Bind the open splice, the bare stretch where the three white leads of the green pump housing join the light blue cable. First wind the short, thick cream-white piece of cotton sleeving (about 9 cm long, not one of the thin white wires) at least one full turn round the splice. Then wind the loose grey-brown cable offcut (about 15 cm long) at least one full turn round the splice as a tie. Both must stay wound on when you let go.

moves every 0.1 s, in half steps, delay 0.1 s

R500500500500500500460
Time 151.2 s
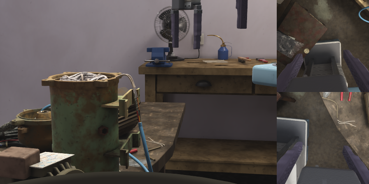C510 R534520548500600500442500582080e592423517 L555504437500600500442500582080e627427436

R483512491500482500460 L476530502499514506500
R458528480500454500460 L438576505500534518500
R433546466500426500473 L406620508496554526500
R420556461500412500500 L393644511495566533500
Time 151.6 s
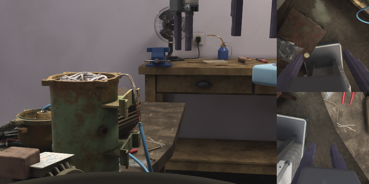C510 R529524545500600500428500569013e587424518 L548513438493600500454497589080e623429436

R416558457500406500500 L395646511491570537500
R414558457500406500500 L403646512487572537500
R414560455500404500500 L415640511485570537500
R416560455498404502500 L425634512481570538500
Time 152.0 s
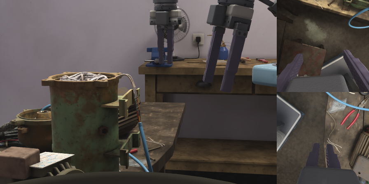C510 R517532539501600500405501531013e577427520 L534534439477597500487496599080e613434437

R416560457498404502500 L425626514484556544500
R416558457498406502500 L419616517488536549500
R414558457500406502500 L415606517495518555500
R414560455500404500500 L419594517499508558500
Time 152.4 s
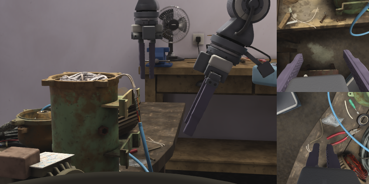C510 R502543531500600500404500473013e560435520 L519556442452588502516506599080e599445438

R416560457500404500500 L429574520493516559500
R416562457500404500500 L436550522481534558500
R420570461500410502500 L444530525467548555500
R426582462500420502500 L450516528456554554500
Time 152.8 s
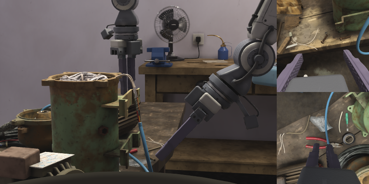C510 R489552524501600500431501428013e547444518 L508566445428569505526520594080e589457440

R435602465498440502500 L461510533450554554500
R443620471 L469502537449552557500
R456626478 L476492542449548565500
R466622483 L480478548450544575500
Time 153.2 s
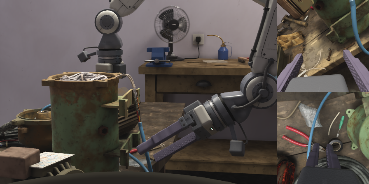C510 R479570519500600500452500412013e534458516 L502567450413547512540554574080e583468441

R475606486 L492464553453538584500
R479588490 L511452553454532590500
R485562491 L520456542464524577500
L518470525478514550500
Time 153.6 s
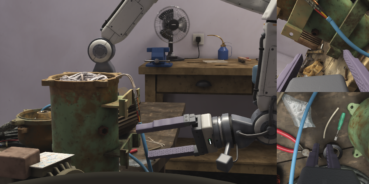C510 R475585517500600500452500412013e528470515 L502561459403510523520585549080e577483443

R496514498
L504492502
hold
hold
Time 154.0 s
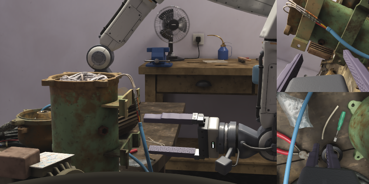C510 R475587517500600500452500412013e527472515 L504559460403501525512588545080e576486443

R502524500500496500500
R502548500500492500500
R502562500
R500554500
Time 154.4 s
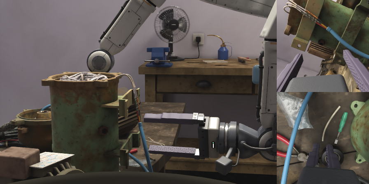C510 R475593517500600500454500411013e526476515 L504559460403500525512588545080e576486443

R498542500
R500532500
R500522500
hold
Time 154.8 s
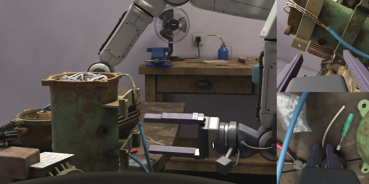C510 R475599517500600500455500411013e524480515 L504559460403500525512588545080e576486443

hold
hold
R500504500500500500487
hold
hold
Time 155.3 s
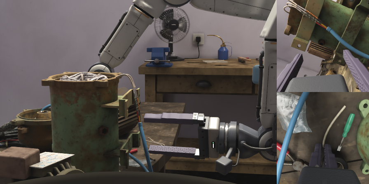C510 R475599517500600500455500411002e524480515 L504559460403500525512588545080e576486443

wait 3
R500498500
R500462500
R502418500
R512380499500508500500
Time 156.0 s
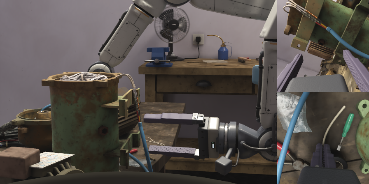C510 R475594517500600500455500411002e525477515 L504559460403501525512588545080e576486443

R530372497500518500500
R556382495500534498500
R582394493500550498500
R600402491500560498500
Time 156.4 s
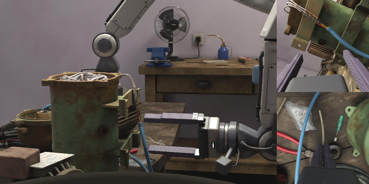C510 R482575517499600500442500419002e534459514 L504559460403500525512588545080e576486443

R608406491500566498500
R608408491500568498500
R605414489500570498500
R587430485498576498500
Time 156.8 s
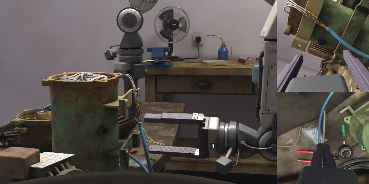C510 R497562516499600500419499441002e545446514 L504559460403500525512588545080e576486443

R566450478494582499500 L500500500
R546470474490588499500
R534482471488590499500
R527486470488590499500
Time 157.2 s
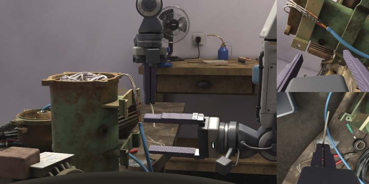C510 R507554512499600497402499482002e556436513 L504559460403500525512588545080e576486443

R521490466488588499500
R506496447484584499500
R486500425482574504500
R470504408484554503500
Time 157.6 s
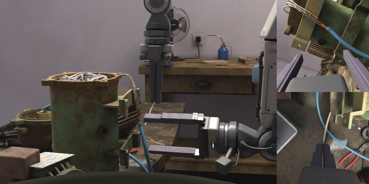C510 R510553504495599489406499535002e560434511 L504559460403500525512588545080e576486443

R462506403488534503500
R463502415492514503500
R468500430496500502500
R473496444498484502500
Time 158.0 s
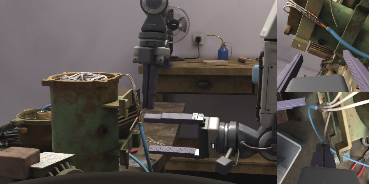C510 R504553490492599485412500547002e558436506 L504559460403501525512588545080e576486443

R476492454498470500500
R477492464498448500500
R478490476500436500500
R485492487500446500500
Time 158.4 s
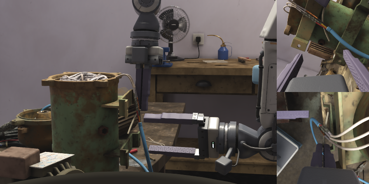C510 R501552484495598483405500531002e556437504 L504559460403501525512588545080e576486443

R492496495500466500500
R498498498
hold
hold
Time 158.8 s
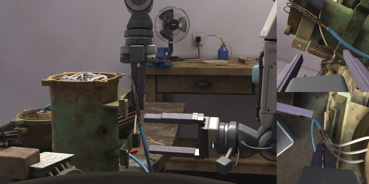C510 R499551483498598483401500512002e553439503 L504559460403501525512588545080e576486443

hold
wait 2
L496502504512500497460
L493506511524498494460
L491508515535498491460
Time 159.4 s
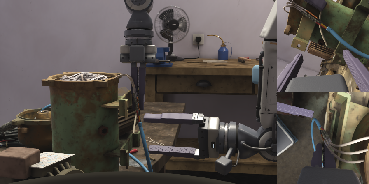C510 R499551483498598483401500512002e553439503 L504559460403500525513588546072e576486443

L489508517537498491478
L485506515537498491500
L479506516534498493500
L475504512524498494500
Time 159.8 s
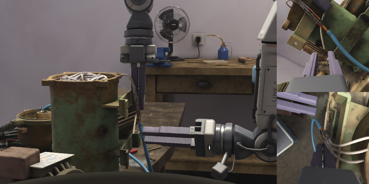C510 R499551483498598483401500512002e554439503 L502561462403500524516577562020e576488445

L473502510
L473500508
L475500508
hold
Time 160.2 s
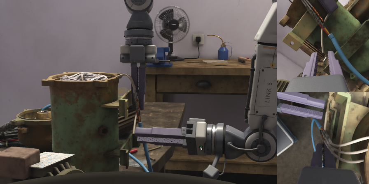C510 R499551483498598483401500512002e554439503 L497561464403500524517569570020e576490447

L490500503
hold
hold
hold
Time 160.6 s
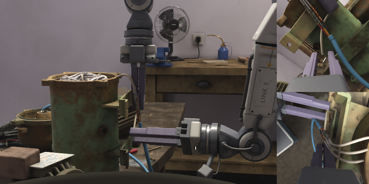C510 R499551483498598483401500512002e554439503 L495561465403500524517569570020e576490447

L500498500500500500480
hold
hold
hold
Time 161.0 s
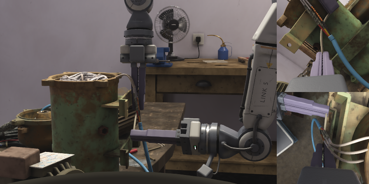C510 R499551483498598483401500512002e554439503 L495561465403500524517569570000e576490447

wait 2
R502500500502506500500 L502500500506500499500
R504502498506540496500 L504498500545498490500
R510504497511580491500 L506494497589496480500
R512506495515612489500 L506488499626494473500
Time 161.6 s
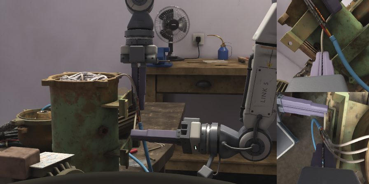C510 R500552483497599485404502528002e554438502 L496561465403500523519554582000e576490447

R513506493517626488500 L506484497642492470500
R511506491517632488500 L508484499648492469500
R511506491517634487500 L508482499648492469500
R509506489511640489500 L506482503646496469500
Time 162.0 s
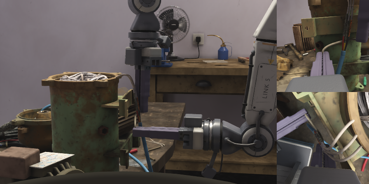C510 R502553482498600497445501583002e555439498 L497558464402499518518478596000e577488450

R507504489505644494500 L504484506644498472500
R505502490502648498500 L504486504642500474500
R501502490500648500500 L504486504640500474500
R499502492500648500500 L502484500640498474500
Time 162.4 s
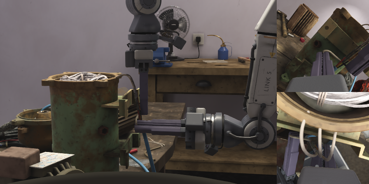C510 R502553480500600500520500598002e554440496 L498556466402500518509415551000e578485451

R499502494500644500500 L504484498632498475500
R503500494502624500500 L510490499595496482500
R507498493502598500500 L520498500551496492500
R511496493502578502500 L526502504516496499500
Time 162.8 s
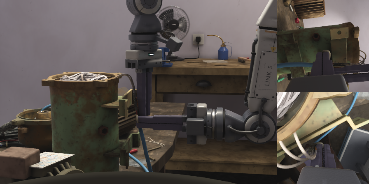C510 R503553477499600499578501562002e554440495 L499555468402501519498400497000e578482452

R511496493502566504500 L533506507498496502500
R513496489502562504500 L533508513492496503500
R513494487500558504500 L534510517490498503500
R507496483500546504500 L524508522492498503500
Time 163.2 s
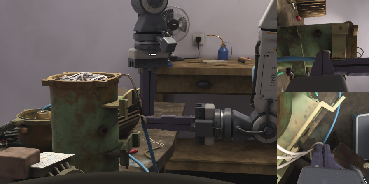C510 R505553476498600501595502531002e556438494 L504556470401500517499400498000e579483456

R500496482498532504500 L514506525
R496498480500520502500 L505502530
R492498481498518504500 L500500528
R488502483499534508500 L497498530
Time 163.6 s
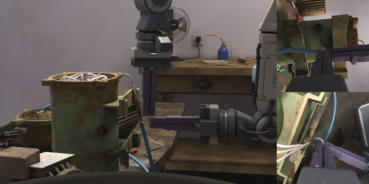C510 R505552473496600501599504516002e557438492 L506556474401500517500400500000e580484460

R483506485497554512500 L492496529
R479508488495570516500 L489496531
R477510490496576518500 L486496529
R479508492493570517500 L486496525
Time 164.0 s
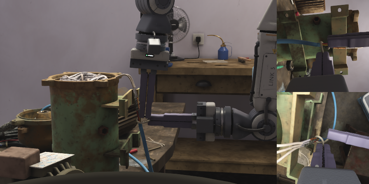C510 R502553471490599501599510489002e557439491 L504556478401500517500400500000e581484462

R484508495493562515500 L486494519
R486506497493552513500 L483494513
R488504499495546512500 L485494509
R490502501497532508500 L489496507
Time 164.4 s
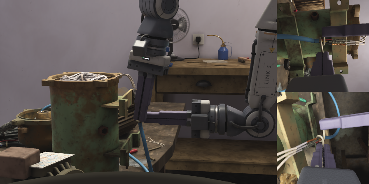C510 R499554470482598503587517454002e557439490 L502555481401500517500400500000e582484464

hold
R498500500498508502500
hold
hold
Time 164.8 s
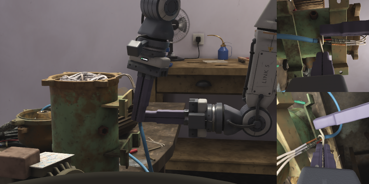C510 R499555470480598503582519446002e557439490 L501555482401500517500400500000e582484464

R500500500
hold
R500500500500504500500 L498500502
R498502500498510502500 L499500506
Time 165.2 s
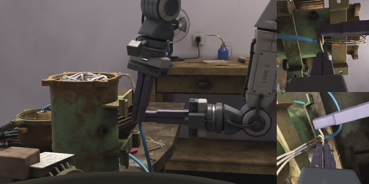C510 R499555470480598503582519446002e557439490 L501555482401500517500400500000e582484464

R498502500498510502500
L499500506
R500500500
hold
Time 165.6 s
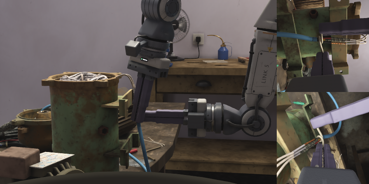C510 R498555470479598503579519442002e557439489 L501555483401500517500400500000e582484465

hold
hold
R504496502504480500500 L507502493
R510492501510462499500 L513502487
R514490503512444501500 L518504480
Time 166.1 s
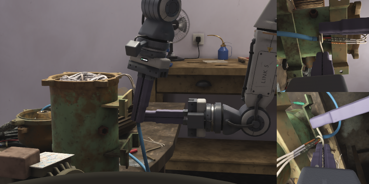C510 R499555470479598503582520446002e558439490 L501555482401500517500400500000e582484465

R514488503514436501500 L520504478
R515490507516428501500 L518506474
R513492511520420498500 L514504473
R513494513522412498500 L512504471
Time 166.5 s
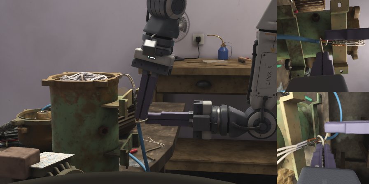C510 R501553471477597504595523480002e560437490 L504556479401500517500400500000e581484463

R511496513522414498500 L510502471
R509496509516436499500 L506502477
hold
hold
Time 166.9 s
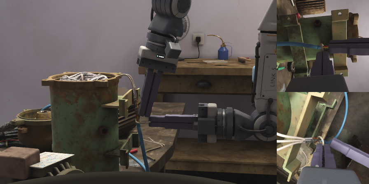C510 R502552472476597504595522521002e562436491 L505556475401500517500400500000e580484460

hold
hold
hold
R510500501505466494500 L496500500
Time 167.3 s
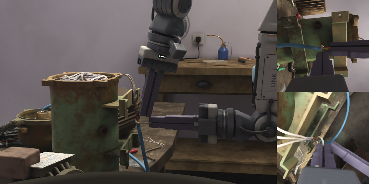C510 R503552473476597504594522527002e562436491 L505556474401500517500400500000e580484460

R520498502511432487500 L490500499
R530498503514404481500 L484502499
R530496503514404481500 L482502500
R520498494509444483500 L486502503
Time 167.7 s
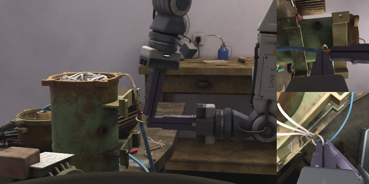C510 R506552473483599502577512563002e562435492 L503557474401500517500400500000e580484460

R507500485501494490500 L493500507
R498502476495536492500 L497498510
R492502475492556497500 L499498510
R490502473492562497500 L499498510
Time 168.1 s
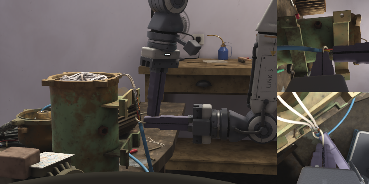C510 R507552471488599502578508563002e561436492 L502557475401500517500400500000e580485460

R488504475492564499500 L497498510
R482506475490576501500 L497496508
R472508478488588505500 L495494506
R464512481489600507500 L492492503
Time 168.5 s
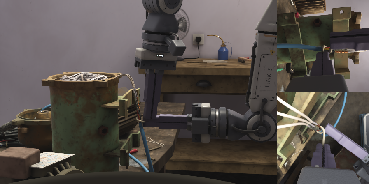C510 R504553466489599502597510523002e558438489 L502556477401500517500400500000e580484461

R462512483489598509500 L490492501
R473510488491574507500
R485504493494542504500
L498496504
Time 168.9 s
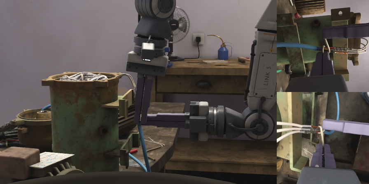C510 R500555465487599503597514481002e556441487 L501556476401500516500400500000e580484461

hold
hold
hold
R507494507500492504500 L502498504
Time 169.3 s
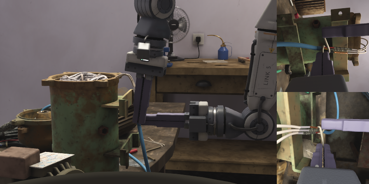C510 R499555465486599503596514476002e556441487 L501555476401501516499400500000e580484461

R512488517503484508500 L506500505
R512486525503482508500 L506502503
R508488525503486508500 L506504501
R504492524503490506500 L504504498
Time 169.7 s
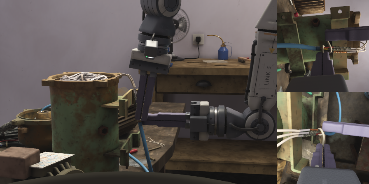C510 R501553468482598503597518484002e559438489 L501556477401500517500400500000e580484461

R504494520503494506500
R503496514502496504500
hold
hold
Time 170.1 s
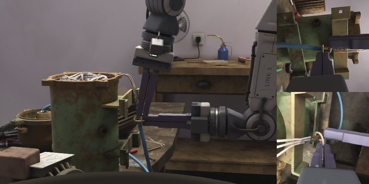C510 R501552470480598503597520487002e560437490 L502556477401500517500400500000e580484461

hold
hold
R500500500500500500514
hold
hold
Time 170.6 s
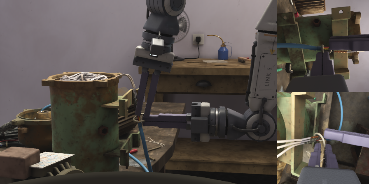C510 R501552470480598503597521487016e560437490 L502556477401500517500400500000e580484461

L500500500
hold
hold
R504490496500498500500
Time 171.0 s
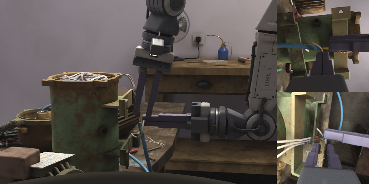C510 R501552470480598503597521487016e560437490 L502556477401500517500400500000e580484461

R507472489500496498500
R513454485502492496500
R517444485501486494500
R521442486501482492500
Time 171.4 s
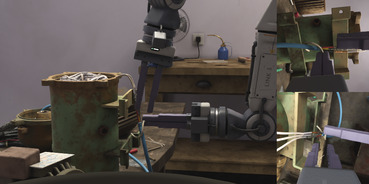C510 R503547468481598503598519490016e563435491 L502556477401500517500400500000e580484461

R521440486501480490500
R519450488501484490500
R511468493
hold
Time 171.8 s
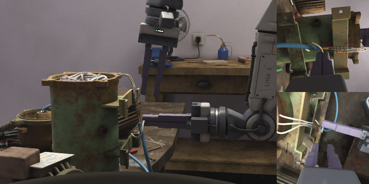C510 R506539467485599502599515499016e567432493 L502556477401500517500400500000e580484461

R502496500500498498500
hold
hold
hold
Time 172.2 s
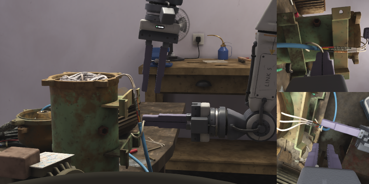C510 R506538467486599502599514501016e568432493 L502556477401500517500400500000e580484461

R502496504502468496497 L499498490498504500500
R503490508503434492500 L498498480496506500500
R503486510505406490500 L497496470496510500500
R503484512505396488500 L499496468494510503500
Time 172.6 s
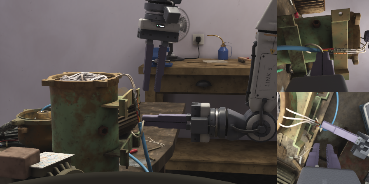C510 R506537467489599501597511520013e567432493 L502556475402500519500400501000e580484459

R505484512505394486500 L503492470490514503500
R505486514505394486500 L508492475484516505500
R505488512505392488500 L512488479481520508500
R503492510505392492500 L517488485475522510500
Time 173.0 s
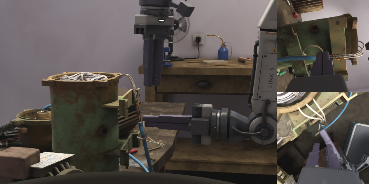C510 R507535470497600499566502575013e566432495 L502555470404500527503400508000e578483450

R501496506503392494500 L521486486473524510500
R496500504502392498500 L521486488471524511500
R496504504502392498500 L521486488471524511500
R496506502500392500500 L521486488473524512500
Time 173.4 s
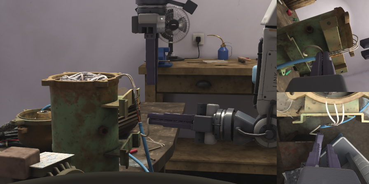C510 R507534470500600500512500599013e565433495 L506552468408500540510403523000e577480442

R496506502500392500500 L521484490473524514500
R494508501500392500500 L521482490473522516500
R494512497500390500500 L521482490473522516500
R491518491500390500500 L521480490473522518500
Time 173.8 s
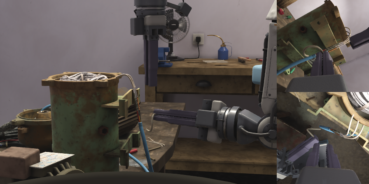C510 R506536471500600500455500589013e564434495 L509550467414499551522409535000e578478434

R491522487500390500500 L521480490473522518500
R491524487500392500500 L521480490473524518500
R491526487500392500500 L521480490473524518500
R491524487500398500500 L519482490475522518500
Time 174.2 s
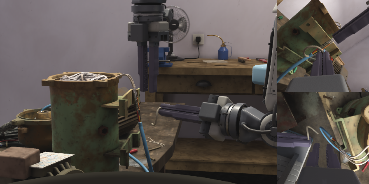C510 R505539469500600500416500554013e562435494 L512547465420499560533416543000e579476429

R493518491500424500500 L513486493483516513500
R497510494
hold
hold
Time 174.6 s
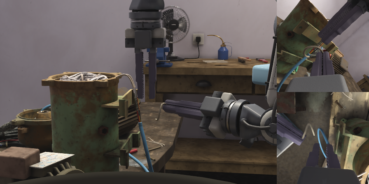C510 R504542467500600500402500518013e559437492 L514545464425500567543423548000e580474425

hold
hold
R504498498491508489500 L502490500
R508498497484516475500 L502482500
R512498497477524466500 L502474500
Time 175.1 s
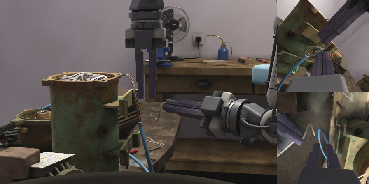C510 R504542467503600498402503518013e559437492 L514544464426500567543423548000e580474424

R512498495474526460500 L502472498
R514496495472526460500 L502470498
R512498495472526460500 L502472498
R513502493475524464500 L502478498
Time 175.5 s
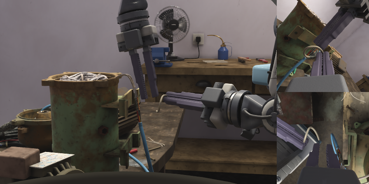C510 R506541466522596483408527530013e553441495 L514540464426500567543423548000e582470424

R513506491479520470500
R513516489486514479500
R513522491 L500498500
R513526491
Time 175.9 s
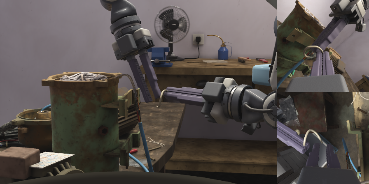C510 R508543465535589470418545536013e546446498 L515538464426500567543423548000e583468424

R511524491
R507518493
hold
hold
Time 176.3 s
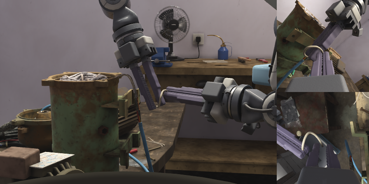C510 R510546464535588469418545536013e545447497 L514538464426500567543423548000e583468424

hold
hold
R500500500496484504500
R502500498493466509500
R502502498489452511500
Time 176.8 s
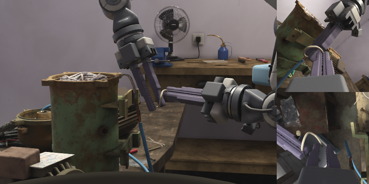C510 R510546464536588470417545532013e545447497 L514538464426500567543423548000e583468424

R502504498489450513500
R500502498491464509500
hold
R500500500498492502500
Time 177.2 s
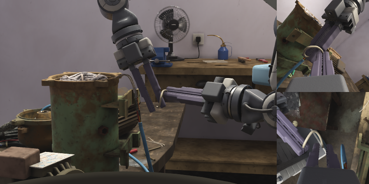C510 R510547463537589474409540508013e544448496 L514538464426500567543423548000e583468424

hold
hold
hold
R500500500500500500487
hold
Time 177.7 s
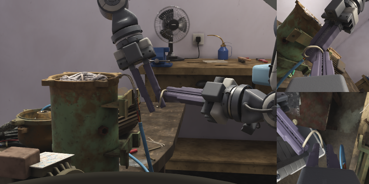C510 R510547463537589474409540507013e544448496 L514538464426500567543423548000e583468424

hold
hold
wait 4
R500500500502500504500 L497500494513498489500
R498500502505500512500 L493498487535496469500
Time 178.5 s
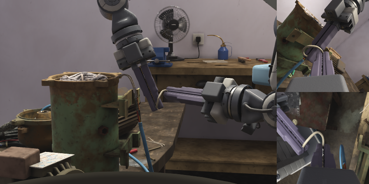C510 R510547463537589474409540507002e544448496 L514538464425500567542422547000e583468424

R496500504510498517500 L490498477558494449500
R494502504512498521500 L487498471573492438500
R495502506512498523500 L487500467579492433500
R495504506512498523500 L485500467581492433500
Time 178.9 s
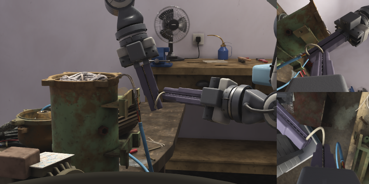C510 R509547464529593479405531508002e547446495 L513538460423500564519404522000e583468423

R495502506510498523500 L485504467583492433500
R495502506508498523500 L483508469583492435500
R495502506506500524500 L481514469585492437500
R494502504504500526500 L480516472585492437500
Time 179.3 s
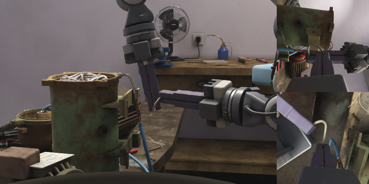C510 R508548465517597484402519508002e552442494 L511538455420500561483404477000e583468421

R496502504504500526500 L478520472585492437500
R496500504502500526500 L478520472585492437500
R496500504502500522500 L482516475572492448500
L489512485547494466500
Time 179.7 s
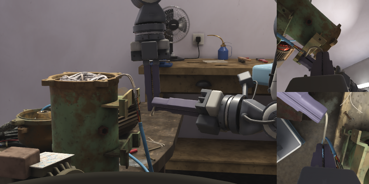C510 R507548466502599486400503508002e558437495 L507542450417500556455440434000e582472419

L495504492
hold
hold
hold
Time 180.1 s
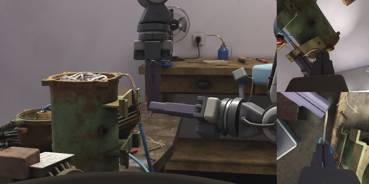C510 R507548466499599486400500508002e559436495 L506542449417500555452450428000e582473419

L500500500500500500516
hold
hold
hold
hold
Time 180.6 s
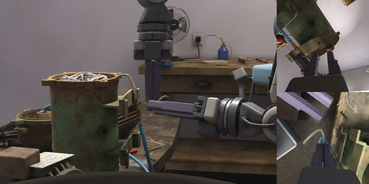C510 R507548466499599486400500508002e559436495 L506542449417500555452450428016e582473419

hold
L504500500498500502500
L522500494489496507500
R502500500500504500500 L542504492477490514500
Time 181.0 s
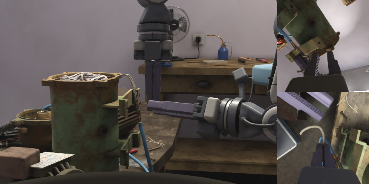C510 R507548466499599486400500508002e559436495 L506542449417500555452450428016e582473419

R502502496500532500500 L552514498458482524500
R503502492500562500500 L553526510444474531500
R503504488500588500500 L545534528433470534500
R503504486500598500500 L534538543426470532500
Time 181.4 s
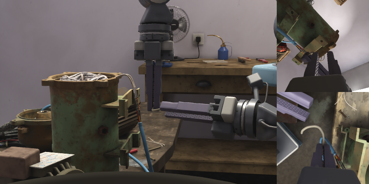C510 R508548465496599486404500527002e560436494 L514545449411501546467429437016e581472423

R505504486500602500500 L523538558424470529500
R503504486500604500500 L512536567424470527500
R503504486500604502500 L508534576424470525500
R499504488500604502500 L503532576426470522500
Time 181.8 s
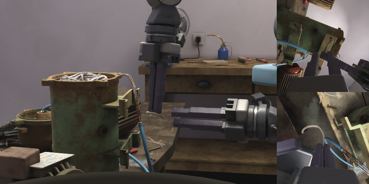C510 R508549463491599490427500569002e562435492 L517550457405502533486408464016e579475436

R497504490500604504500 L493528577429472518500
R493504493498604504500 L480524576433472516500
R494504495498604504500 L468522575437474509500
R492504495498604504500 L462520574440476507500
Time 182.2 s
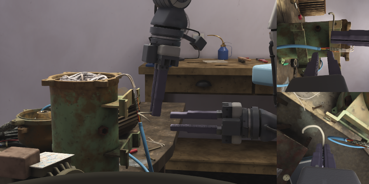C510 R508550461485599497476499597002e563436489 L516555469401501517499400501016e580481458

R490504497498604504500 L458520572442476505500
R488504499499600506500 L458518568446478505500
R492502501501574506500 L470514549462484501500
R496500500500544504500 L484506527
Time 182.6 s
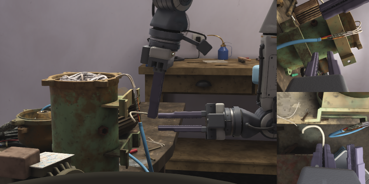C510 R506551461483598506537500593002e562438485 L509558482400500502501407537016e586487475

R498500500 L495502508
L498500502498500500500
hold
hold
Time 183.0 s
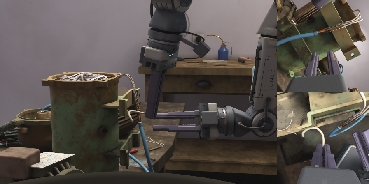C510 R506551461483598509549501587002e562438485 L508559484400501499499409542016e586487476

hold
L501500492496508500500
R502500500498504498500 L505500486492518501500
R510506497493522489500 L506500477490526501500
R516510495486546479500 L508502477490528503500
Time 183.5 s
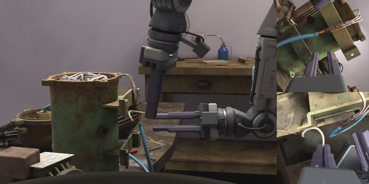C510 R506551461483598508549501587002e562438485 L508559483400500503501410544016e585487474

R512512495484566479500 L510502477490530503500
R504510496485576483500 L510504477490528503500
R496508498487580487500 L509502483494520501500
R490506499489578491500 L503500490496512500500
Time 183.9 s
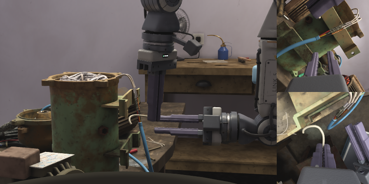C510 R507552460496600504576501565002e557441486 L509559479402500520510413548016e580487462

R490504501492558495500
hold
hold
R500500500500504500500
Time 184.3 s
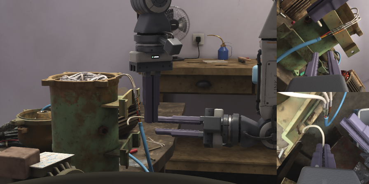C510 R506553460500600500592500540002e555442486 L509559478403500524512414549016e579487460

hold
hold
hold
R503498494503504494500 L501504484467496513500
R507496487505508488500 L499510468434492524500
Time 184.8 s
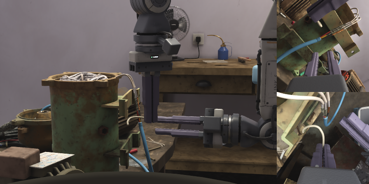C510 R506553460500600500593500538002e555442486 L509559478403500524512414549016e579487460

R510494481509512483500 L498514452407490534500
R512494479509512483500 L496514448397488539500
R510494481511512483500 L496512448393488539500
R511494483511512483500 L496508450393488539500
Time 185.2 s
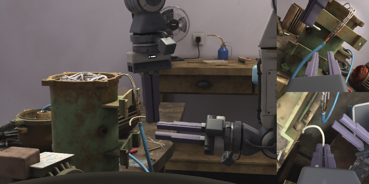C510 R507552457508600504594491532002e553445483 L509561471402493520521449584016e577494456

R509494485510512481500 L492502455393484535500
R507494485512510479500 L488494457392478533500
R505496488512508477500 L485488461392474533500
R503498490514508475500 L483482461392472531500
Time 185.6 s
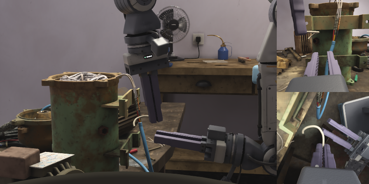C510 R509551455518598509595481526002e550448481 L508562465403486518518501598016e576497452

R501498492512508475500 L483482463392472531500
R501496492512506475500 L479480468396472531500
R501496492512506477500 L472484476420478523500
R501496492512506477500 L463484489449486514500
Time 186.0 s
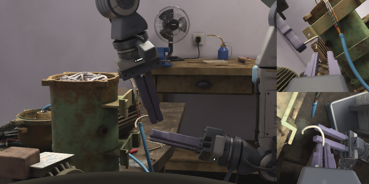C510 R509551454533593515591465520002e544459476 L505559458403478513496563578016e575500448

R501498492512506477500 L460486497
R499498494512506477500 L464488501490498503500
R500498496 L474492502
hold
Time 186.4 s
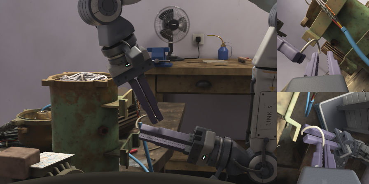C510 R509550452545587520587452514002e539468474 L499557457404476513490574566016e575500447

hold
hold
hold
L498496498500500500484
L498494496
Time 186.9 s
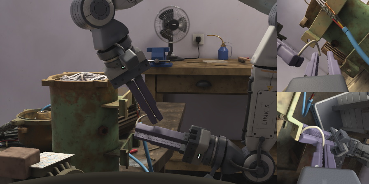C510 R509550452547586521586450513002e538469474 L498557457404476513490574566016e575500447

hold
L498496498
hold
L500500502506500499500
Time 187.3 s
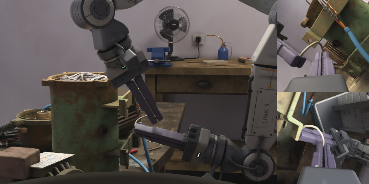C510 R509550452547586521586450513002e538469474 L497556457404476513490574566002e575500447

R498500498499500506500 L503506508533506491500
R494500497495500512500 L505514514565514482500
R492502495494500519500 L506520520592520476500
R490500495492502523500 L506522522604524471500
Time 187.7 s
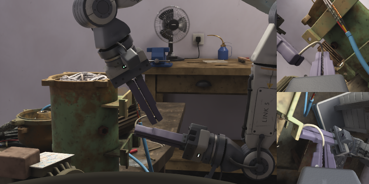C510 R508550452542589519588455514002e540466474 L498557459403479512499554584002e575499448

R489502493492502523500 L506520524608524471500
R489500493490502523500 L508516523608522471500
R489502493492500523500 L508508523608518471500
R489500493492500523500 L508498521610516471500
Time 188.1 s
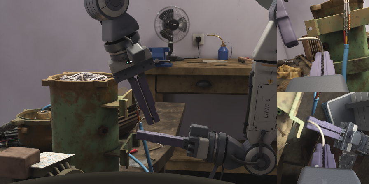C510 R507551451533593515593465515002e543461475 L499560462402485514513505599002e575498450

R487500493492500523500 L506492522610514469500
R487502493492500523500 L508488523610512469500
R487504493492500523500 L506486522610512469500
R487506491494500523500 L508480519612510470500
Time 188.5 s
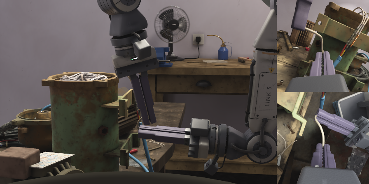C510 R505551450519598510597479516002e547454477 L500559466401494515516439578002e577491453

R485506491494500523500 L505474516612508472500
R485506489494500525500 L505468514612504474500
R485506491494500525500 L505466512612502476500
R487506491494500523500 L505466508606502477500
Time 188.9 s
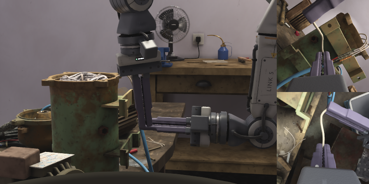C510 R503552448508599507598491516002e550451477 L500555468401498516508407535002e578485454

R491504493495500516500 L503476506579502483500
hold
hold
hold
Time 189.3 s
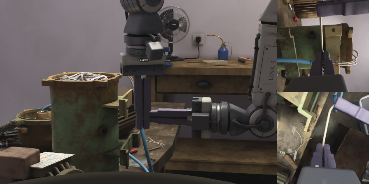C510 R501553447499600505599500517002e552448478 L501551469401500517499400494002e580480454

hold
hold
L500498502500500500514
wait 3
L500500500
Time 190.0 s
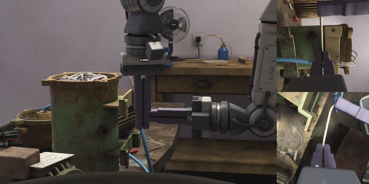C510 R501553447499600505599500516002e553448478 L501551469401500516499400493008e580480455

hold
hold
hold
L512502501498500500500
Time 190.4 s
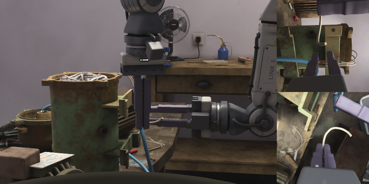C510 R501553447499600505599500516002e553448478 L501551469401500517499400493016e580480455

L533506505496500500500
L548512518490500501500
L553520532482500504500
L543522536482500504500
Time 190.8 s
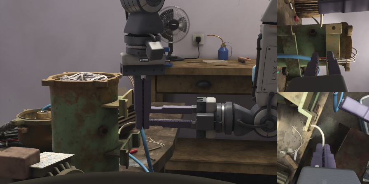C510 R501553447499600505599500516002e552448478 L505552470401500517499400495016e580480456

L526516526486500503500
hold
hold
hold
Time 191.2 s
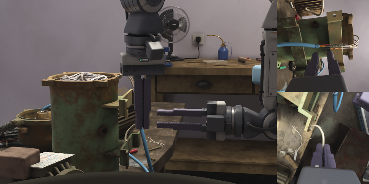C510 R501553447499600505599500516002e552448478 L510555474401500517501400504016e581482461

hold
hold
hold
hold
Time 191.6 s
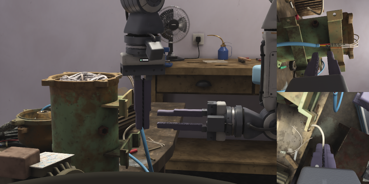C510 R501553447499600505599500516002e552448478 L510555474401500517501400504016e581482461

hold
hold
hold
hold
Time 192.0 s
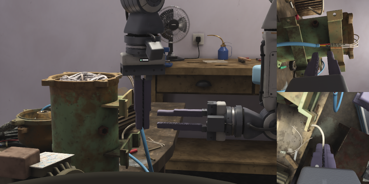C510 R501553447499600505599500516002e552448478 L510555474401500517501400504016e581482461

R500498502500494500500 L502500498498502500504
R504498506500466500500 L511504483490508503500
R507498511500432500500 L519508466482516506500
R512500517500404500500 L526512452475524508500
R514500519500390500500 L529512445471528509500
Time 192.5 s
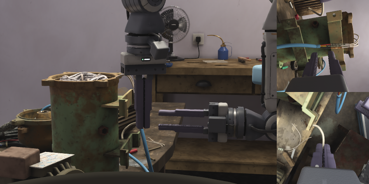C510 R502553448498600505593500537002e554447479 L512556471402499521503400510020e579483455

R516500521500386500500 L529512443469530511500
R516500519500384500500 L527512441469530511500
R512500521500384500500 L515512441469530513500
R510500523500386500500 L501508442469532515500
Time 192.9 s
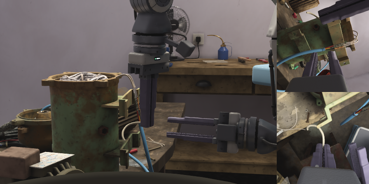C510 R504553451496600502554500584002e556443481 L516558462407499537511404525020e576485437

R504498526500386500500 L489506443471532517500
R502498526500386500500 L481506443471532517500
R502498526500384500500 L477506444469534519500
R502500526500384500500 L473506448469532519500
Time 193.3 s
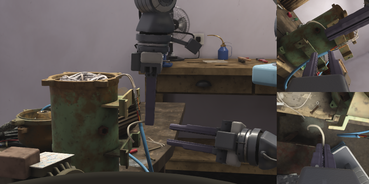C510 R505553455495600499495500600002e557441485 L514559453415499552524410537020e577487420

R502500528500384500500 L469504467477526514500
R502498526500390502500 L463502491
R502498520500420500500 L463502511494508503500
R501500512500454500500 L467500519
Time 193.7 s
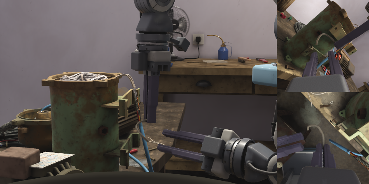C510 R505552460496600496438500578002e557440488 L509559448423500563536418544020e578489414

R500500504 L479500516
R500500502500494500500
hold
hold
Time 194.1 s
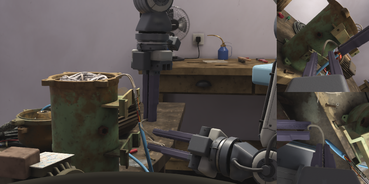C510 R505553460497600496428501569002e556440488 L506559451423500564537418544020e578490416

L500500500
hold
L502502500500500500480
L502502498
L502504498
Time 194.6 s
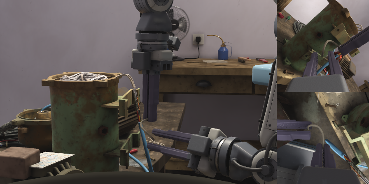C510 R505552461497600496428500569002e557440488 L506559451423500564536418544006e578490416

L502502498
hold
hold
hold
hold
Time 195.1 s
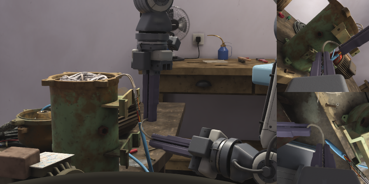C510 R505552461497600496428500569002e557440488 L506560450423500564536418544002e578490415

R500500500500500500512
hold
hold
hold
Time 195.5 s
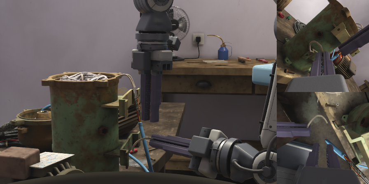C510 R505552461497600496428500569014e557440488 L506560450423500564536418544002e578490415

hold
hold
R500488502502508498500
R498466504504522496500
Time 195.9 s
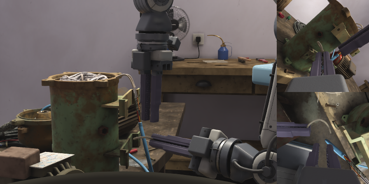C510 R505552461497600496428501570014e557440488 L506560450423500564536418544002e578490415

R495450506505538494500 L506498501483498513500
R495444508505550494500 L514492505451498540500
R495454510504558496500 L525486508421496563500
R497464510504564496500 L529482510404496578500
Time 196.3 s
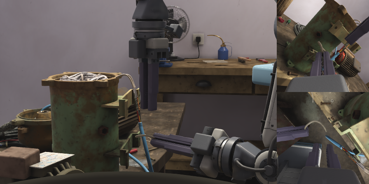C510 R505545461499600499443501582014e558439489 L507559451423500563544429554002e578489416

R497474510502566498500 L531482509399496583500
R497478508500566498500 L531482511395498585500
R497480508500566500500 L528480518395496583500
R497480508500568500500 L520476528393496583500
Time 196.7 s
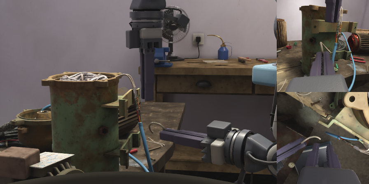C510 R504541463500600500476500597014e559438490 L512557452421500562561492579002e578485417

R497480508500568500500 L515474539391496582500
R497480508500568500500 L510474547391494582500
R497482508500566500500 L508472551390494580500
R497484510500566500500 L507472554390494580500
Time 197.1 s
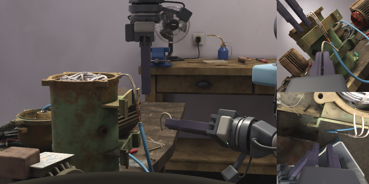C510 R503537464500600500517500598014e561436492 L515552459419501559543569559002e579479424

R497490508500566500500 L507472554390494580500
R495496506500566502500 L505472556390494580500
R494506503498566504500 L501472562388494578500
R492512503498566504500 L496472571386494576500
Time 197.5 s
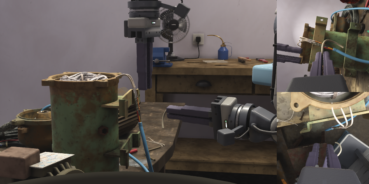C510 R503536466500600500547501588014e561436492 L515548467417500556510599513002e579476431

R494516503498568504500 L491472579386492574500
R494516503498568504500 L489474583386490572500
R494518501499566506500 L475476582393492567500
R494516501499566506500 L455480578405492558500
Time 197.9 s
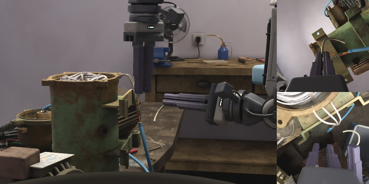C510 R502539466497600499576503565014e560436492 L514544479414500552472584453002e581472443

R492518501499566506500 L438486551426494545500
R492516503498566504500 L435490514450494530500
R492516503499566506500 L447496472471494517500
R494516501499566506500 L463498447487494507500
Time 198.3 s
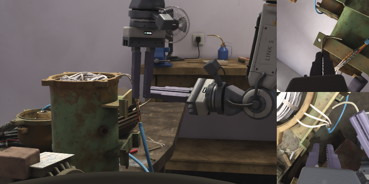C510 R500542466494600500595506529014e560437491 L504541486412500548458549424002e582472451

R494514501498556504500 L479500448
R498510500498536502500 L491500465
L496500482500498500500
hold
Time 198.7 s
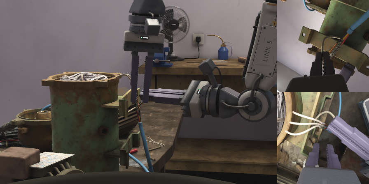C510 R500544466492600501600508505014e559437491 L501541479412500547459546422002e581472446

R500500500500502500500
L500500500
hold
R500500502 L500500500502498500500
R498506504500496498500 L504498498504488500500
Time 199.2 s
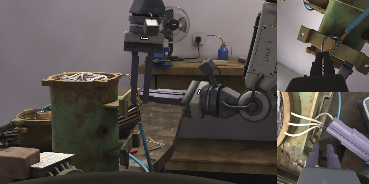C510 R500544466492600501600508504014e559437491 L501542479411500546459547421002e581472446

R497510506500492496500 L509496493506478497500
R495516506499490494500 L515496491506468497500
R493518507499488492500 L515496487508464497500
R493518507499488492500 L513496485508462497500
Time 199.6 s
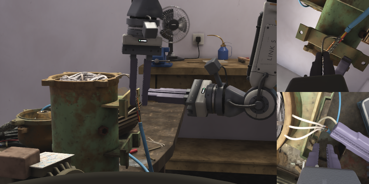C510 R499546467495600501599505509014e557439491 L503541478406500533471550418002e583471452

R493518507499488492500 L511496483508464497500
R497512506 L509496487506472497500
R496506504498494496500
hold
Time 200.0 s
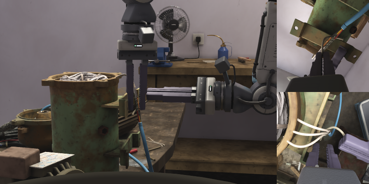C510 R498548468498600500599502514014e554441491 L504541476402500517485553416002e585470459

R500500500 L500500498
R500500500500500500500
hold
R500502500502506504500
R498506500505518510500
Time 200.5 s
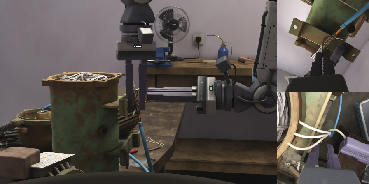C510 R498548468498600500599502514014e554441491 L504541475401500516486553416002e585469459

R496508500507528515500
R494510503508534519500
R494514503508532517500
R494518503505524514500
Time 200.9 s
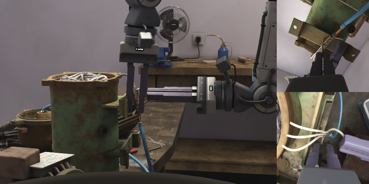C510 R497550469491600504600509500014e555440490 L504541475401500516486553416002e585469459

R496518502505514508500
hold
hold
R500502500
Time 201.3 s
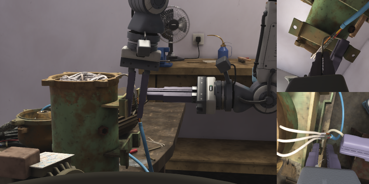C510 R497552469487599507599514492014e555441488 L504541475401500516486553416002e585470459

hold
hold
R500500500500500500486
hold
hold
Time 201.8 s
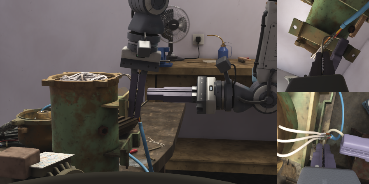C510 R497552469487599508599514492002e555441488 L504541475401500516486553416002e585469459

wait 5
R502498498498498498500 L500504500510502499500
R505498494496496498500 L502514496528504496500
R507498489492492497500 L501522494545506492500
R509498485492492495500 L503528492555506489500
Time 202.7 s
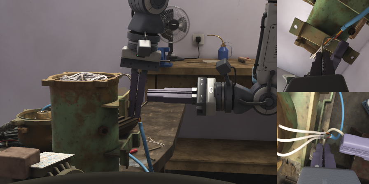C510 R497552468488599505599513494002e555441489 L505542475402500518486562423002e584471458

R511498483492490495500 L503528492561506487500
R512498479496492494500 L503528492565508484500
R512498475498492496500 L501528490569508484500
R512498473500494496500 L501528490571508484500
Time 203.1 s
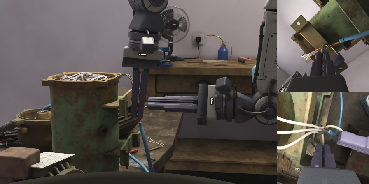C510 R499552466490599502599510498002e555441489 L505546474402500521488583446002e582474457

R510500473 L499528488574514478500
R508500477500500496500 L497526484582522469500
R507502483498502498500 L494524478589532460500
R505502486498504498500 L494524478593538456500
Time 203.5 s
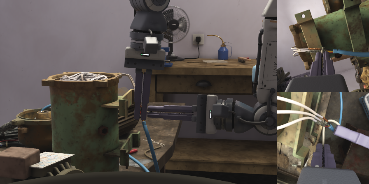C510 R500552461492600501600508499002e556441487 L504551471405502532500600492002e579478449

R505502488498506498500 L496524478595540456500
R505502486500506498500 L498524478597540456500
R503504488500508496500 L494522480590544450500
R501504490500506496500 L491518487579554443500
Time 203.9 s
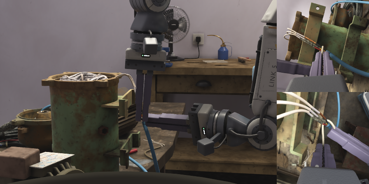C510 R501552459493600501600507496002e555442486 L503555468416501553526588540002e577483434

R497504492497506494500 L485516491569564438500
R497504492497506494500 L486516495561570437500
R500506496501496494500 L488516497549568442500
R508508501506476496500 L492514499534564451500
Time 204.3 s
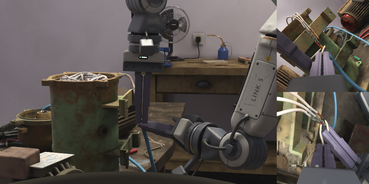C510 R501553459496600501600504494002e554444485 L501557467440500580567556549002e576493422

R517508507510458495500 L494512503519556464500
R525510510511452493500 L492510503512546473500
R531510513513452491500 L488508501508540477500
R523508508509462493500 L492504503504530482500
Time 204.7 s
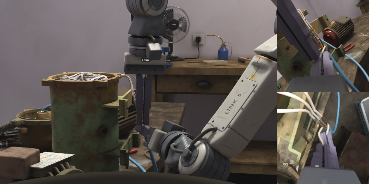C510 R502554460496600505599503513002e554444484 L500558467463499593585541534002e575505419

R518504502
L494504504
L492504505500500496500
L492504505
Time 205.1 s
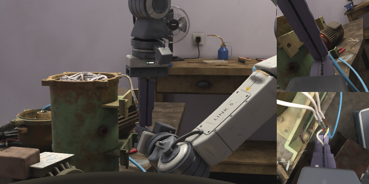C510 R503555461496600508596502526002e554444484 L500558467474500597590535524001e577517418

R512500497500500496500 L492502505500498498500
hold
R508498497500504496500 L492502505501496492500
R496494500496522494500 L496502504509492467500
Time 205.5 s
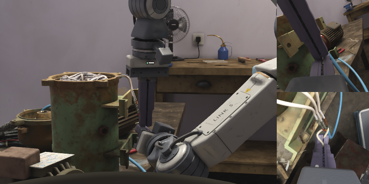C510 R503555461496600508596502527002e554444484 L500558467475500597591535523001e577519418

R484490503492538495500 L499502506515488446500
R484486501490542499500 L499498508515484446500
R486482497490536503500 L499492508513480463500
R489480493491528507500 L501488510508480479500
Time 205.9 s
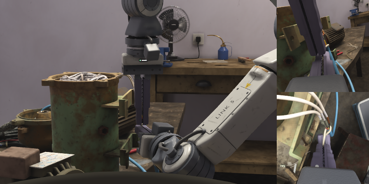C510 R501554461499600504600501507002e553444485 L500558468468500595594509532002e576511419

R491482491491522509500 L503486512503482488500
R493486493
R495490492
L501496510502498500500
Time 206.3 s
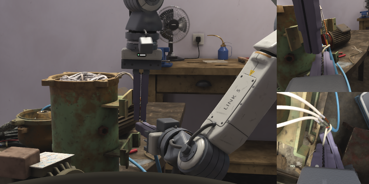C510 R500552461496600502600504498002e554443486 L500557468460501592592504540002e575503419

hold
hold
hold
R498496502502500502500 L504494504490488523500
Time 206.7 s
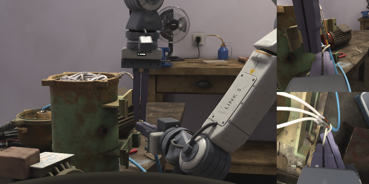C510 R500552461496600502600504497002e554443486 L500557468460501592592504540002e575503420

R501496510504500502500 L508490499478474546500
R501496510506500501500 L510482503460460570500
R501496506 L510478505445452581500
R500496504504500500500 L511474509435448586500
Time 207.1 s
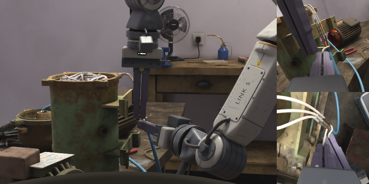C510 R500551462495600504600505497002e555442486 L501555468444501583577537551002e576492422

R500496502504500500500 L513478507431446584500
R501496494 L512482501436456574500
R503500488 L510490495443464557500
R503500488 L505496492461478535500
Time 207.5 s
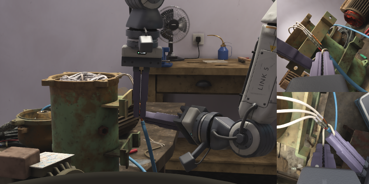C510 R500550462495600506600505497002e555442486 L503552469426500567543577547002e577484428

R501500492 L502498496
hold
hold
hold
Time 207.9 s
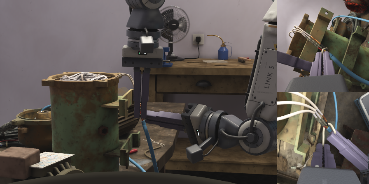C510 R500551461495600506600505497002e555443485 L503552468421500561531587539002e577482431

hold
R497500506502500502500 L499500506506500497500
R495500512502500504500 L495500512509500493500
R494500519504500506500 L494500519515500489500
R494498521504500506500 L494500521515500487500
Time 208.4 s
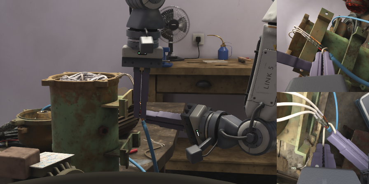C510 R500551462494600507600506497002e555442485 L503552469421500561532585542002e577482432

R494500523506500505500 L494500521517500487500
R494500521506500505500 L494500519515500489500
R495500514 L495500514511500491500
hold
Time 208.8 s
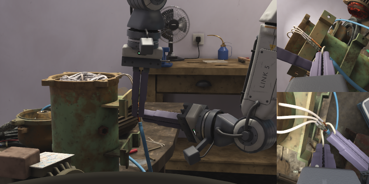C510 R499551465491599510600509497002e555442486 L502552472421500561538578549002e577483434

hold
hold
hold
R500502498498492500500 L498502498506504496500
R499506494498484500500 L498506496511508491500
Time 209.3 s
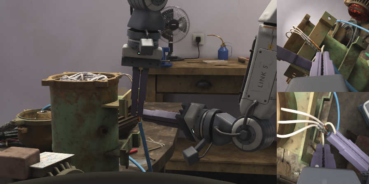C510 R498551466491599510599510497002e555442486 L502552473421500561539577551002e577483434

R499510492496478500500 L495510492517514487500
R501510490498478500500 L497512492519516482500
R501504492500488498500 L497514490518522476500
R503496492504500498500 L499512490515528469500
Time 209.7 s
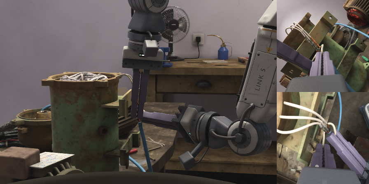C510 R498552465489599508599510508002e555442486 L501553472425500567548569554002e576486431

R503492494508510495500 L499510488513534465500
R506490496510514495500 L499510486511536461500
R506492497512512495500 L499508488509540459500
R506494501514506495500 L497508490507544459500
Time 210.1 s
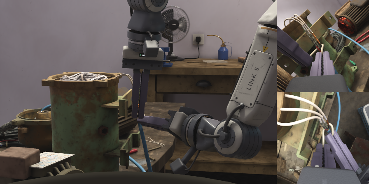C510 R499551464492599512600507504002e555443484 L501555470439507579569554548002e576488424

R506494503516500495500 L495506490505546459500
R506496503514498495500 L495508490503544460500
R506498503510498495500 L497506492499532470500
R504498502
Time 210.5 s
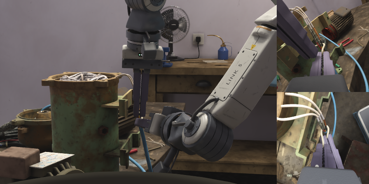C510 R500550464495598519600505504002e554444482 L500556469460514591587537532002e576494421

hold
L500500500
hold
hold
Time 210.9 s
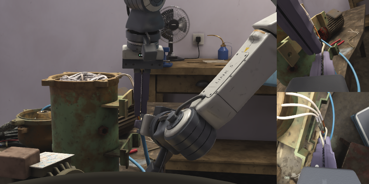C510 R500550464496598521600503504002e554445482 L500556469469518593592531525002e575498420

R506500499500480498500 L498498502498502496500
R512502501500462496500 L497498506495504492500
R516502503499446494500 L497498508491506489500
R518502504499438494500 L497498510491506489500
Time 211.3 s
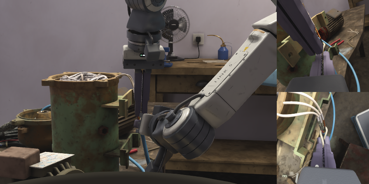C510 R501550464495598520599502516002e555444482 L500556469470520593593529523002e575499421

R517504509497428494500 L497498508495506492500
R517506513494418495500 L497498506500504496500
R518510519491410493500 L498500504504502500500
R516512521491406493500 L496500502506500501500
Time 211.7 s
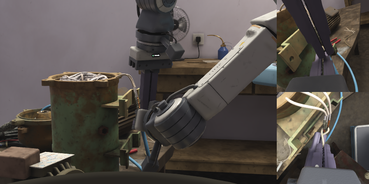C510 R504551466491598515585500553002e558440485 L499556470474523594595525520002e575500421

R514514523494408495500 L496502502
R508518523496410496500
R504518526498410498500 L496502502
R502518524500414500500
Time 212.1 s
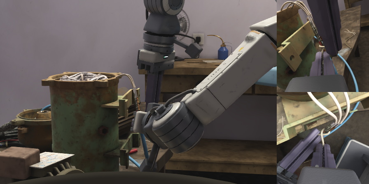C510 R506553469488599506549500587002e559438489 L498556471474521594594526521002e575502421

R502514518500438500500
hold
R500502504500486500500
hold
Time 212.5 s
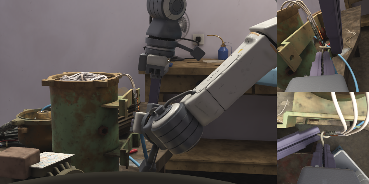C510 R506555472487599502518500598002e559437491 L498557471474521594594526521002e575502421

hold
hold
hold
R499502506500464504500 L498500502497502506500
R495506512501430508500 L498500504493504511500
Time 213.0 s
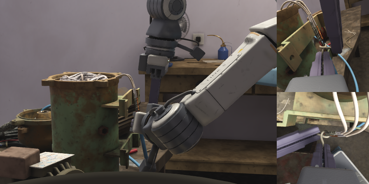C510 R506555472487599502516500599002e559437491 L498557471474521594594526521002e575502422

R492508519501402512500 L498500504491504515500
R490506521501396514500 L498500504489504517500
R490506519501396514500 L498500504489504517500
R490506519501400514500 L498500504489504515500
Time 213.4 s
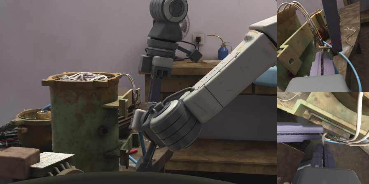C510 R505557475482598494468500595002e559436495 L498557472474523594593534517002e575501422

R489506517503402514500 L498500504491504513500
R489506517505402516500 L501500506
R489508515510400519500 L505500508
R491508515510400521500 L507500509
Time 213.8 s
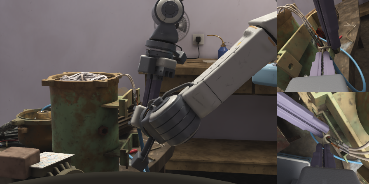C510 R503557477480597485424494565002e557437499 L498557472474526593590541513002e575500423

R491508513512402523500 L507500509
R493506511508426517500
R495504506505454512500
R498502502
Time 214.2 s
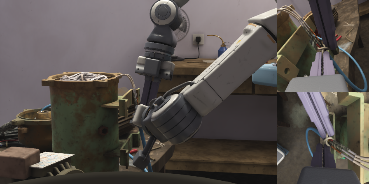C510 R502559479478595480405483525002e556437501 L499557474474526593590541513002e575499423

hold
hold
hold
hold
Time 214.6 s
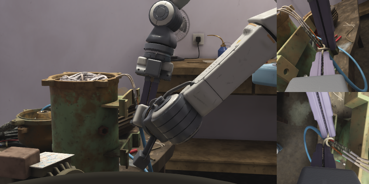C510 R502559479478595479403481516002e556437501 L499557474474526593590541513002e575499423

R498502502504484504500 L502500502
R496502504508466505500
R494504504511452509500 L502500504
R494504504511448509500 L502500504
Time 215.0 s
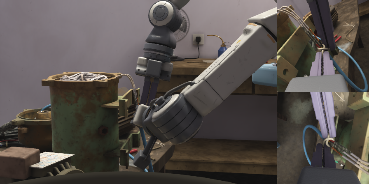C510 R501559480478595479402478502002e555437502 L499557474474526593590541513002e575498424

R496504504509462507500
R498502502504478504500 L502498502
hold
hold
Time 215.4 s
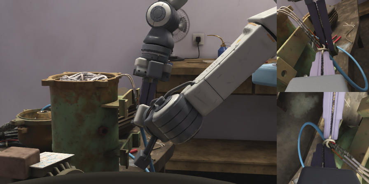C510 R501559480479595478404475485002e555438502 L499557474474526593590541513002e575498424

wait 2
R500502498500498500500
R500504496498496502500
R499506492496494502500
R499508492496492502500
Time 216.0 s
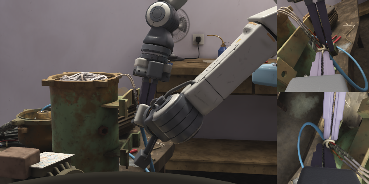C510 R501560480479595478404475484002e554438502 L499557474474526593590541513002e575498424

hold
hold
hold
hold
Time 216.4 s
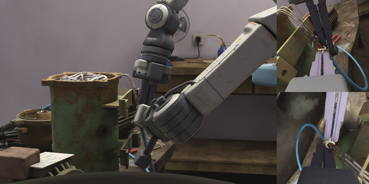C510 R501560479479595475405474481002e554439502 L499557474474527593590541513002e575498424

hold
R500504500 L500498502
L500500500
R500506500
R500504500
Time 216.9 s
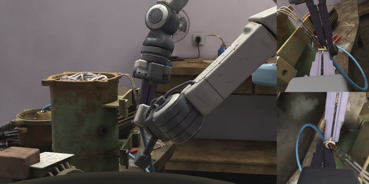C510 R501561479479595475405474481002e554439502 L499557474474527593590541513002e575498424

hold
hold
hold
hold
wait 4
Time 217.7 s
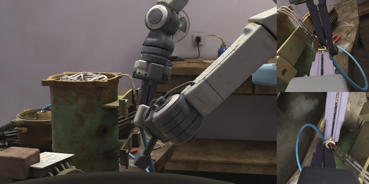C510 R501561479479595475405474481002e553439502 L499557474474526593590541513002e575498424

hold
hold
hold
hold
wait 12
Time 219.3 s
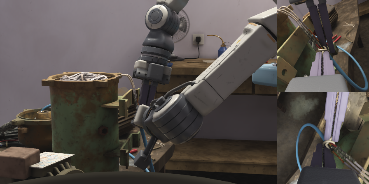C510 R501561479479595475405474481002e553439502 L499557474474526593590541513002e575498424

hold
hold
hold
hold
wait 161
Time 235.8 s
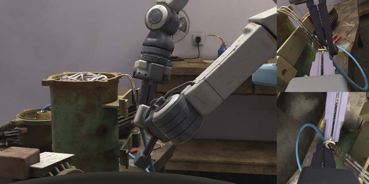C510 R501561479479595475405474481002e553439502 L499557474474526593590541513002e575498424

hold
hold
hold
hold
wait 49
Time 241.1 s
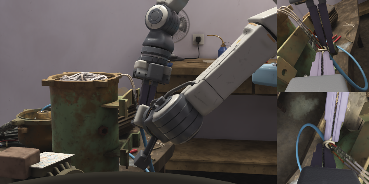C510 R501561479479595475405474481002e553439502 L499557474474526593590541513002e575498424

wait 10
L502498500502500500530
hold
hold
L500500500500500500500
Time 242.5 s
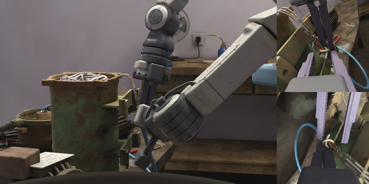C510 R501561479479595476405474481002e553439502 L499557474474526593590541514032e575498424

hold
hold
L502500496
L503498490
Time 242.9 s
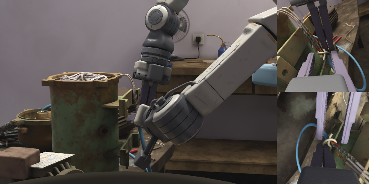C510 R501561479479595476405474481002e553439502 L499557474474526593590541514032e575498423

L505498486505498492500
L507498487514494475500
L507500491522490458500
L507502493528488447500
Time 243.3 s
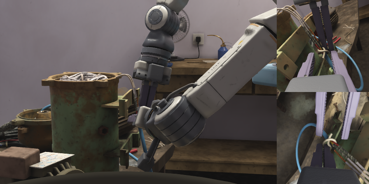C510 R501561479479595476405474481002e553439502 L500557472474523594594531518032e575499422

L508502495529488445500
L508504495529488445500
L506502497524490454500
L504502498516494471500
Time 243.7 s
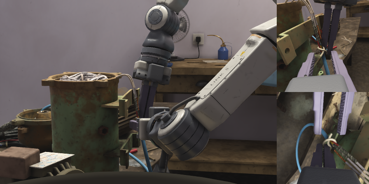C510 R501561479479595476405474481002e553439502 L501557471474516595596499527032e575502421

hold
hold
hold
hold
R500496500 L500500500500500500500
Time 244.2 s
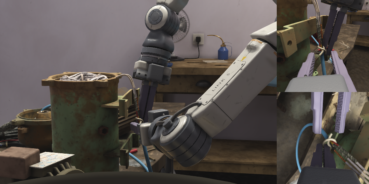C510 R501561479479595476405474481002e553439502 L501557471474514595596492528032e575503421

R498492502
hold
hold
hold
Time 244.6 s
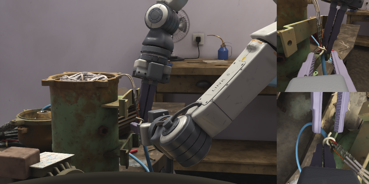C510 R500560479479595476405474481002e554439502 L501557471474514595596492528032e575503421

hold
R500494500
R500490500
hold
hold
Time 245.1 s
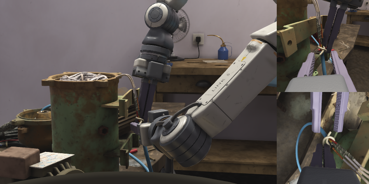C510 R500560479479595476405474481002e554438502 L501557471474514595596492528032e575503421

hold
hold
R500498500 L502506498508494505480
L502512496515490511500
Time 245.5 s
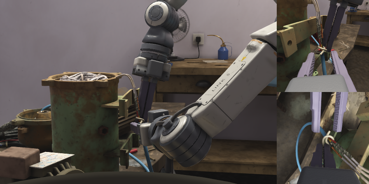C510 R500559479479595476405474481002e555438502 L501557471474514595596492528032e575503421

R500496500 L503520492523484514500
L503520492526484518500
R502496498 L503520494526484518500
L502520498523484516500
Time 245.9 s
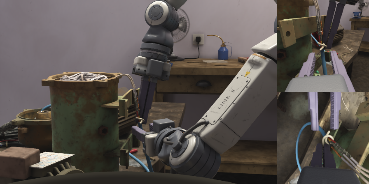C510 R500559479479595476405474481002e555438502 L502559470467503594594495533014e575507420

R502496498 L497514506517488513500
L493506517
R502496500 L490496523
L490490525
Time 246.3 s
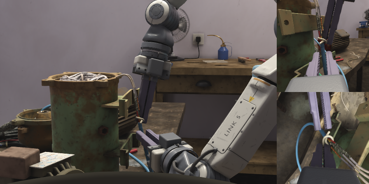C510 R501558479479595476405474481002e555437502 L501562471461490591592498539012e576514421

L491492517
hold
L498498504
hold
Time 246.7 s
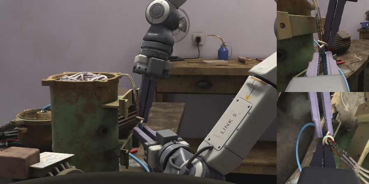C510 R501558479479595476405474481002e556437502 L500561474461489591592499540012e575514423

hold
hold
R500498500 L500496502
L499492506
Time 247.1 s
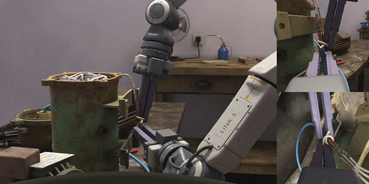C510 R501558479479595476405474481002e556437502 L500561474460489591592499540012e575514423

R500496500 L497488508
R500496502 L497486508
R500492502500500498500 L497486508
R498490504 L497486506
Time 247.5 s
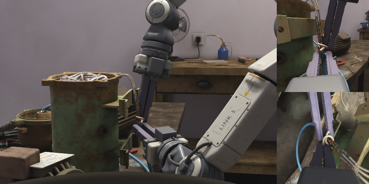C510 R501557479479595476405474481002e556437502 L500559475461489591592499540012e575513424

R498488504500500496500 L499486506
R496486504500500496500 L498486504
R496486504500500496500 L498484504
R498486504500500496500 L496484504
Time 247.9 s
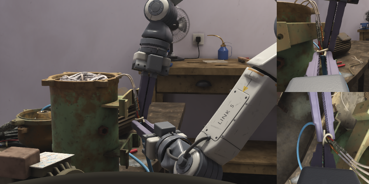C510 R501556480481595475405476481002e556437503 L499557476461489591592499540012e575511425

hold
R500494502
L500498500
hold
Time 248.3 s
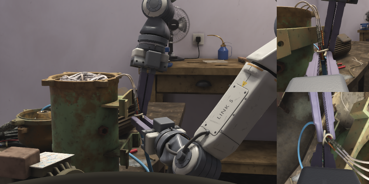C510 R500554480482595475404477481002e557436504 L499555477461490591592499540012e575509425

hold
hold
hold
L502504496
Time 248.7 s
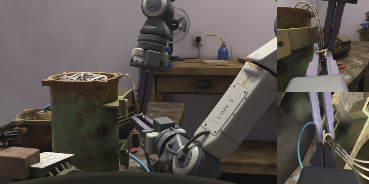C510 R500554480482595475404477481002e557436504 L499555477461489591592499540012e575509425

R500498500 L503510494
hold
L502508496
hold
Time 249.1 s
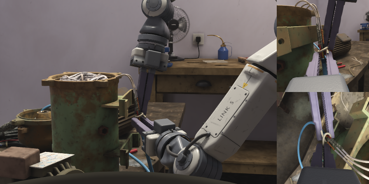C510 R500554480482595475404477481002e557436504 L499556476461489591592499540012e575510425

hold
hold
hold
R500494500
R498490502
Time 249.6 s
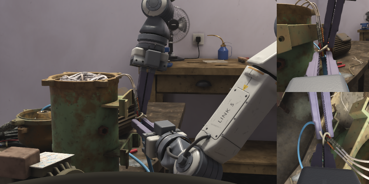C510 R500554480482595475404477481002e557436504 L499557476461489591592499540012e575510425

hold
hold
hold
hold
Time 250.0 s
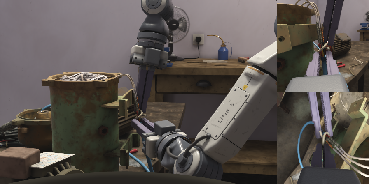C510 R500552481482595475404477481002e558436504 L499557476461489591592499540012e575510425

R500500500500500500511
hold
hold
hold
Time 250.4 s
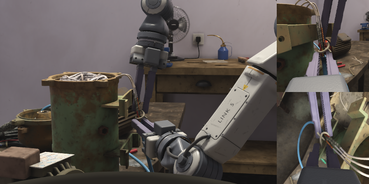C510 R500552481482595475404477481013e558436504 L499557476461489591592499540012e575510425

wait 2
R502494502
R502486504502500498500
R503480506506502496500
R503476506511504491500
R503480506513504489500
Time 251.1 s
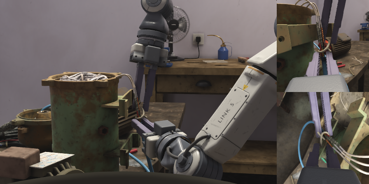C510 R500551481483596476404478481013e559435504 L499557476461489591592499540012e575510425

R503486506
hold
hold
hold
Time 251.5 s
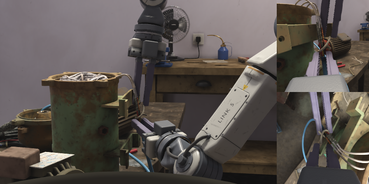C510 R500548482487597482403484482013e560434503 L499557476461489591592499540012e575510425

hold
R504502500500500500515
R508502501
R512504501
R512504503
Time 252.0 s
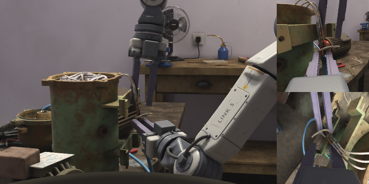C510 R501549482487598482403484482028e560434503 L499557476461489591592499540012e575510425

R511498507500508498500
R511492513497516494500
R512486517495522490500
R512484517495522488500
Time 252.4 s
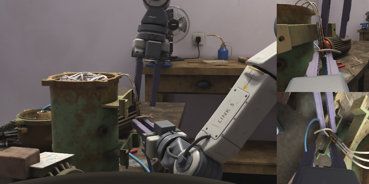C510 R503548483488598482402485487028e561433504 L499557476461489591592499540012e575510425

R509488511495516490500
hold
R502498502500504498500
hold
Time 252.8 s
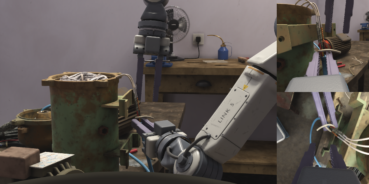C510 R504546485491598480401490495028e562433505 L499557476461489591592499540012e575510425

hold
hold
hold
R505506492498526498486
R510512481498554498500
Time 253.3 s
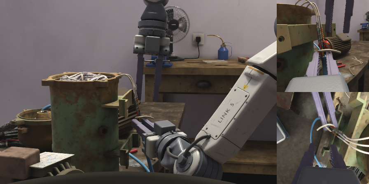C510 R504546485491598481401490496028e562433505 L499557476461489591592499540012e575510425

R516518473496576496500
R518520470496584496500
R518522472496586496500
R518522472496584496500
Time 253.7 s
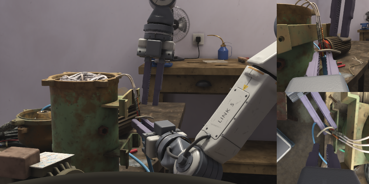C510 R506549482486598483405492529014e563432503 L499557476461489591592499540012e575510425

R512526479498562496500
R505528484498538498500
R499530492
R497526494
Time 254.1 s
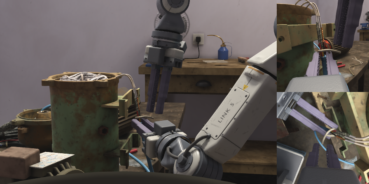C510 R508553478483598487422494562014e563433499 L499557476461489591592499540012e575510425

R498518498
hold
R500504500
hold
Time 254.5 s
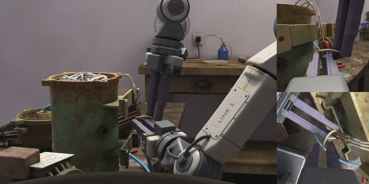C510 R508556477482598488423494564014e561435498 L499557476461489591592499540012e575510425

hold
hold
R500500498
R498500496
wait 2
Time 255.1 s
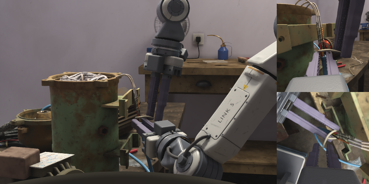C510 R508557477482598488423494564014e560435498 L499557476461489591592499540012e575510425

hold
hold
R500500500500500500486
hold
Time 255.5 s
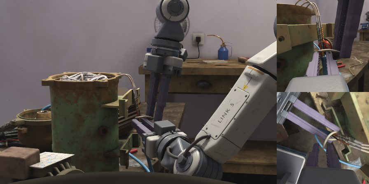C510 R508557477482598488423494564002e560435498 L499557476461489591592499540012e575510425

hold
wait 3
R502496500502512496500
R502492496505534490500
R503486492507556483500
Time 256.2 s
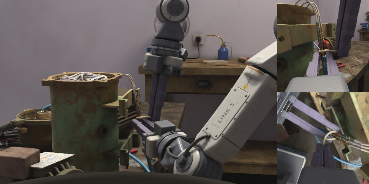C510 R508556477483598488425495566002e560435498 L499557476461489591592499540012e575510425

R503486486507576483500
R502488478505590486500
R500490474501600488500
R497492470499606492500
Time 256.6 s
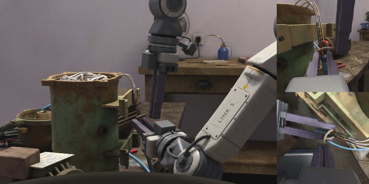C510 R508554474489599498463498593002e560436494 L499557476461489591592499540012e575510425

R492494473496608496500
R488494473496608500500
R484496475494606503500
R484496475494606503500
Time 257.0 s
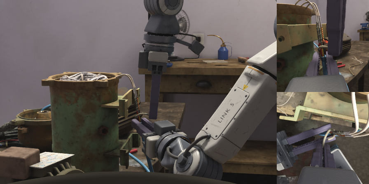C510 R507553469491600502521500598002e559438490 L499557476461489591592499540012e575510425

R480498478496606504500
R478498482501606508500
R475498484505606512500
R475500488507602511500
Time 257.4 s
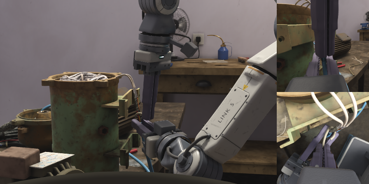C510 R504553467490599506566502576002e558439488 L499557476460489591592499540012e575510425

R481500492505576510500
R490500497503546506500
hold
hold
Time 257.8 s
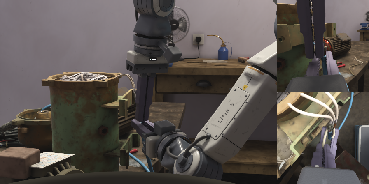C510 R501553465489599513590504543002e556442485 L499557476461489591592499540012e575510425

R500500500
hold
R500500500492502497500 L504500496
R500496498475508490500 L507502487
R500492496458514483500 L510500481504504502500
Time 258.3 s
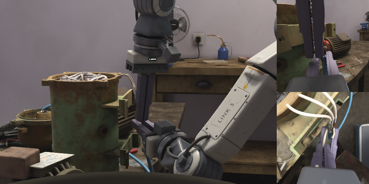C510 R501553465490599511591504542002e556442486 L499557475461489591592499540012e575510424

R497488494446518479500 L512494481510514503500
R497488494450516482500 L513492485512518505500
R496490494465510489500 L509492491510516503500
hold
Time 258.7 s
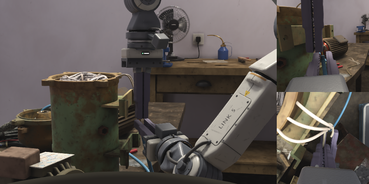C510 R501552465500599486594504533002e553441494 L501556473467484593594499534012e576517422

hold
R500500500
L500498500
hold
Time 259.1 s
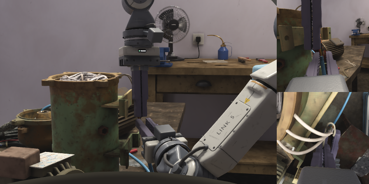C510 R501551464501598481595505532002e553441494 L502556472469483594595498531012e576519422

hold
L500494502
L500492502
L500488504
L502488504
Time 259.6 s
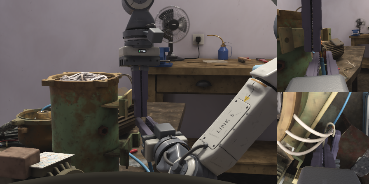C510 R501551464501598481595505532002e553441494 L502555473469483594595498531012e576518422

hold
hold
hold
hold
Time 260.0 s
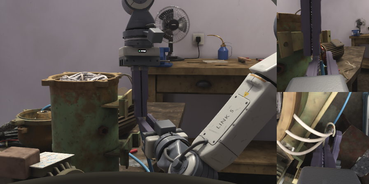C510 R501551464501598481595505532002e553441494 L502554473469483594595498531012e576515422

L500498502506500501500
L498496504510500503500
L500498504510500503500
hold
hold
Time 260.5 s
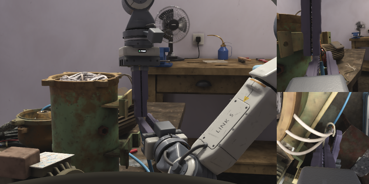C510 R501551464501598481595505532002e553441494 L502553473469479593595498531012e576518423

hold
L500500500500500500488
hold
hold
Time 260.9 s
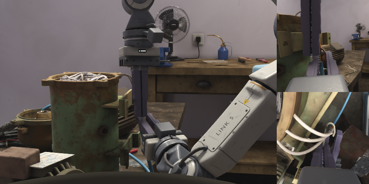C510 R501551464501598481595505532002e553441494 L502553474469478593595498531002e576519423

hold
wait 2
R502500504510488501500 L497506494499504492500
R505502510520474504500 L493512491497510484500
R509502511525460506500 L491514489496512482500
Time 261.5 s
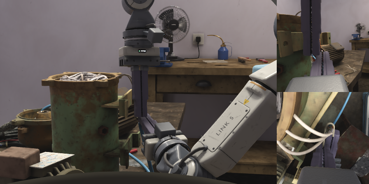C510 R501551464501598482594505533002e553441494 L502553473470478593595498531001e576519423

R513504513523452506500 L491512491499510484500
R515502513518448504500 L492508495499506488500
R517504513516446505500 L494506497499504490500
R517502513512442503500
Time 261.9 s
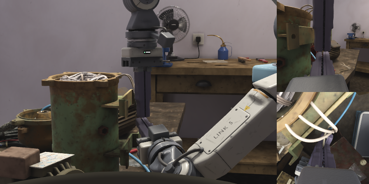C510 R502552466501600494584502554002e554441491 L500555472473482595596489525001e578526422

R519502512506440501500 L498502498500502496500
R517502513502436500500
R519502514500434500500
R515500517500430500500
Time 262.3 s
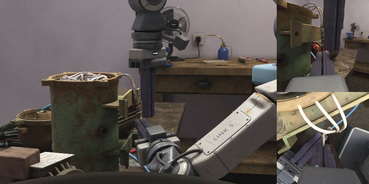C510 R506552468501600500558500581002e556440491 L500556472474483595596487524001e579530422

R514500521500426500500
R510500523500424500500
R508500521500426500500
R505500516500446500500
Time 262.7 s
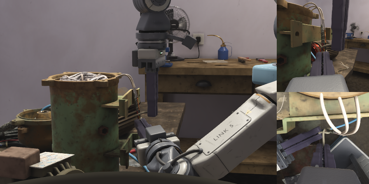C510 R508552472501600500522500598002e557438493 L500556472474483595596487524001e579530422

hold
R502500504
hold
hold
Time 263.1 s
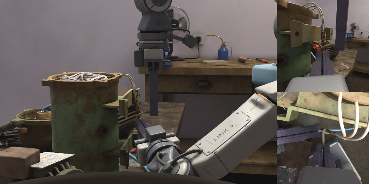C510 R508552473500600500503500600002e557438493 L500556472474483595596487524001e579530422

hold
R499500508501466506500
R497500516499434510500
R494500525499406514500
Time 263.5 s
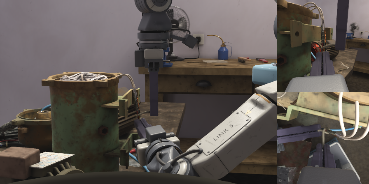C510 R508552473500600500500500600002e557438493 L500556472474483595596487524001e579530422

R492502527499398514500
R490502523499402516500
R489502517499412516500
R487500515498418518500
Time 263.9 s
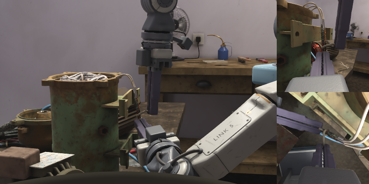C510 R507553478492600497445498584002e560436497 L500556472474483595596487524001e579530422

R487500513496422518500
R487500513496422518500
R487500511495426516500
R491500507497446512500
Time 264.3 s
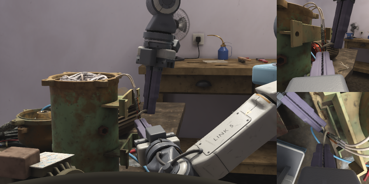C510 R505553480485598489416493553002e560435500 L500556472474483595596487524001e579530422

R494500504
hold
hold
R500500500
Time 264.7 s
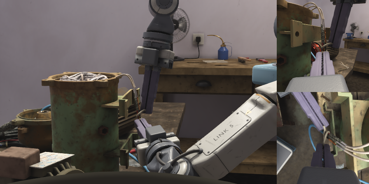C510 R504553480483597485408490537002e560434501 L500556472474483595596487524001e579530422

hold
hold
hold
R494500503502474504500
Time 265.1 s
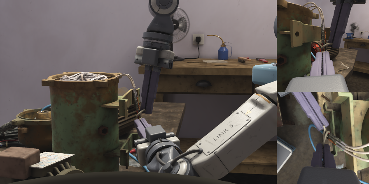C510 R504553480483597485408490537002e560435501 L500556472474483595596487524001e579530422

R488500505505448508500
R483500508505428512500
R481498508505422516500
R476498506506424520500
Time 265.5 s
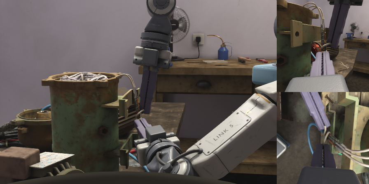C510 R502553481484597483402487517002e559435502 L500556472474483595596487524001e579530422

R474498504506432522500
R480500502506452518500
hold
hold
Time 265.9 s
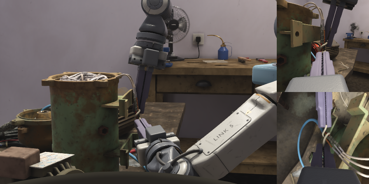C510 R498553481480596479406476477002e558436503 L500556472474483595596487524001e579530422

hold
R500500500500498500500
hold
hold
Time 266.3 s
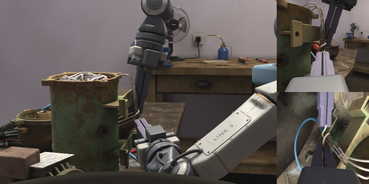C510 R498553481480596479407475475002e557436503 L500556472474483595596487524001e579530422

hold
R500500502
R500500504
hold
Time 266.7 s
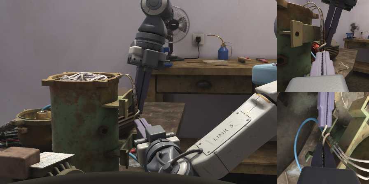C510 R498553482480596479407475474002e557436503 L500556472474483595596487524001e579530422

hold
hold
hold
hold
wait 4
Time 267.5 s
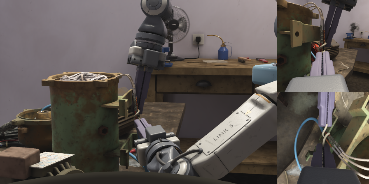C510 R498553482480596479407475474002e557436503 L500556472474483595596487524001e579530422

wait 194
L500500500500500500511
R502498498500502500500
R506498497498508496500 L500504498496494504500
R510498495495516492500 L501508494495490510500
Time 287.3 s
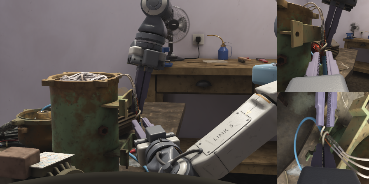C510 R498553482480596479407475475002e557436503 L500556472474483595596487524012e579530422

R512500497495522490500 L505512488491484515500
R512500499495526490500 L509512483489482515500
R510500501497520492500 L509508487491486511500
R506500501 L507504493
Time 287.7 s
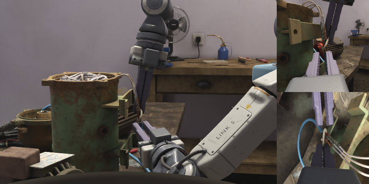C510 R500553481482596479403479487002e558436503 L500558470467485593594495532012e576519420

hold
R500500500500502500500
hold
hold
hold
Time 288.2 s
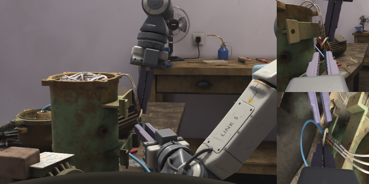C510 R500553482482596479402480490002e558436503 L501558469465486593594497534012e576517420

R508500497497528494500 L504500498496490500516
R514500497497558488500 L509498493492480501500
R520500494495584484500 L513496491488472501500
R521498492496592482500 L517496490486470501500
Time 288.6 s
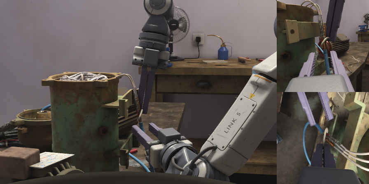C510 R501553481483597481402484507002e559435503 L502558469460488591592498540028e576513420

R521498488498594482500 L516500495490470499500
R519498486502596480500 L514500497494470499500
R517498485504598478500 L512500501498470500500
R517500483506598477500 L512500501500470500500
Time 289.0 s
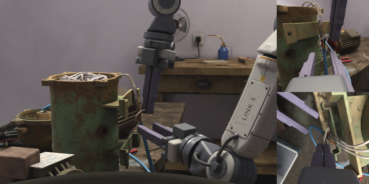C510 R505553479485598489417493555002e560434500 L504558468445493583583500555028e575500421

R514500481502598482500 L510500503500468500500
R510500479501598486500 L510500503500468500500
R506498477497598492500 L510500503500468500500
R504498478497594494500 L510500503500470500500
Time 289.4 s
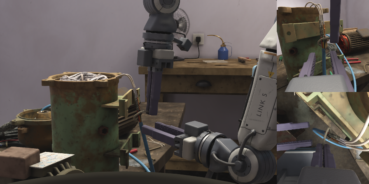C510 R507553476492600498462499593002e560436495 L506558468430493571571500570028e575493426

R504500482498570496500 L506500503500478500500
L504498502
hold
hold
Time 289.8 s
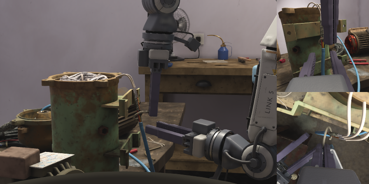C510 R507553474493600499492500600002e559437494 L507558468423493564564500577028e575491429

hold
hold
R499498492500526496500
R499496484499554492500
R498496476499576488500
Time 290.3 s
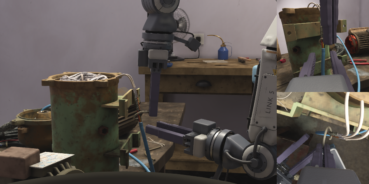C510 R507553473495600500503501600002e559437493 L507558468423493564564500577028e575491429

R498496474497582486500
R494496474495584486500
R490496475493584487500
R486496475491586487500
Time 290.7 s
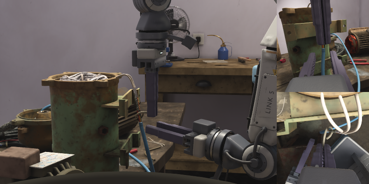C510 R506552469502600498547501588002e556439491 L507558468423493564564500577028e575492429

R484496477487584489500
R482494481483580489500
R481494484481574492500 L500500500
R477496486477570492500
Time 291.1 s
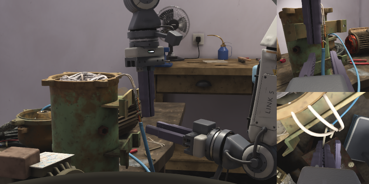C510 R504551465505599489581502559002e553441493 L507558468423493564564500577028e575492429

R477496488477566494500
R483496493484548497500
hold
hold
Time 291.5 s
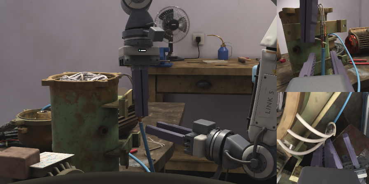C510 R501551464503598478594504534002e552441495 L507558468423493564564500577028e575492429

R498500500
hold
hold
L494498503502514502486
L490496505506530503500
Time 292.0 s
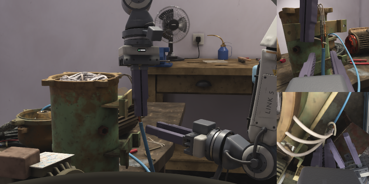C510 R501551464502597478595505532002e552441495 L507558468423493564564500577028e575492429

L486496505508542505500
L489494507510548505500
L489494509510550505500
L487494509512550505500
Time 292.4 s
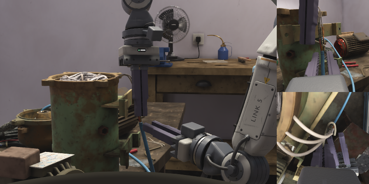C510 R501551464502597478595505532002e552441495 L504557470442486580581499558014e575500423

L487494511513546507500
L489494513513544507500
L493496511510532505500
L497496506506520503500
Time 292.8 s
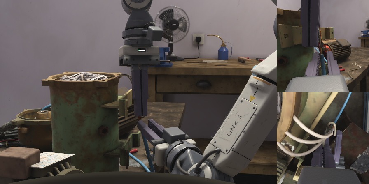C510 R501551464502597478595505532002e552441495 L503556471462480590592498538014e575512422

hold
hold
hold
hold
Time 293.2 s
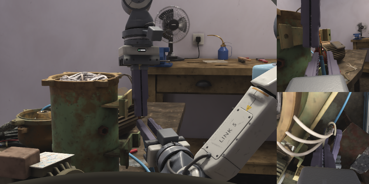C510 R501551464502597478595505532002e552441495 L502556472468477592594499533014e576521422

L500494504
L501490508
L499486512
L499488512
L499492510
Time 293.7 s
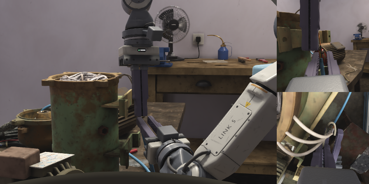C510 R501551464502597478595505532002e552441495 L502554473468477592594499533014e576518423

hold
hold
hold
L500500500500500500486
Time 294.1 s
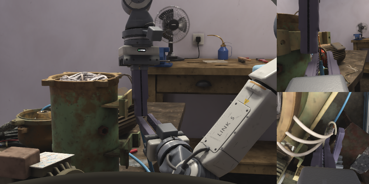C510 R501551464502597478595505532002e552441495 L502554474468477592594499533014e576518424

hold
hold
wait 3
R501504508500492500500 L497510494497508492500
R503508514502480502500 L493516489497514484500
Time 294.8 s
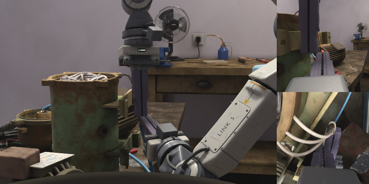C510 R501551464502597478595505532002e552441495 L502554474468477592594499533001e576518423

R508510517504466504500 L493518485496516480500
R511510515504456504500 L493514487499512484500
R515506515506450501500 L495508488499508488500
R517506513506446501500 L495506490499504490500
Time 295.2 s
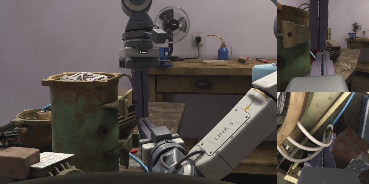C510 R502552466504598480589506545002e552441495 L501556472473481594596491526001e578525422

R517504515508442501500
R517504515506436501500
R515502515508432501500 L500500496500500498500
R513502517506428501500 L500500496
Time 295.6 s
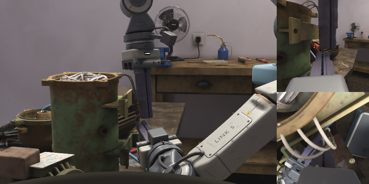C510 R504553468509599485571504571002e551442495 L501557471474483595596487524001e579529422

R512504517508426503500
R510504519508424505500 L500500496
R508506519509422507500
R508504517509426507500 L500500496
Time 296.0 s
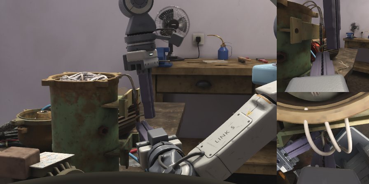C510 R506553471511599493537502593002e551442493 L501557471474483595596487524001e579529421

R505504514506446505500
hold
hold
hold
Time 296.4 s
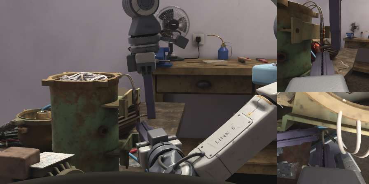C510 R507554473509600501504499600002e552442492 L501557470474483595596486524001e579530421

hold
R501500508501466508500 L500498500500500502500
R499502514501434516500 L500496498
R498502520504406522500 L500494498
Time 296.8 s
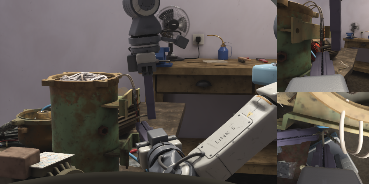C510 R507554474507600502496499600002e554441492 L501557470474483595596487524001e579530421

R496502520504398524500 L500494498500500502500
R494504519502402524500 L500494498
R493504517500410520500 L500496500498500504500
R491504515498418518500 L498496500
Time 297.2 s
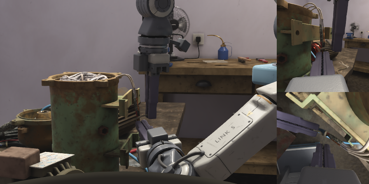C510 R506555477494600503451494587002e557438493 L501556470474483595596488524001e579529421

R489504513497422516500
R489502511495424516500 L498498498500498502500
R489502511497422516500
R487502509497420516500
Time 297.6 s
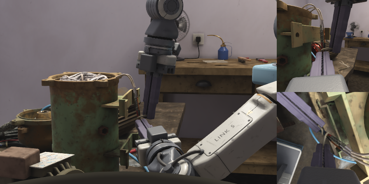C510 R505555479484599497419489557002e559436496 L500556470474483595596489524001e579529421

R485502507499418514500
R485502507501416514500
R482502506503416514500 L498498500
R478502504503420514500
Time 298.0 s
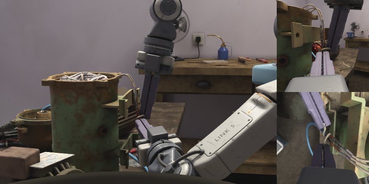C510 R502556480480597486402482512002e558436500 L500556470474483595596490525001e579529421

R476502502501430512500
R480502502501450508500
R488500501
hold
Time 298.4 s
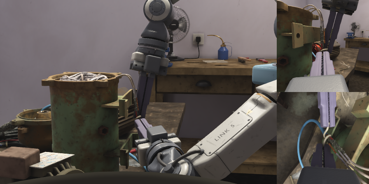C510 R499556480480596480405476479002e556437502 L500556470474483595596490525001e579529421

hold
hold
hold
L500500496
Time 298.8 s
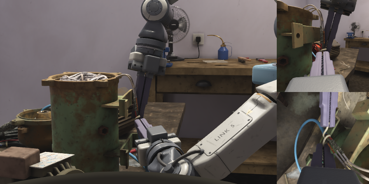C510 R498556480480596479406475475002e555437502 L500556470474483595596490525001e579529421

R500500502 L499500494
hold
hold
hold
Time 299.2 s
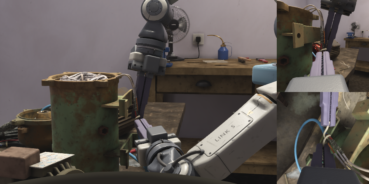C510 R498556480480596479406475475002e555437502 L500556470474483595596490525001e579530421

hold
R500500504 L500500496
L501500494
hold
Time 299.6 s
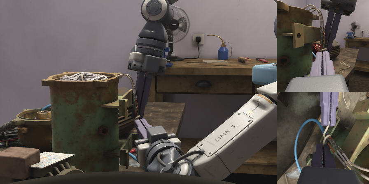C510 R498556481480596479406475475002e555437502 L500556470474483595596490525001e579530421

hold
hold
L500498496
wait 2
R501500506 L499500494
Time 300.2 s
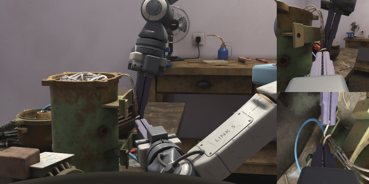C510 R498556481480596479406475475002e555437502 L500556469474483595596490525001e579529421

hold
hold
hold
hold
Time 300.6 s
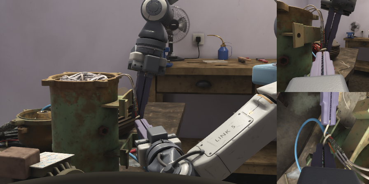C510 R498556481480596479406475475002e555437502 L500556469474483595596490525001e579530421

hold
hold
hold
hold
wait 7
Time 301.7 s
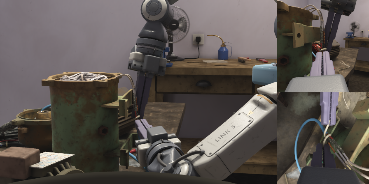C510 R498556481480596479406475475002e555437502 L500556469474483595596490525001e579530421

hold
hold
hold
hold
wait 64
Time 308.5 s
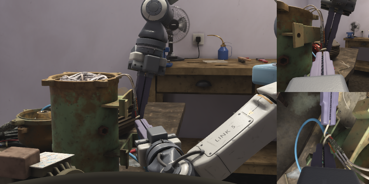C510 R498556481480596479406475475002e555437502 L500556469474483595596490525001e579530421

hold
hold
hold
hold
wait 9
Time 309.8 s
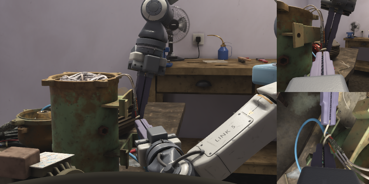C510 R498556481480596479406475475002e555437502 L500556469474483595596490525001e579530421

hold
hold
hold
hold
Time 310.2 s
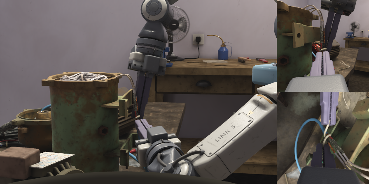C510 R498556481480596479406475475002e555437502 L500556469474483595596490525001e579530421

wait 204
R502500502 L500498500
R504498498 L501496508
R506494497502504498500 L503494512498498504500
R510490497502508496500 L505490512499494508500
R510486499501512494500 L507490511497490510500
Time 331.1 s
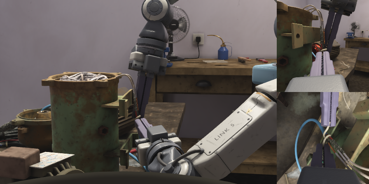C510 R499556481481596480406476476002e556437502 L500555471474483595596491525001e578525421

R510486501501512494500 L507488509497488510500
R506488501 L506490505497492508500
R504494502500506498500
L502498500
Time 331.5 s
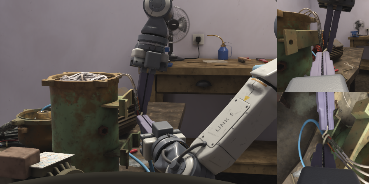C510 R500554481482597481404479481002e558436502 L501554472470483594595496530001e576517422

hold
R500500500500500500500
hold
L500500500500500500523
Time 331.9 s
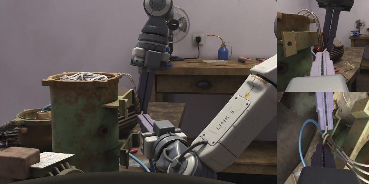C510 R500554481482597481404479482002e558436502 L501553472469483594595497531001e576516422

hold
hold
hold
L502504496498496500500
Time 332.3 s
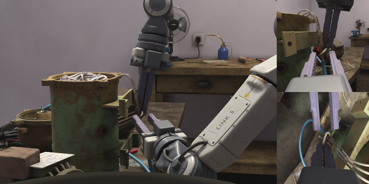C510 R500554481482597481404479482002e558436502 L501553472469483594595497531024e576516422

L503512490496492502500
L506520481492488501500
L508526477488486499500
L510524479488486497500
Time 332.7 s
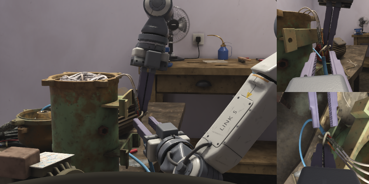C510 R500554481482597481404479482002e558436502 L502555470465485593594498535024e576514421

L507516485
hold
hold
hold
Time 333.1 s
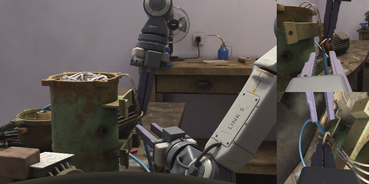C510 R500554481482597481404479482002e558436502 L503558468460490591592499540024e576509419

hold
L495504512500508500488
L488506525500514500500
L487506533500516500500
L489502533500514500500
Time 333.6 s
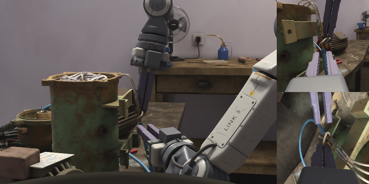C510 R500554481482597481404479482002e558436502 L502559470464490593593499536012e576512420

L493498531500510500500
L492496527
R498498500502496502500 L494494521500504500500
R496498502502492504500 L493490515
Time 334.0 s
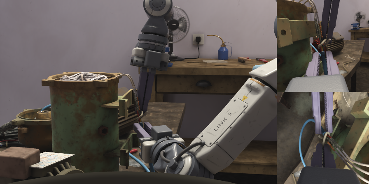C510 R500554481482597481404479482002e558436502 L500559475470490595595499530012e576518423

R492498503503490506500 L495488510
R492500503503488506500 L497488508
R494500503 L498490504
L498494502
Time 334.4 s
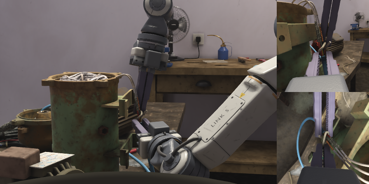C510 R499554481481596482406476475002e558436502 L500557476470490595596499530012e576518424

hold
hold
hold
R500500500502500500512 L502498500
L502496502
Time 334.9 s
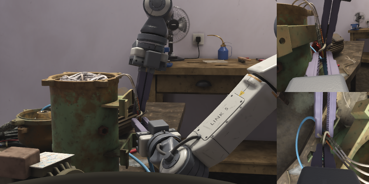C510 R499554481480596482406476475002e558436502 L499556477470490595595499530012e576518424

hold
R502500502500502500500
R505498510498508500500
R510494519496518498500
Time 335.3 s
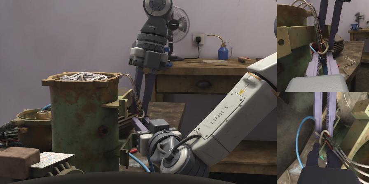C510 R499554481480597483406476475014e558436502 L500556477470490595595499530012e575517424

R522488522495536492500
R534484519495552486500
R531486513497546486500
hold
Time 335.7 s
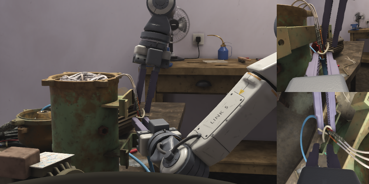C510 R503552484481597484402480494014e561433503 L500556477470490595595499530012e575517424

hold
hold
hold
hold
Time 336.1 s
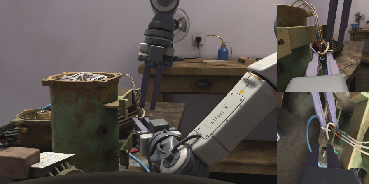C510 R504551485483597485402483503014e562433503 L500556477470490595595499530012e575517424

R504502496500504498486
R507502489500506498500
R511504485498510496500
R513504485498510496500
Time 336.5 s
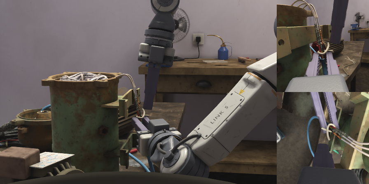C510 R505552484483597485401484505000e562433503 L500556477470490595595499530012e575517424

R513504485498512496500
R513504485498510496500
R507506485498508498500
R501508486498506498500
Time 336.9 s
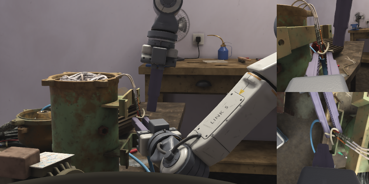C510 R507552481484598485402486511000e562433502 L500556477470490595595499530012e575517424

R495508488500500500500
R489508491500494502500
R486504497501486506500
R482502502501480508500
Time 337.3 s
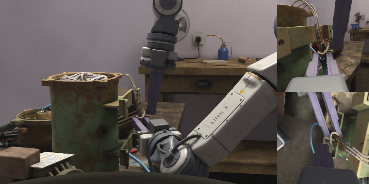C510 R506554480484597485402485510000e561434501 L500556477470490595595499530012e575517424

R482500504501478508500
R480500504501476508500
R480500504503474508500
R480500504505476508500
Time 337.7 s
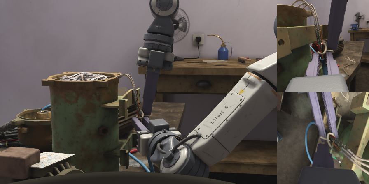C510 R503554480482597483402481497000e559435501 L500556477470490595595499530012e575517424

R486500501504482506500
hold
hold
hold
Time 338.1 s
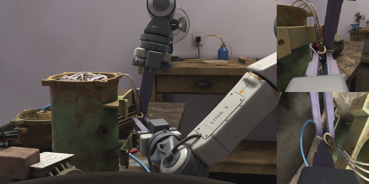C510 R501554481481597483403479489000e559435501 L500556477470490595595499530012e575517424

hold
R507496513498506500516
R514494527496512500500 L500500500500498500500
R530492546496524498500 L498498500500486500500
R543492555496534494500 L496496502500474500500
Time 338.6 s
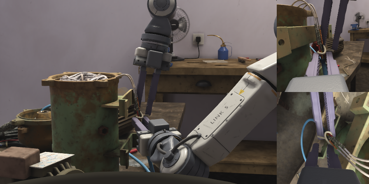C510 R502553482480597483403478491016e559435502 L500556477470490595595499530012e575517424

R554496566497542490500 L496496502500462500500
R557500577499544490500 L496496502500458500500
R550514596501544488500 L496498500500456500500
R544526613503542484500 L496498500500456500500
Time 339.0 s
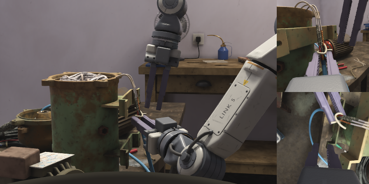C510 R509553492480597485402482511016e564432507 L499555477455489588589499545012e574506426

R539536625504542482500 L496498500500456500500
R537542631506540481500 L496498500500456500500
R534544634506538481500 L496496500500456498500
R525550632507536483500 L496496498500456500500
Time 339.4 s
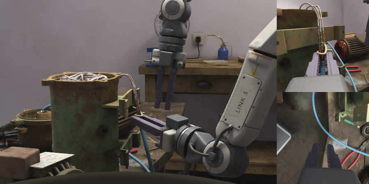C510 R516558513487599491407491536016e562433516 L498555477432489573573499568012e574496433

R513558629507530485500 L496496498500456500500
R503566624507526487500 L496496496500456500500
R492572623507524487500 L496496498500456500500
R488574619507522489500 L496494496500456500500
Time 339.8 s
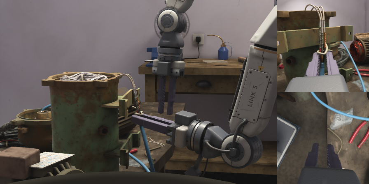C510 R518566531494600495413497550016e556438525 L498554477419489557557498582012e575492439

R490574613507520489500 L498496496500456500500
R491572605505516492500 L498496496500454500500
R493566585 L500496496500454500500
R494558565 L500494496500456500497
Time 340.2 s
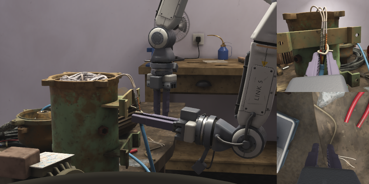C510 R516579551500600499420501560016e546451539 L497554476406489533533498594013e577490453

R495540539502502500500 L502496496500468500509
hold
L500498498
hold
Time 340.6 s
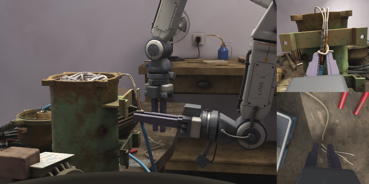C510 R515585558500600499421501561016e544456543 L497553476402489517517499598012e579489459

hold
hold
hold
hold
R502522498 L500498500
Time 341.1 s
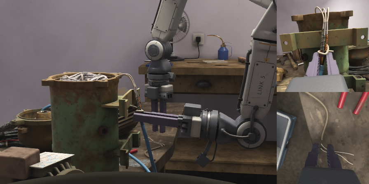C510 R515586558500600500421500561016e544456543 L497553476402489516517499599012e579489460

R501544494500498500500 L500494502
R501558494 L498492502
R499554494500496500500 L498492502
R502544496 L498490502
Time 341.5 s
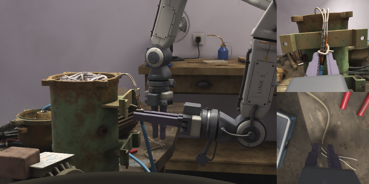C510 R515592557500600500420501560016e541460544 L497552476402489516517499599012e579489460

R500536498 L498490502
R500528500 L498490502
R500522500 L498490502
R500516500
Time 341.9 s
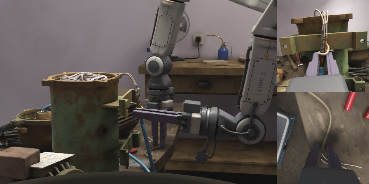C510 R515598557501600500420501559016e538465545 L497551476402490516517499599012e579488460

hold
hold
hold
R500504500500500500484
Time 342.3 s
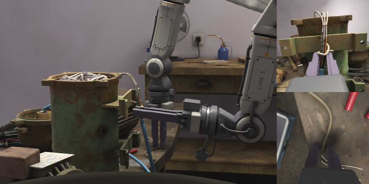C510 R515599557500600500420500559016e538466545 L497551477402490516517499599012e579487460

hold
hold
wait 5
R504498498500498500500
R502474496500486500500
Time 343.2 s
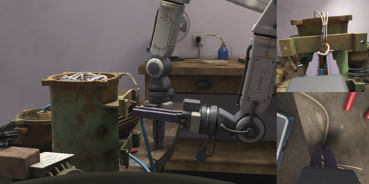C510 R515599557500600500420500559005e538466545 L497551477402489516517499599012e579487460

R501444492500470500500
R497426490500458500500
R499424488500452500500
R499430486500452498500
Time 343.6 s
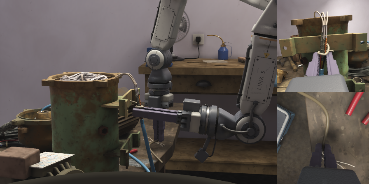C510 R515591556500600500411500546005e540461543 L497551477402489516517499599012e579487460

R497426484500456500500
R496416480498468500500
R496406474
R496406458492494505500
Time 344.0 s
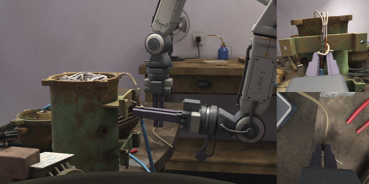C510 R514579553500600500403500525005e545452539 L497551477402489516517499599012e579487460

R497414438487500507500
R497428418479502512500
R498442402473504516500
R493456392471504519500
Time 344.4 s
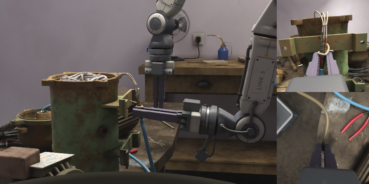C510 R514565544496600493403497525005e554442533 L497551477402489516517499599012e579487460

R488468389472504520500
R481480395475502518500
R480488407479502516500
R479494423483502513500
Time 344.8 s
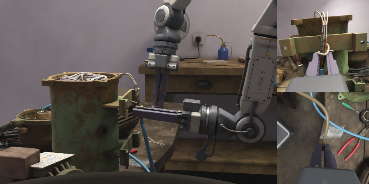C510 R512560526485597479404491527005e558437527 L497551477402489516517499599012e579487460

R482496435487502509500
R488498459491502507500
R494500476
hold
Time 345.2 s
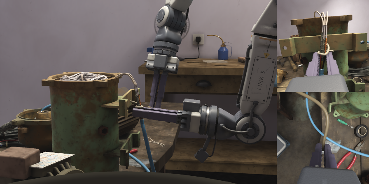C510 R510560517480594472405488529005e558436524 L497551477402489516517499599012e579487460

hold
hold
hold
R502498496502516496500
R501498492503530492500
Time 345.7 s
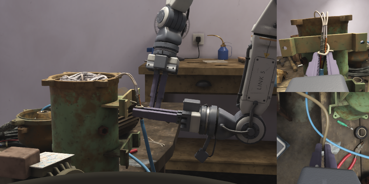C510 R510560516480594472405488529005e558436524 L497551477402489516517499599012e579487460

R503496490505542488500
R505498488505546488500
R505498488505548486500
R505498484505548488500
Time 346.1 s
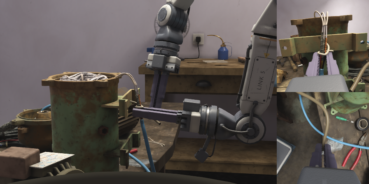C510 R510560514480596478413493549005e559435521 L497551477402489516517499599012e579487460

R498498476503548488500
R493498468499546488500
R490498459497542490500
R488500451495534492500
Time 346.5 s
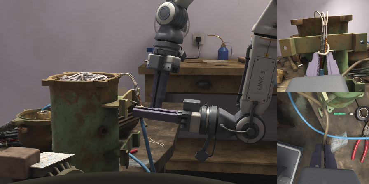C510 R510559511482597485428497569005e559434517 L497551477402489516517499599012e579487460

R489500443498522496500
R489500437
R494498434500500500500
R500496434500492500500
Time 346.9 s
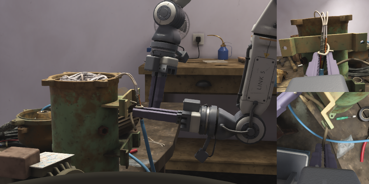C510 R508559500483597486437500577005e558435510 L497551477402489516517499599012e579487460

R505496441498486500500
R508496451498482500500
R509496461498480500500
R510496471500482500500
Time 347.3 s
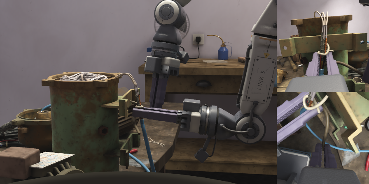C510 R509559492484597484430500572005e559435506 L497551477402489516517499599012e579487460

R506496481
R505498490500494500500
hold
hold
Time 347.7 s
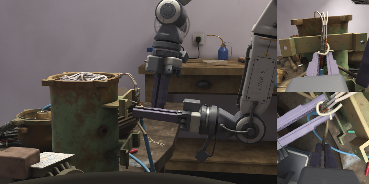C510 R510558489485597483427500568005e559435505 L497551477402489516517499599012e579487460

hold
R502502500 L500500500
L500502500
R504504500 L500504500
R504506500 L502506498
R506506499 L502506498
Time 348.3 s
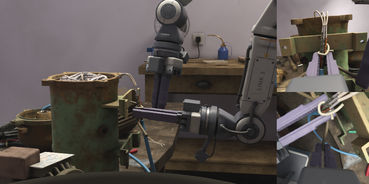C510 R510559489485597483427500568005e559435505 L497551477402489516517499599012e579488460

R506506497 L502506498
R506506497 L502506498
L502506498
L502506498
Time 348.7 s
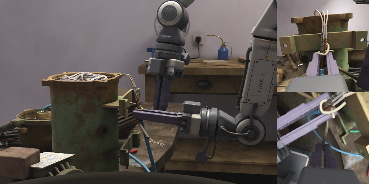C510 R511560489485597483427500568005e558435505 L497552476402489516517499599012e579488460

R502502500
hold
hold
hold
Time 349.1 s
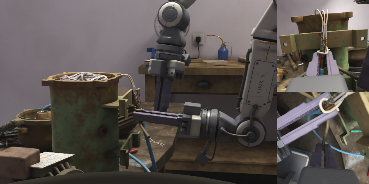C510 R511560489485597483427500568005e558435505 L497552476402489516517499599012e579489460

L500500500500500500505
hold
L500500500
hold
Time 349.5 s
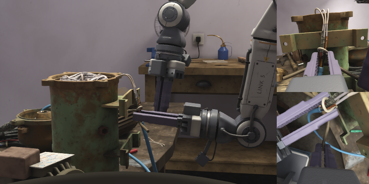C510 R511561489485597483427500568005e558435505 L497553476402489516517499599017e579489460

hold
L502500500
L506500497
R500498500 L512502497
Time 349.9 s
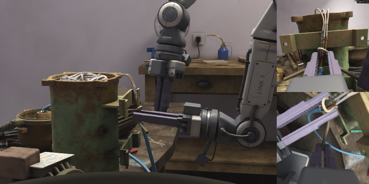C510 R511560489485597483427500568005e558435505 L497553476402489516517499599017e579489460

R500498498 L516500497
L522500496
R502498498 L526500496
L532500495
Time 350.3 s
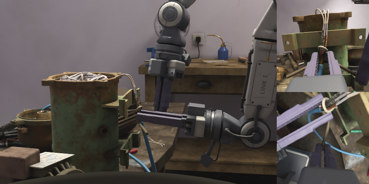C510 R511560489485597483427500568005e558435505 L500553476402489516517499599017e579488460

L534498495
L526498498
hold
hold
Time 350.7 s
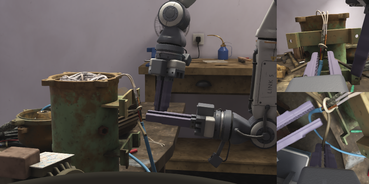C510 R512560489485597483427500568005e559435505 L504553475402489516517499599017e579487460

hold
hold
L505504488500514500500
L510506477500528500500
R498498500 L515508463500540500500
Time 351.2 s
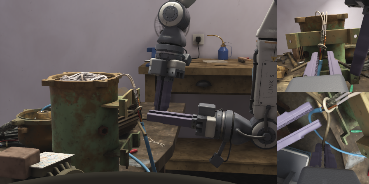C510 R512560489485597483427500568005e559435505 L505553474403489522522499598017e578487457

R498496500 L519508462500546500500
R496492500 L521508462500546500500
R496492500 L519508462500546500500
R496492500 L513508465502546500500
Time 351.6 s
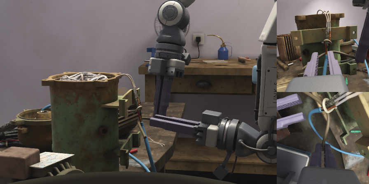C510 R511559489485597483427500568005e559435505 L507554468410489542542499591017e576488443

R498492500 L505508465502548502500
R498492500 L499508468502548502500
R500490500 L495508468502546502500
R500490500 L493508468502546502500
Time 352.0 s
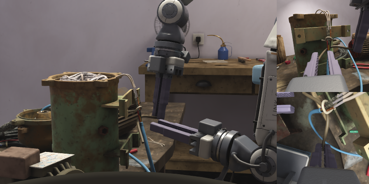C510 R511558489485597483427500568005e560434505 L508555462425487565566498575017e575493424

R500490500 L493510468500546502500
L492508473502546504500
L488508477502546504500
L485508485504546502500
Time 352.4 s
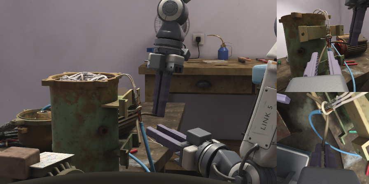C510 R511557489485597483427500568005e561434505 L506557458444485582583498556017e576502415

L481506490502544502500
L480504500502540502500
L479500508502534502500
L485498511502524502500
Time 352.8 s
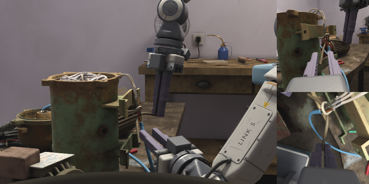C510 R511557489485597483427500568005e561434505 L504558457463484591593498537017e578514413

hold
hold
hold
hold
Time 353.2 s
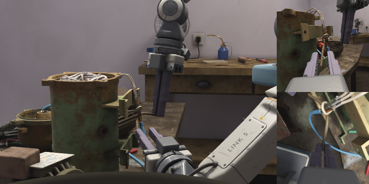C510 R511557489485597483427500568005e561434505 L502557458470483594595499530017e580527415

L500500500500500500500
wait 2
L498506502495494510497
L496512502492488523500
L494516504489482533500
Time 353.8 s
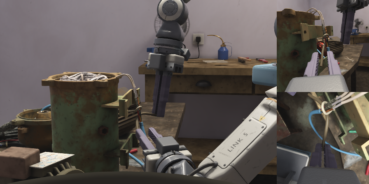C510 R511557489485597483427500568005e561434505 L502558458470483594595500530014e580527415

L494518504487480537500
L492518505485480537500
L494520504485480535500
L493522507488484529500
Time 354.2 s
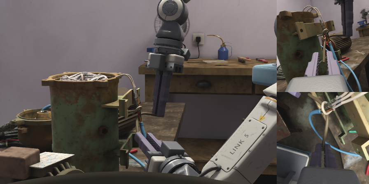C510 R511557489485597483427500568005e561434505 L501561459464483592590519539014e579524415

L495524508492488521500
L493520515
L491510517
L492502521
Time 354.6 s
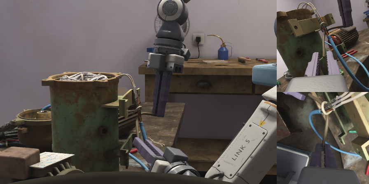C510 R511557489485597483427500568005e561434505 L500564460459483590583534544014e579526417

L490498519
L493498515
hold
hold
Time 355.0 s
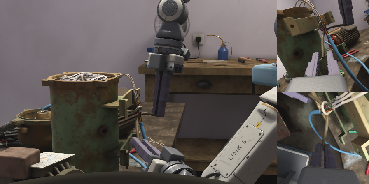C510 R511557489485597483427500568005e561434505 L499564463459483590583534544014e579527418

hold
hold
L500498500500500500486
hold
hold
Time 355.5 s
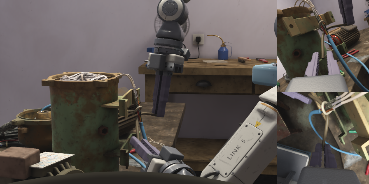C510 R511557489485597483427500568005e561434505 L499564464459483590583534544005e579527418

hold
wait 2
R504498498502502498500 L504496498501498494500
R508496495504506496500 L514490495504492482500
R510492495505510494500 L521482492506486471500
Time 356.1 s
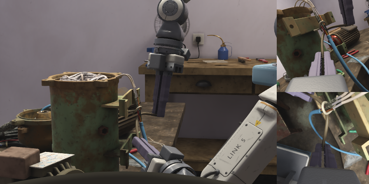C510 R511557489485598484427500568005e561434505 L499564463458483589583533545004e578526418

R512492495507514493500 L527478490507484465500
R512492495507514491500 L529476489507482463500
R513492493507514491500 L531478489509482461500
R513490491507518491500 L530480493509480463500
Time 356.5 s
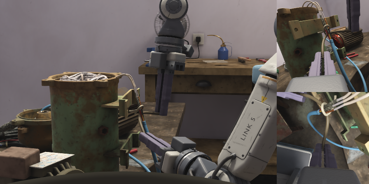C510 R513556488488599489433501574005e562433503 L503560462446489584583513555004e576505417

R515490489507526491500 L528482502509478469500
R515490485505532492500 L525486508508474475500
R517490483505536492500 L523488512508472477500
R516488481505538492500 L521488512508470479500
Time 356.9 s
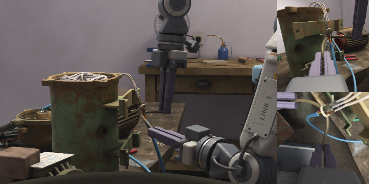C510 R515554486492599494445501583005e564432501 L507558462434495575575497566004e576493420

R516488481505538492500 L521488512508470479500
R515490483505532494500 L519490510507474483500
hold
hold
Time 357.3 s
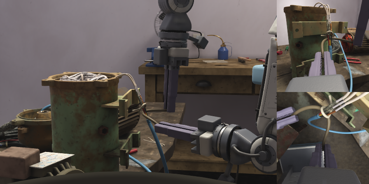C510 R518552483495600498461500592005e565432499 L511556464424500564564487576004e577485425

hold
hold
hold
R501498490500516498500 L503498506502492498500
R502498482500532496500 L505498512504482498500
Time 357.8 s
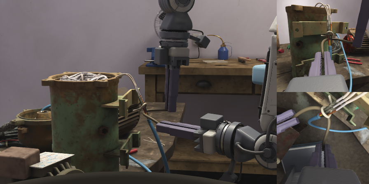C510 R518552483495600498462500592005e565432499 L511556464423500564563487576004e577485425

R502496474499544494500 L508498517506476497500
R504496472499548494500 L508498519506472497500
R502494472500550496500 L508498517506472497500
R504494472500550496500 L508498519506472497500
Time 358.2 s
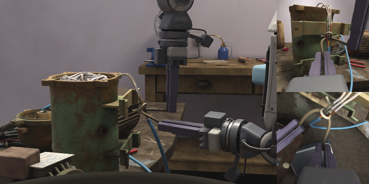C510 R518552479497600499484500599005e565433496 L512556466415500553553484583004e576483434

R502494472500550496500 L510498517506472497500
R501494470500550496500 L510498519506472497500
R497496470500550496500 L506498520508476497500
R493498470500550498500 L502498522510482497500
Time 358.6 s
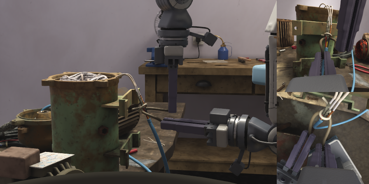C510 R518551474499600500512500599005e564433494 L513556469408500540539480590004e577483445

R490498473500550498500 L500498522512486497500
R488500473500550500500 L500498524512488497500
R488498473498550500500 L500498524512488497500
R488500473498550500500 L500498524512488497500
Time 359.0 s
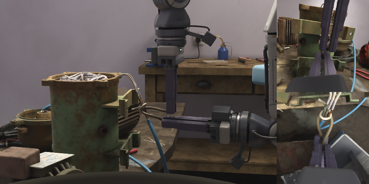C510 R517551470500600500539500592005e563435492 L513556472405499531530474592004e578483452

R487500471498550500500 L500498524512488497500
R486500473500550500500 L498498524512488495500
R484500475500548500500 L496496522518490494500
R482502481500548502500 L494496521522494494500
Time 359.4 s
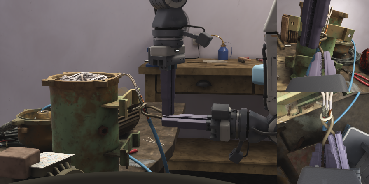C510 R515551466500600500563500578005e562436490 L513556476403500524523467592004e580482459

R481502484498546502500 L492496519526496496500
R481502486498546504500 L492496519526498496500
R479502486498546504500 L492496519528498494500
R481502486498546504500 L489496517528500494500
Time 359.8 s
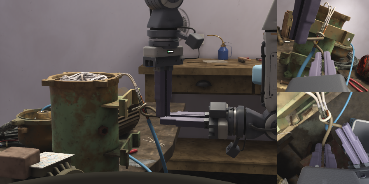C510 R512551464499600500581501559005e560437489 L512555478402500521519454587004e581482463

R479502486498548502500 L489494517528500494500
R479502488498548504500 L490496519528500494500
R479502490498548504500 L489494517528502494500
R477502492497546506500 L487494515526504496500
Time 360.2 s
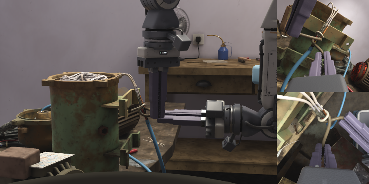C510 R509551462498600501592502539005e559439488 L510555480402500520516442580004e582482464

R477502494497548508500 L485494513526506496500
R476502498497548510500 L485496513524508496500
R476502498497548510500 L485496513524508494500
R478500498497546508500 L485496511524508494500
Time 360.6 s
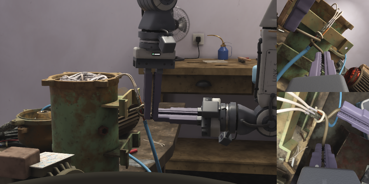C510 R505552462493600501599507510005e558440487 L508554482402500521515430570004e582482464

R484500497497532506500 L489496511518506496500
hold
hold
R498498496498502502500
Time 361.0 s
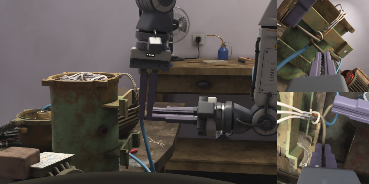C510 R503552462491600502599510493005e557440487 L506554483402500522514423563004e582482463

hold
hold
hold
R498500496498500500500 L499498508502504500500
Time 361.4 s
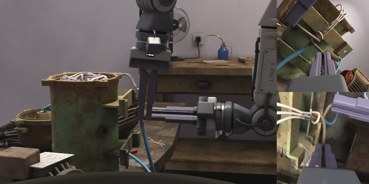C510 R502552462490599502599510492005e557440487 L506554483403500522514423563004e582482463

R496500496498502500500 L499498510506504499500
R494500495498504500500 L499498512508504499500
R494498495498506500500 L499498514510502499500
R494498495498506500500 L497498514510502497500
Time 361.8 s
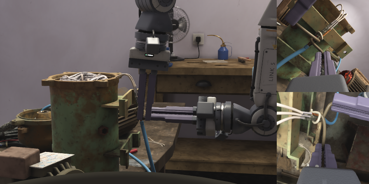C510 R502552462490600502599510490005e557440487 L506554483403500522514421560004e582482464

R494498495 L497498516510504497500
hold
R495500492498502502500
hold
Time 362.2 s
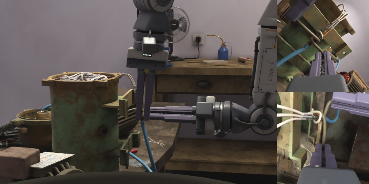C510 R501552462491600502599510487005e556441487 L506554484402500522512418556004e582482465

R497498492
hold
hold
R497498492 L501498512504502500500
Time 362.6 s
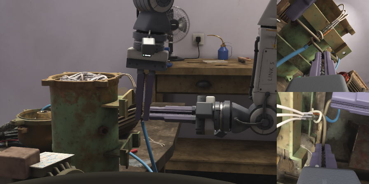C510 R501552462490599503599510486005e557441486 L506554484402500522512418556004e582482465

R497500490496500500500 L501498514506502499500
R497500488496502500500 L500498518508500499500
L500498520510502499500
R495498486496504502500 L500498522510502499500
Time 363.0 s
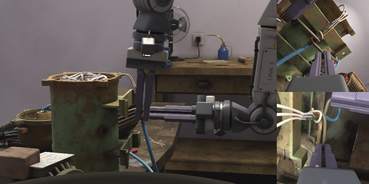C510 R501552461490600503598510486005e556441486 L506553484402500520511417554004e583482466

L502498522510502497500
R495498486496502502500
hold
hold
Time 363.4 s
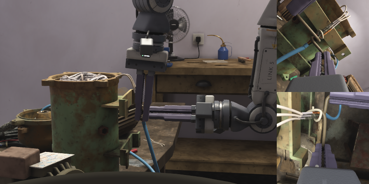C510 R501552461490599503598510483005e556441486 L506553485402500517509414550004e583482467

hold
R497498490 L503498510496508502500
R499498494 L504500504492508503500
R500498498 L506500497488508503500
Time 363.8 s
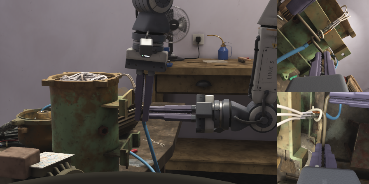C510 R501552461490599503598510483005e556441486 L506553485402500517509414550004e583482467

R500498500 L505500492486506503500
R500498500498496500500 L511500487476504506500
R502498500 L517502483466502507500
L517500487470502507500
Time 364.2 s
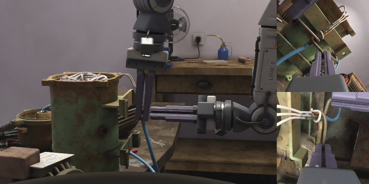C510 R501552461490599502598510483005e556441486 L507554484402500519511417555004e583482466

hold
R500500500500498500500 L504500496
hold
hold
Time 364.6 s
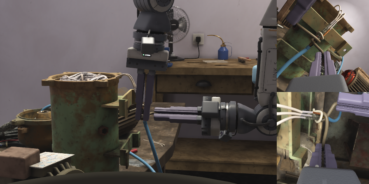C510 R501552461490599502598510485005e557441486 L509554482402500520513425565004e582481465

hold
L500500500498500500512
hold
hold
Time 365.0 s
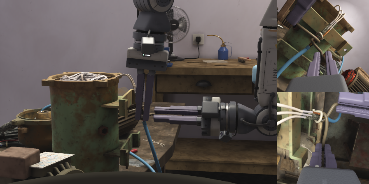C510 R501552461490599502598510485005e557441486 L508554482402500520514426566016e582481465

hold
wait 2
L506500497494500503500
L512500495484500503500
L517502492474500506500
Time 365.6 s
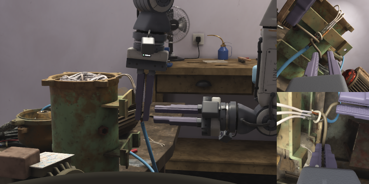C510 R501552461490599502598510485005e557441486 L509554482402500520514428568016e582481465

L519502492466500507500
L528502494449498512500
L538502495424498523500
L546502498406498530500
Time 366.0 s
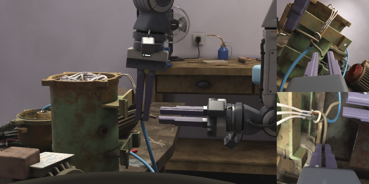C510 R501552461490599502598510485005e557441486 L512554481402499520517443581016e582481465

L548500502400496533500
L541500505420496527500
L526498504449496518500
L512500501
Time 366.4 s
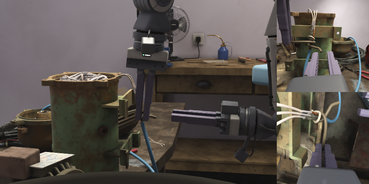C510 R501552461490599502598510485005e557441486 L519554481402494520520492598016e583484467

hold
hold
hold
R502500500500500500511
hold
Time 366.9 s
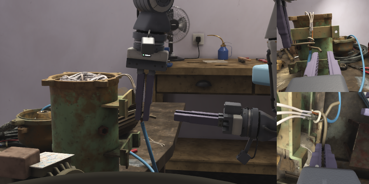C510 R501552461490599502598510485005e557441486 L520554481402493520520498598016e583485468

hold
R500500500
hold
hold
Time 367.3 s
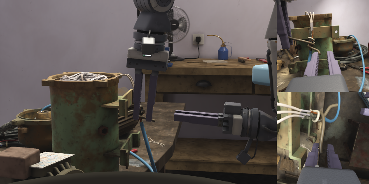C510 R501552461490599502598510485016e557441486 L520554481402493520520498598016e583485468

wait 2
R500498498
R499494490 L502500500
R498490482 L506500497
R498486476 L508500497
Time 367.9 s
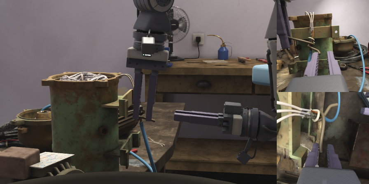C510 R501552461490600502598510485016e557441486 L520554481402493520520498598016e583485468

R500482472500498500500 L512500495
R511464465500486496500 L521500492500502500500
R524440458499472492500 L533500487500504500500
R539414459499456486500 L545500482500506500500
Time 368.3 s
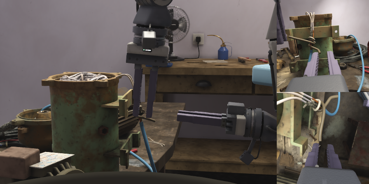C510 R502548456491600501599509488016e558441485 L523554480402493520520498598016e583485468

R547402466498450482500 L547500482500506500500
R538424477499460484500 L537500487
R523456488499476490500
L508500497
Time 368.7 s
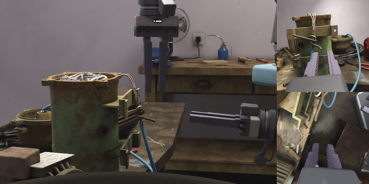C510 R508534451499600500599501513016e564436486 L530554478403493523523498597016e582486467

hold
hold
hold
R512474499500496500540 L503500494500504500540
R522454498500494500500 L509500487500508500500
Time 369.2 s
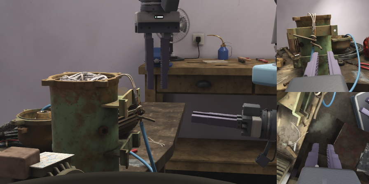C510 R509534450500600500599500515021e564436486 L530554477403493523523498597016e582486467

R522452496500494500500 L509500485
hold
hold
R502496500
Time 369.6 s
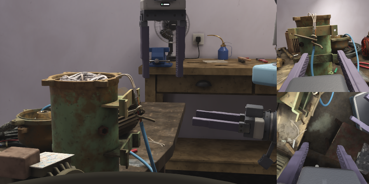C510 R512527450500600500598500517056e567434488 L531554476404493526526498596056e580487463

hold
hold
hold
hold
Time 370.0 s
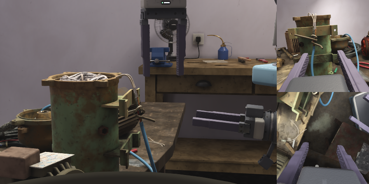C510 R512527450500600500598500518056e567434488 L531554476404493526527498596056e580487463

hold
hold
hold
hold
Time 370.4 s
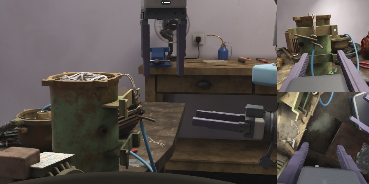C510 R512527450500600500598500518056e567434488 L531554476404493526527498596056e580487463

hold
hold
hold
hold
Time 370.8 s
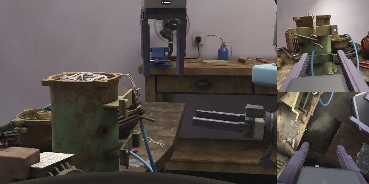C510 R512527450500600500598500518056e567434488 L531554476404493526527498596056e580487463

done
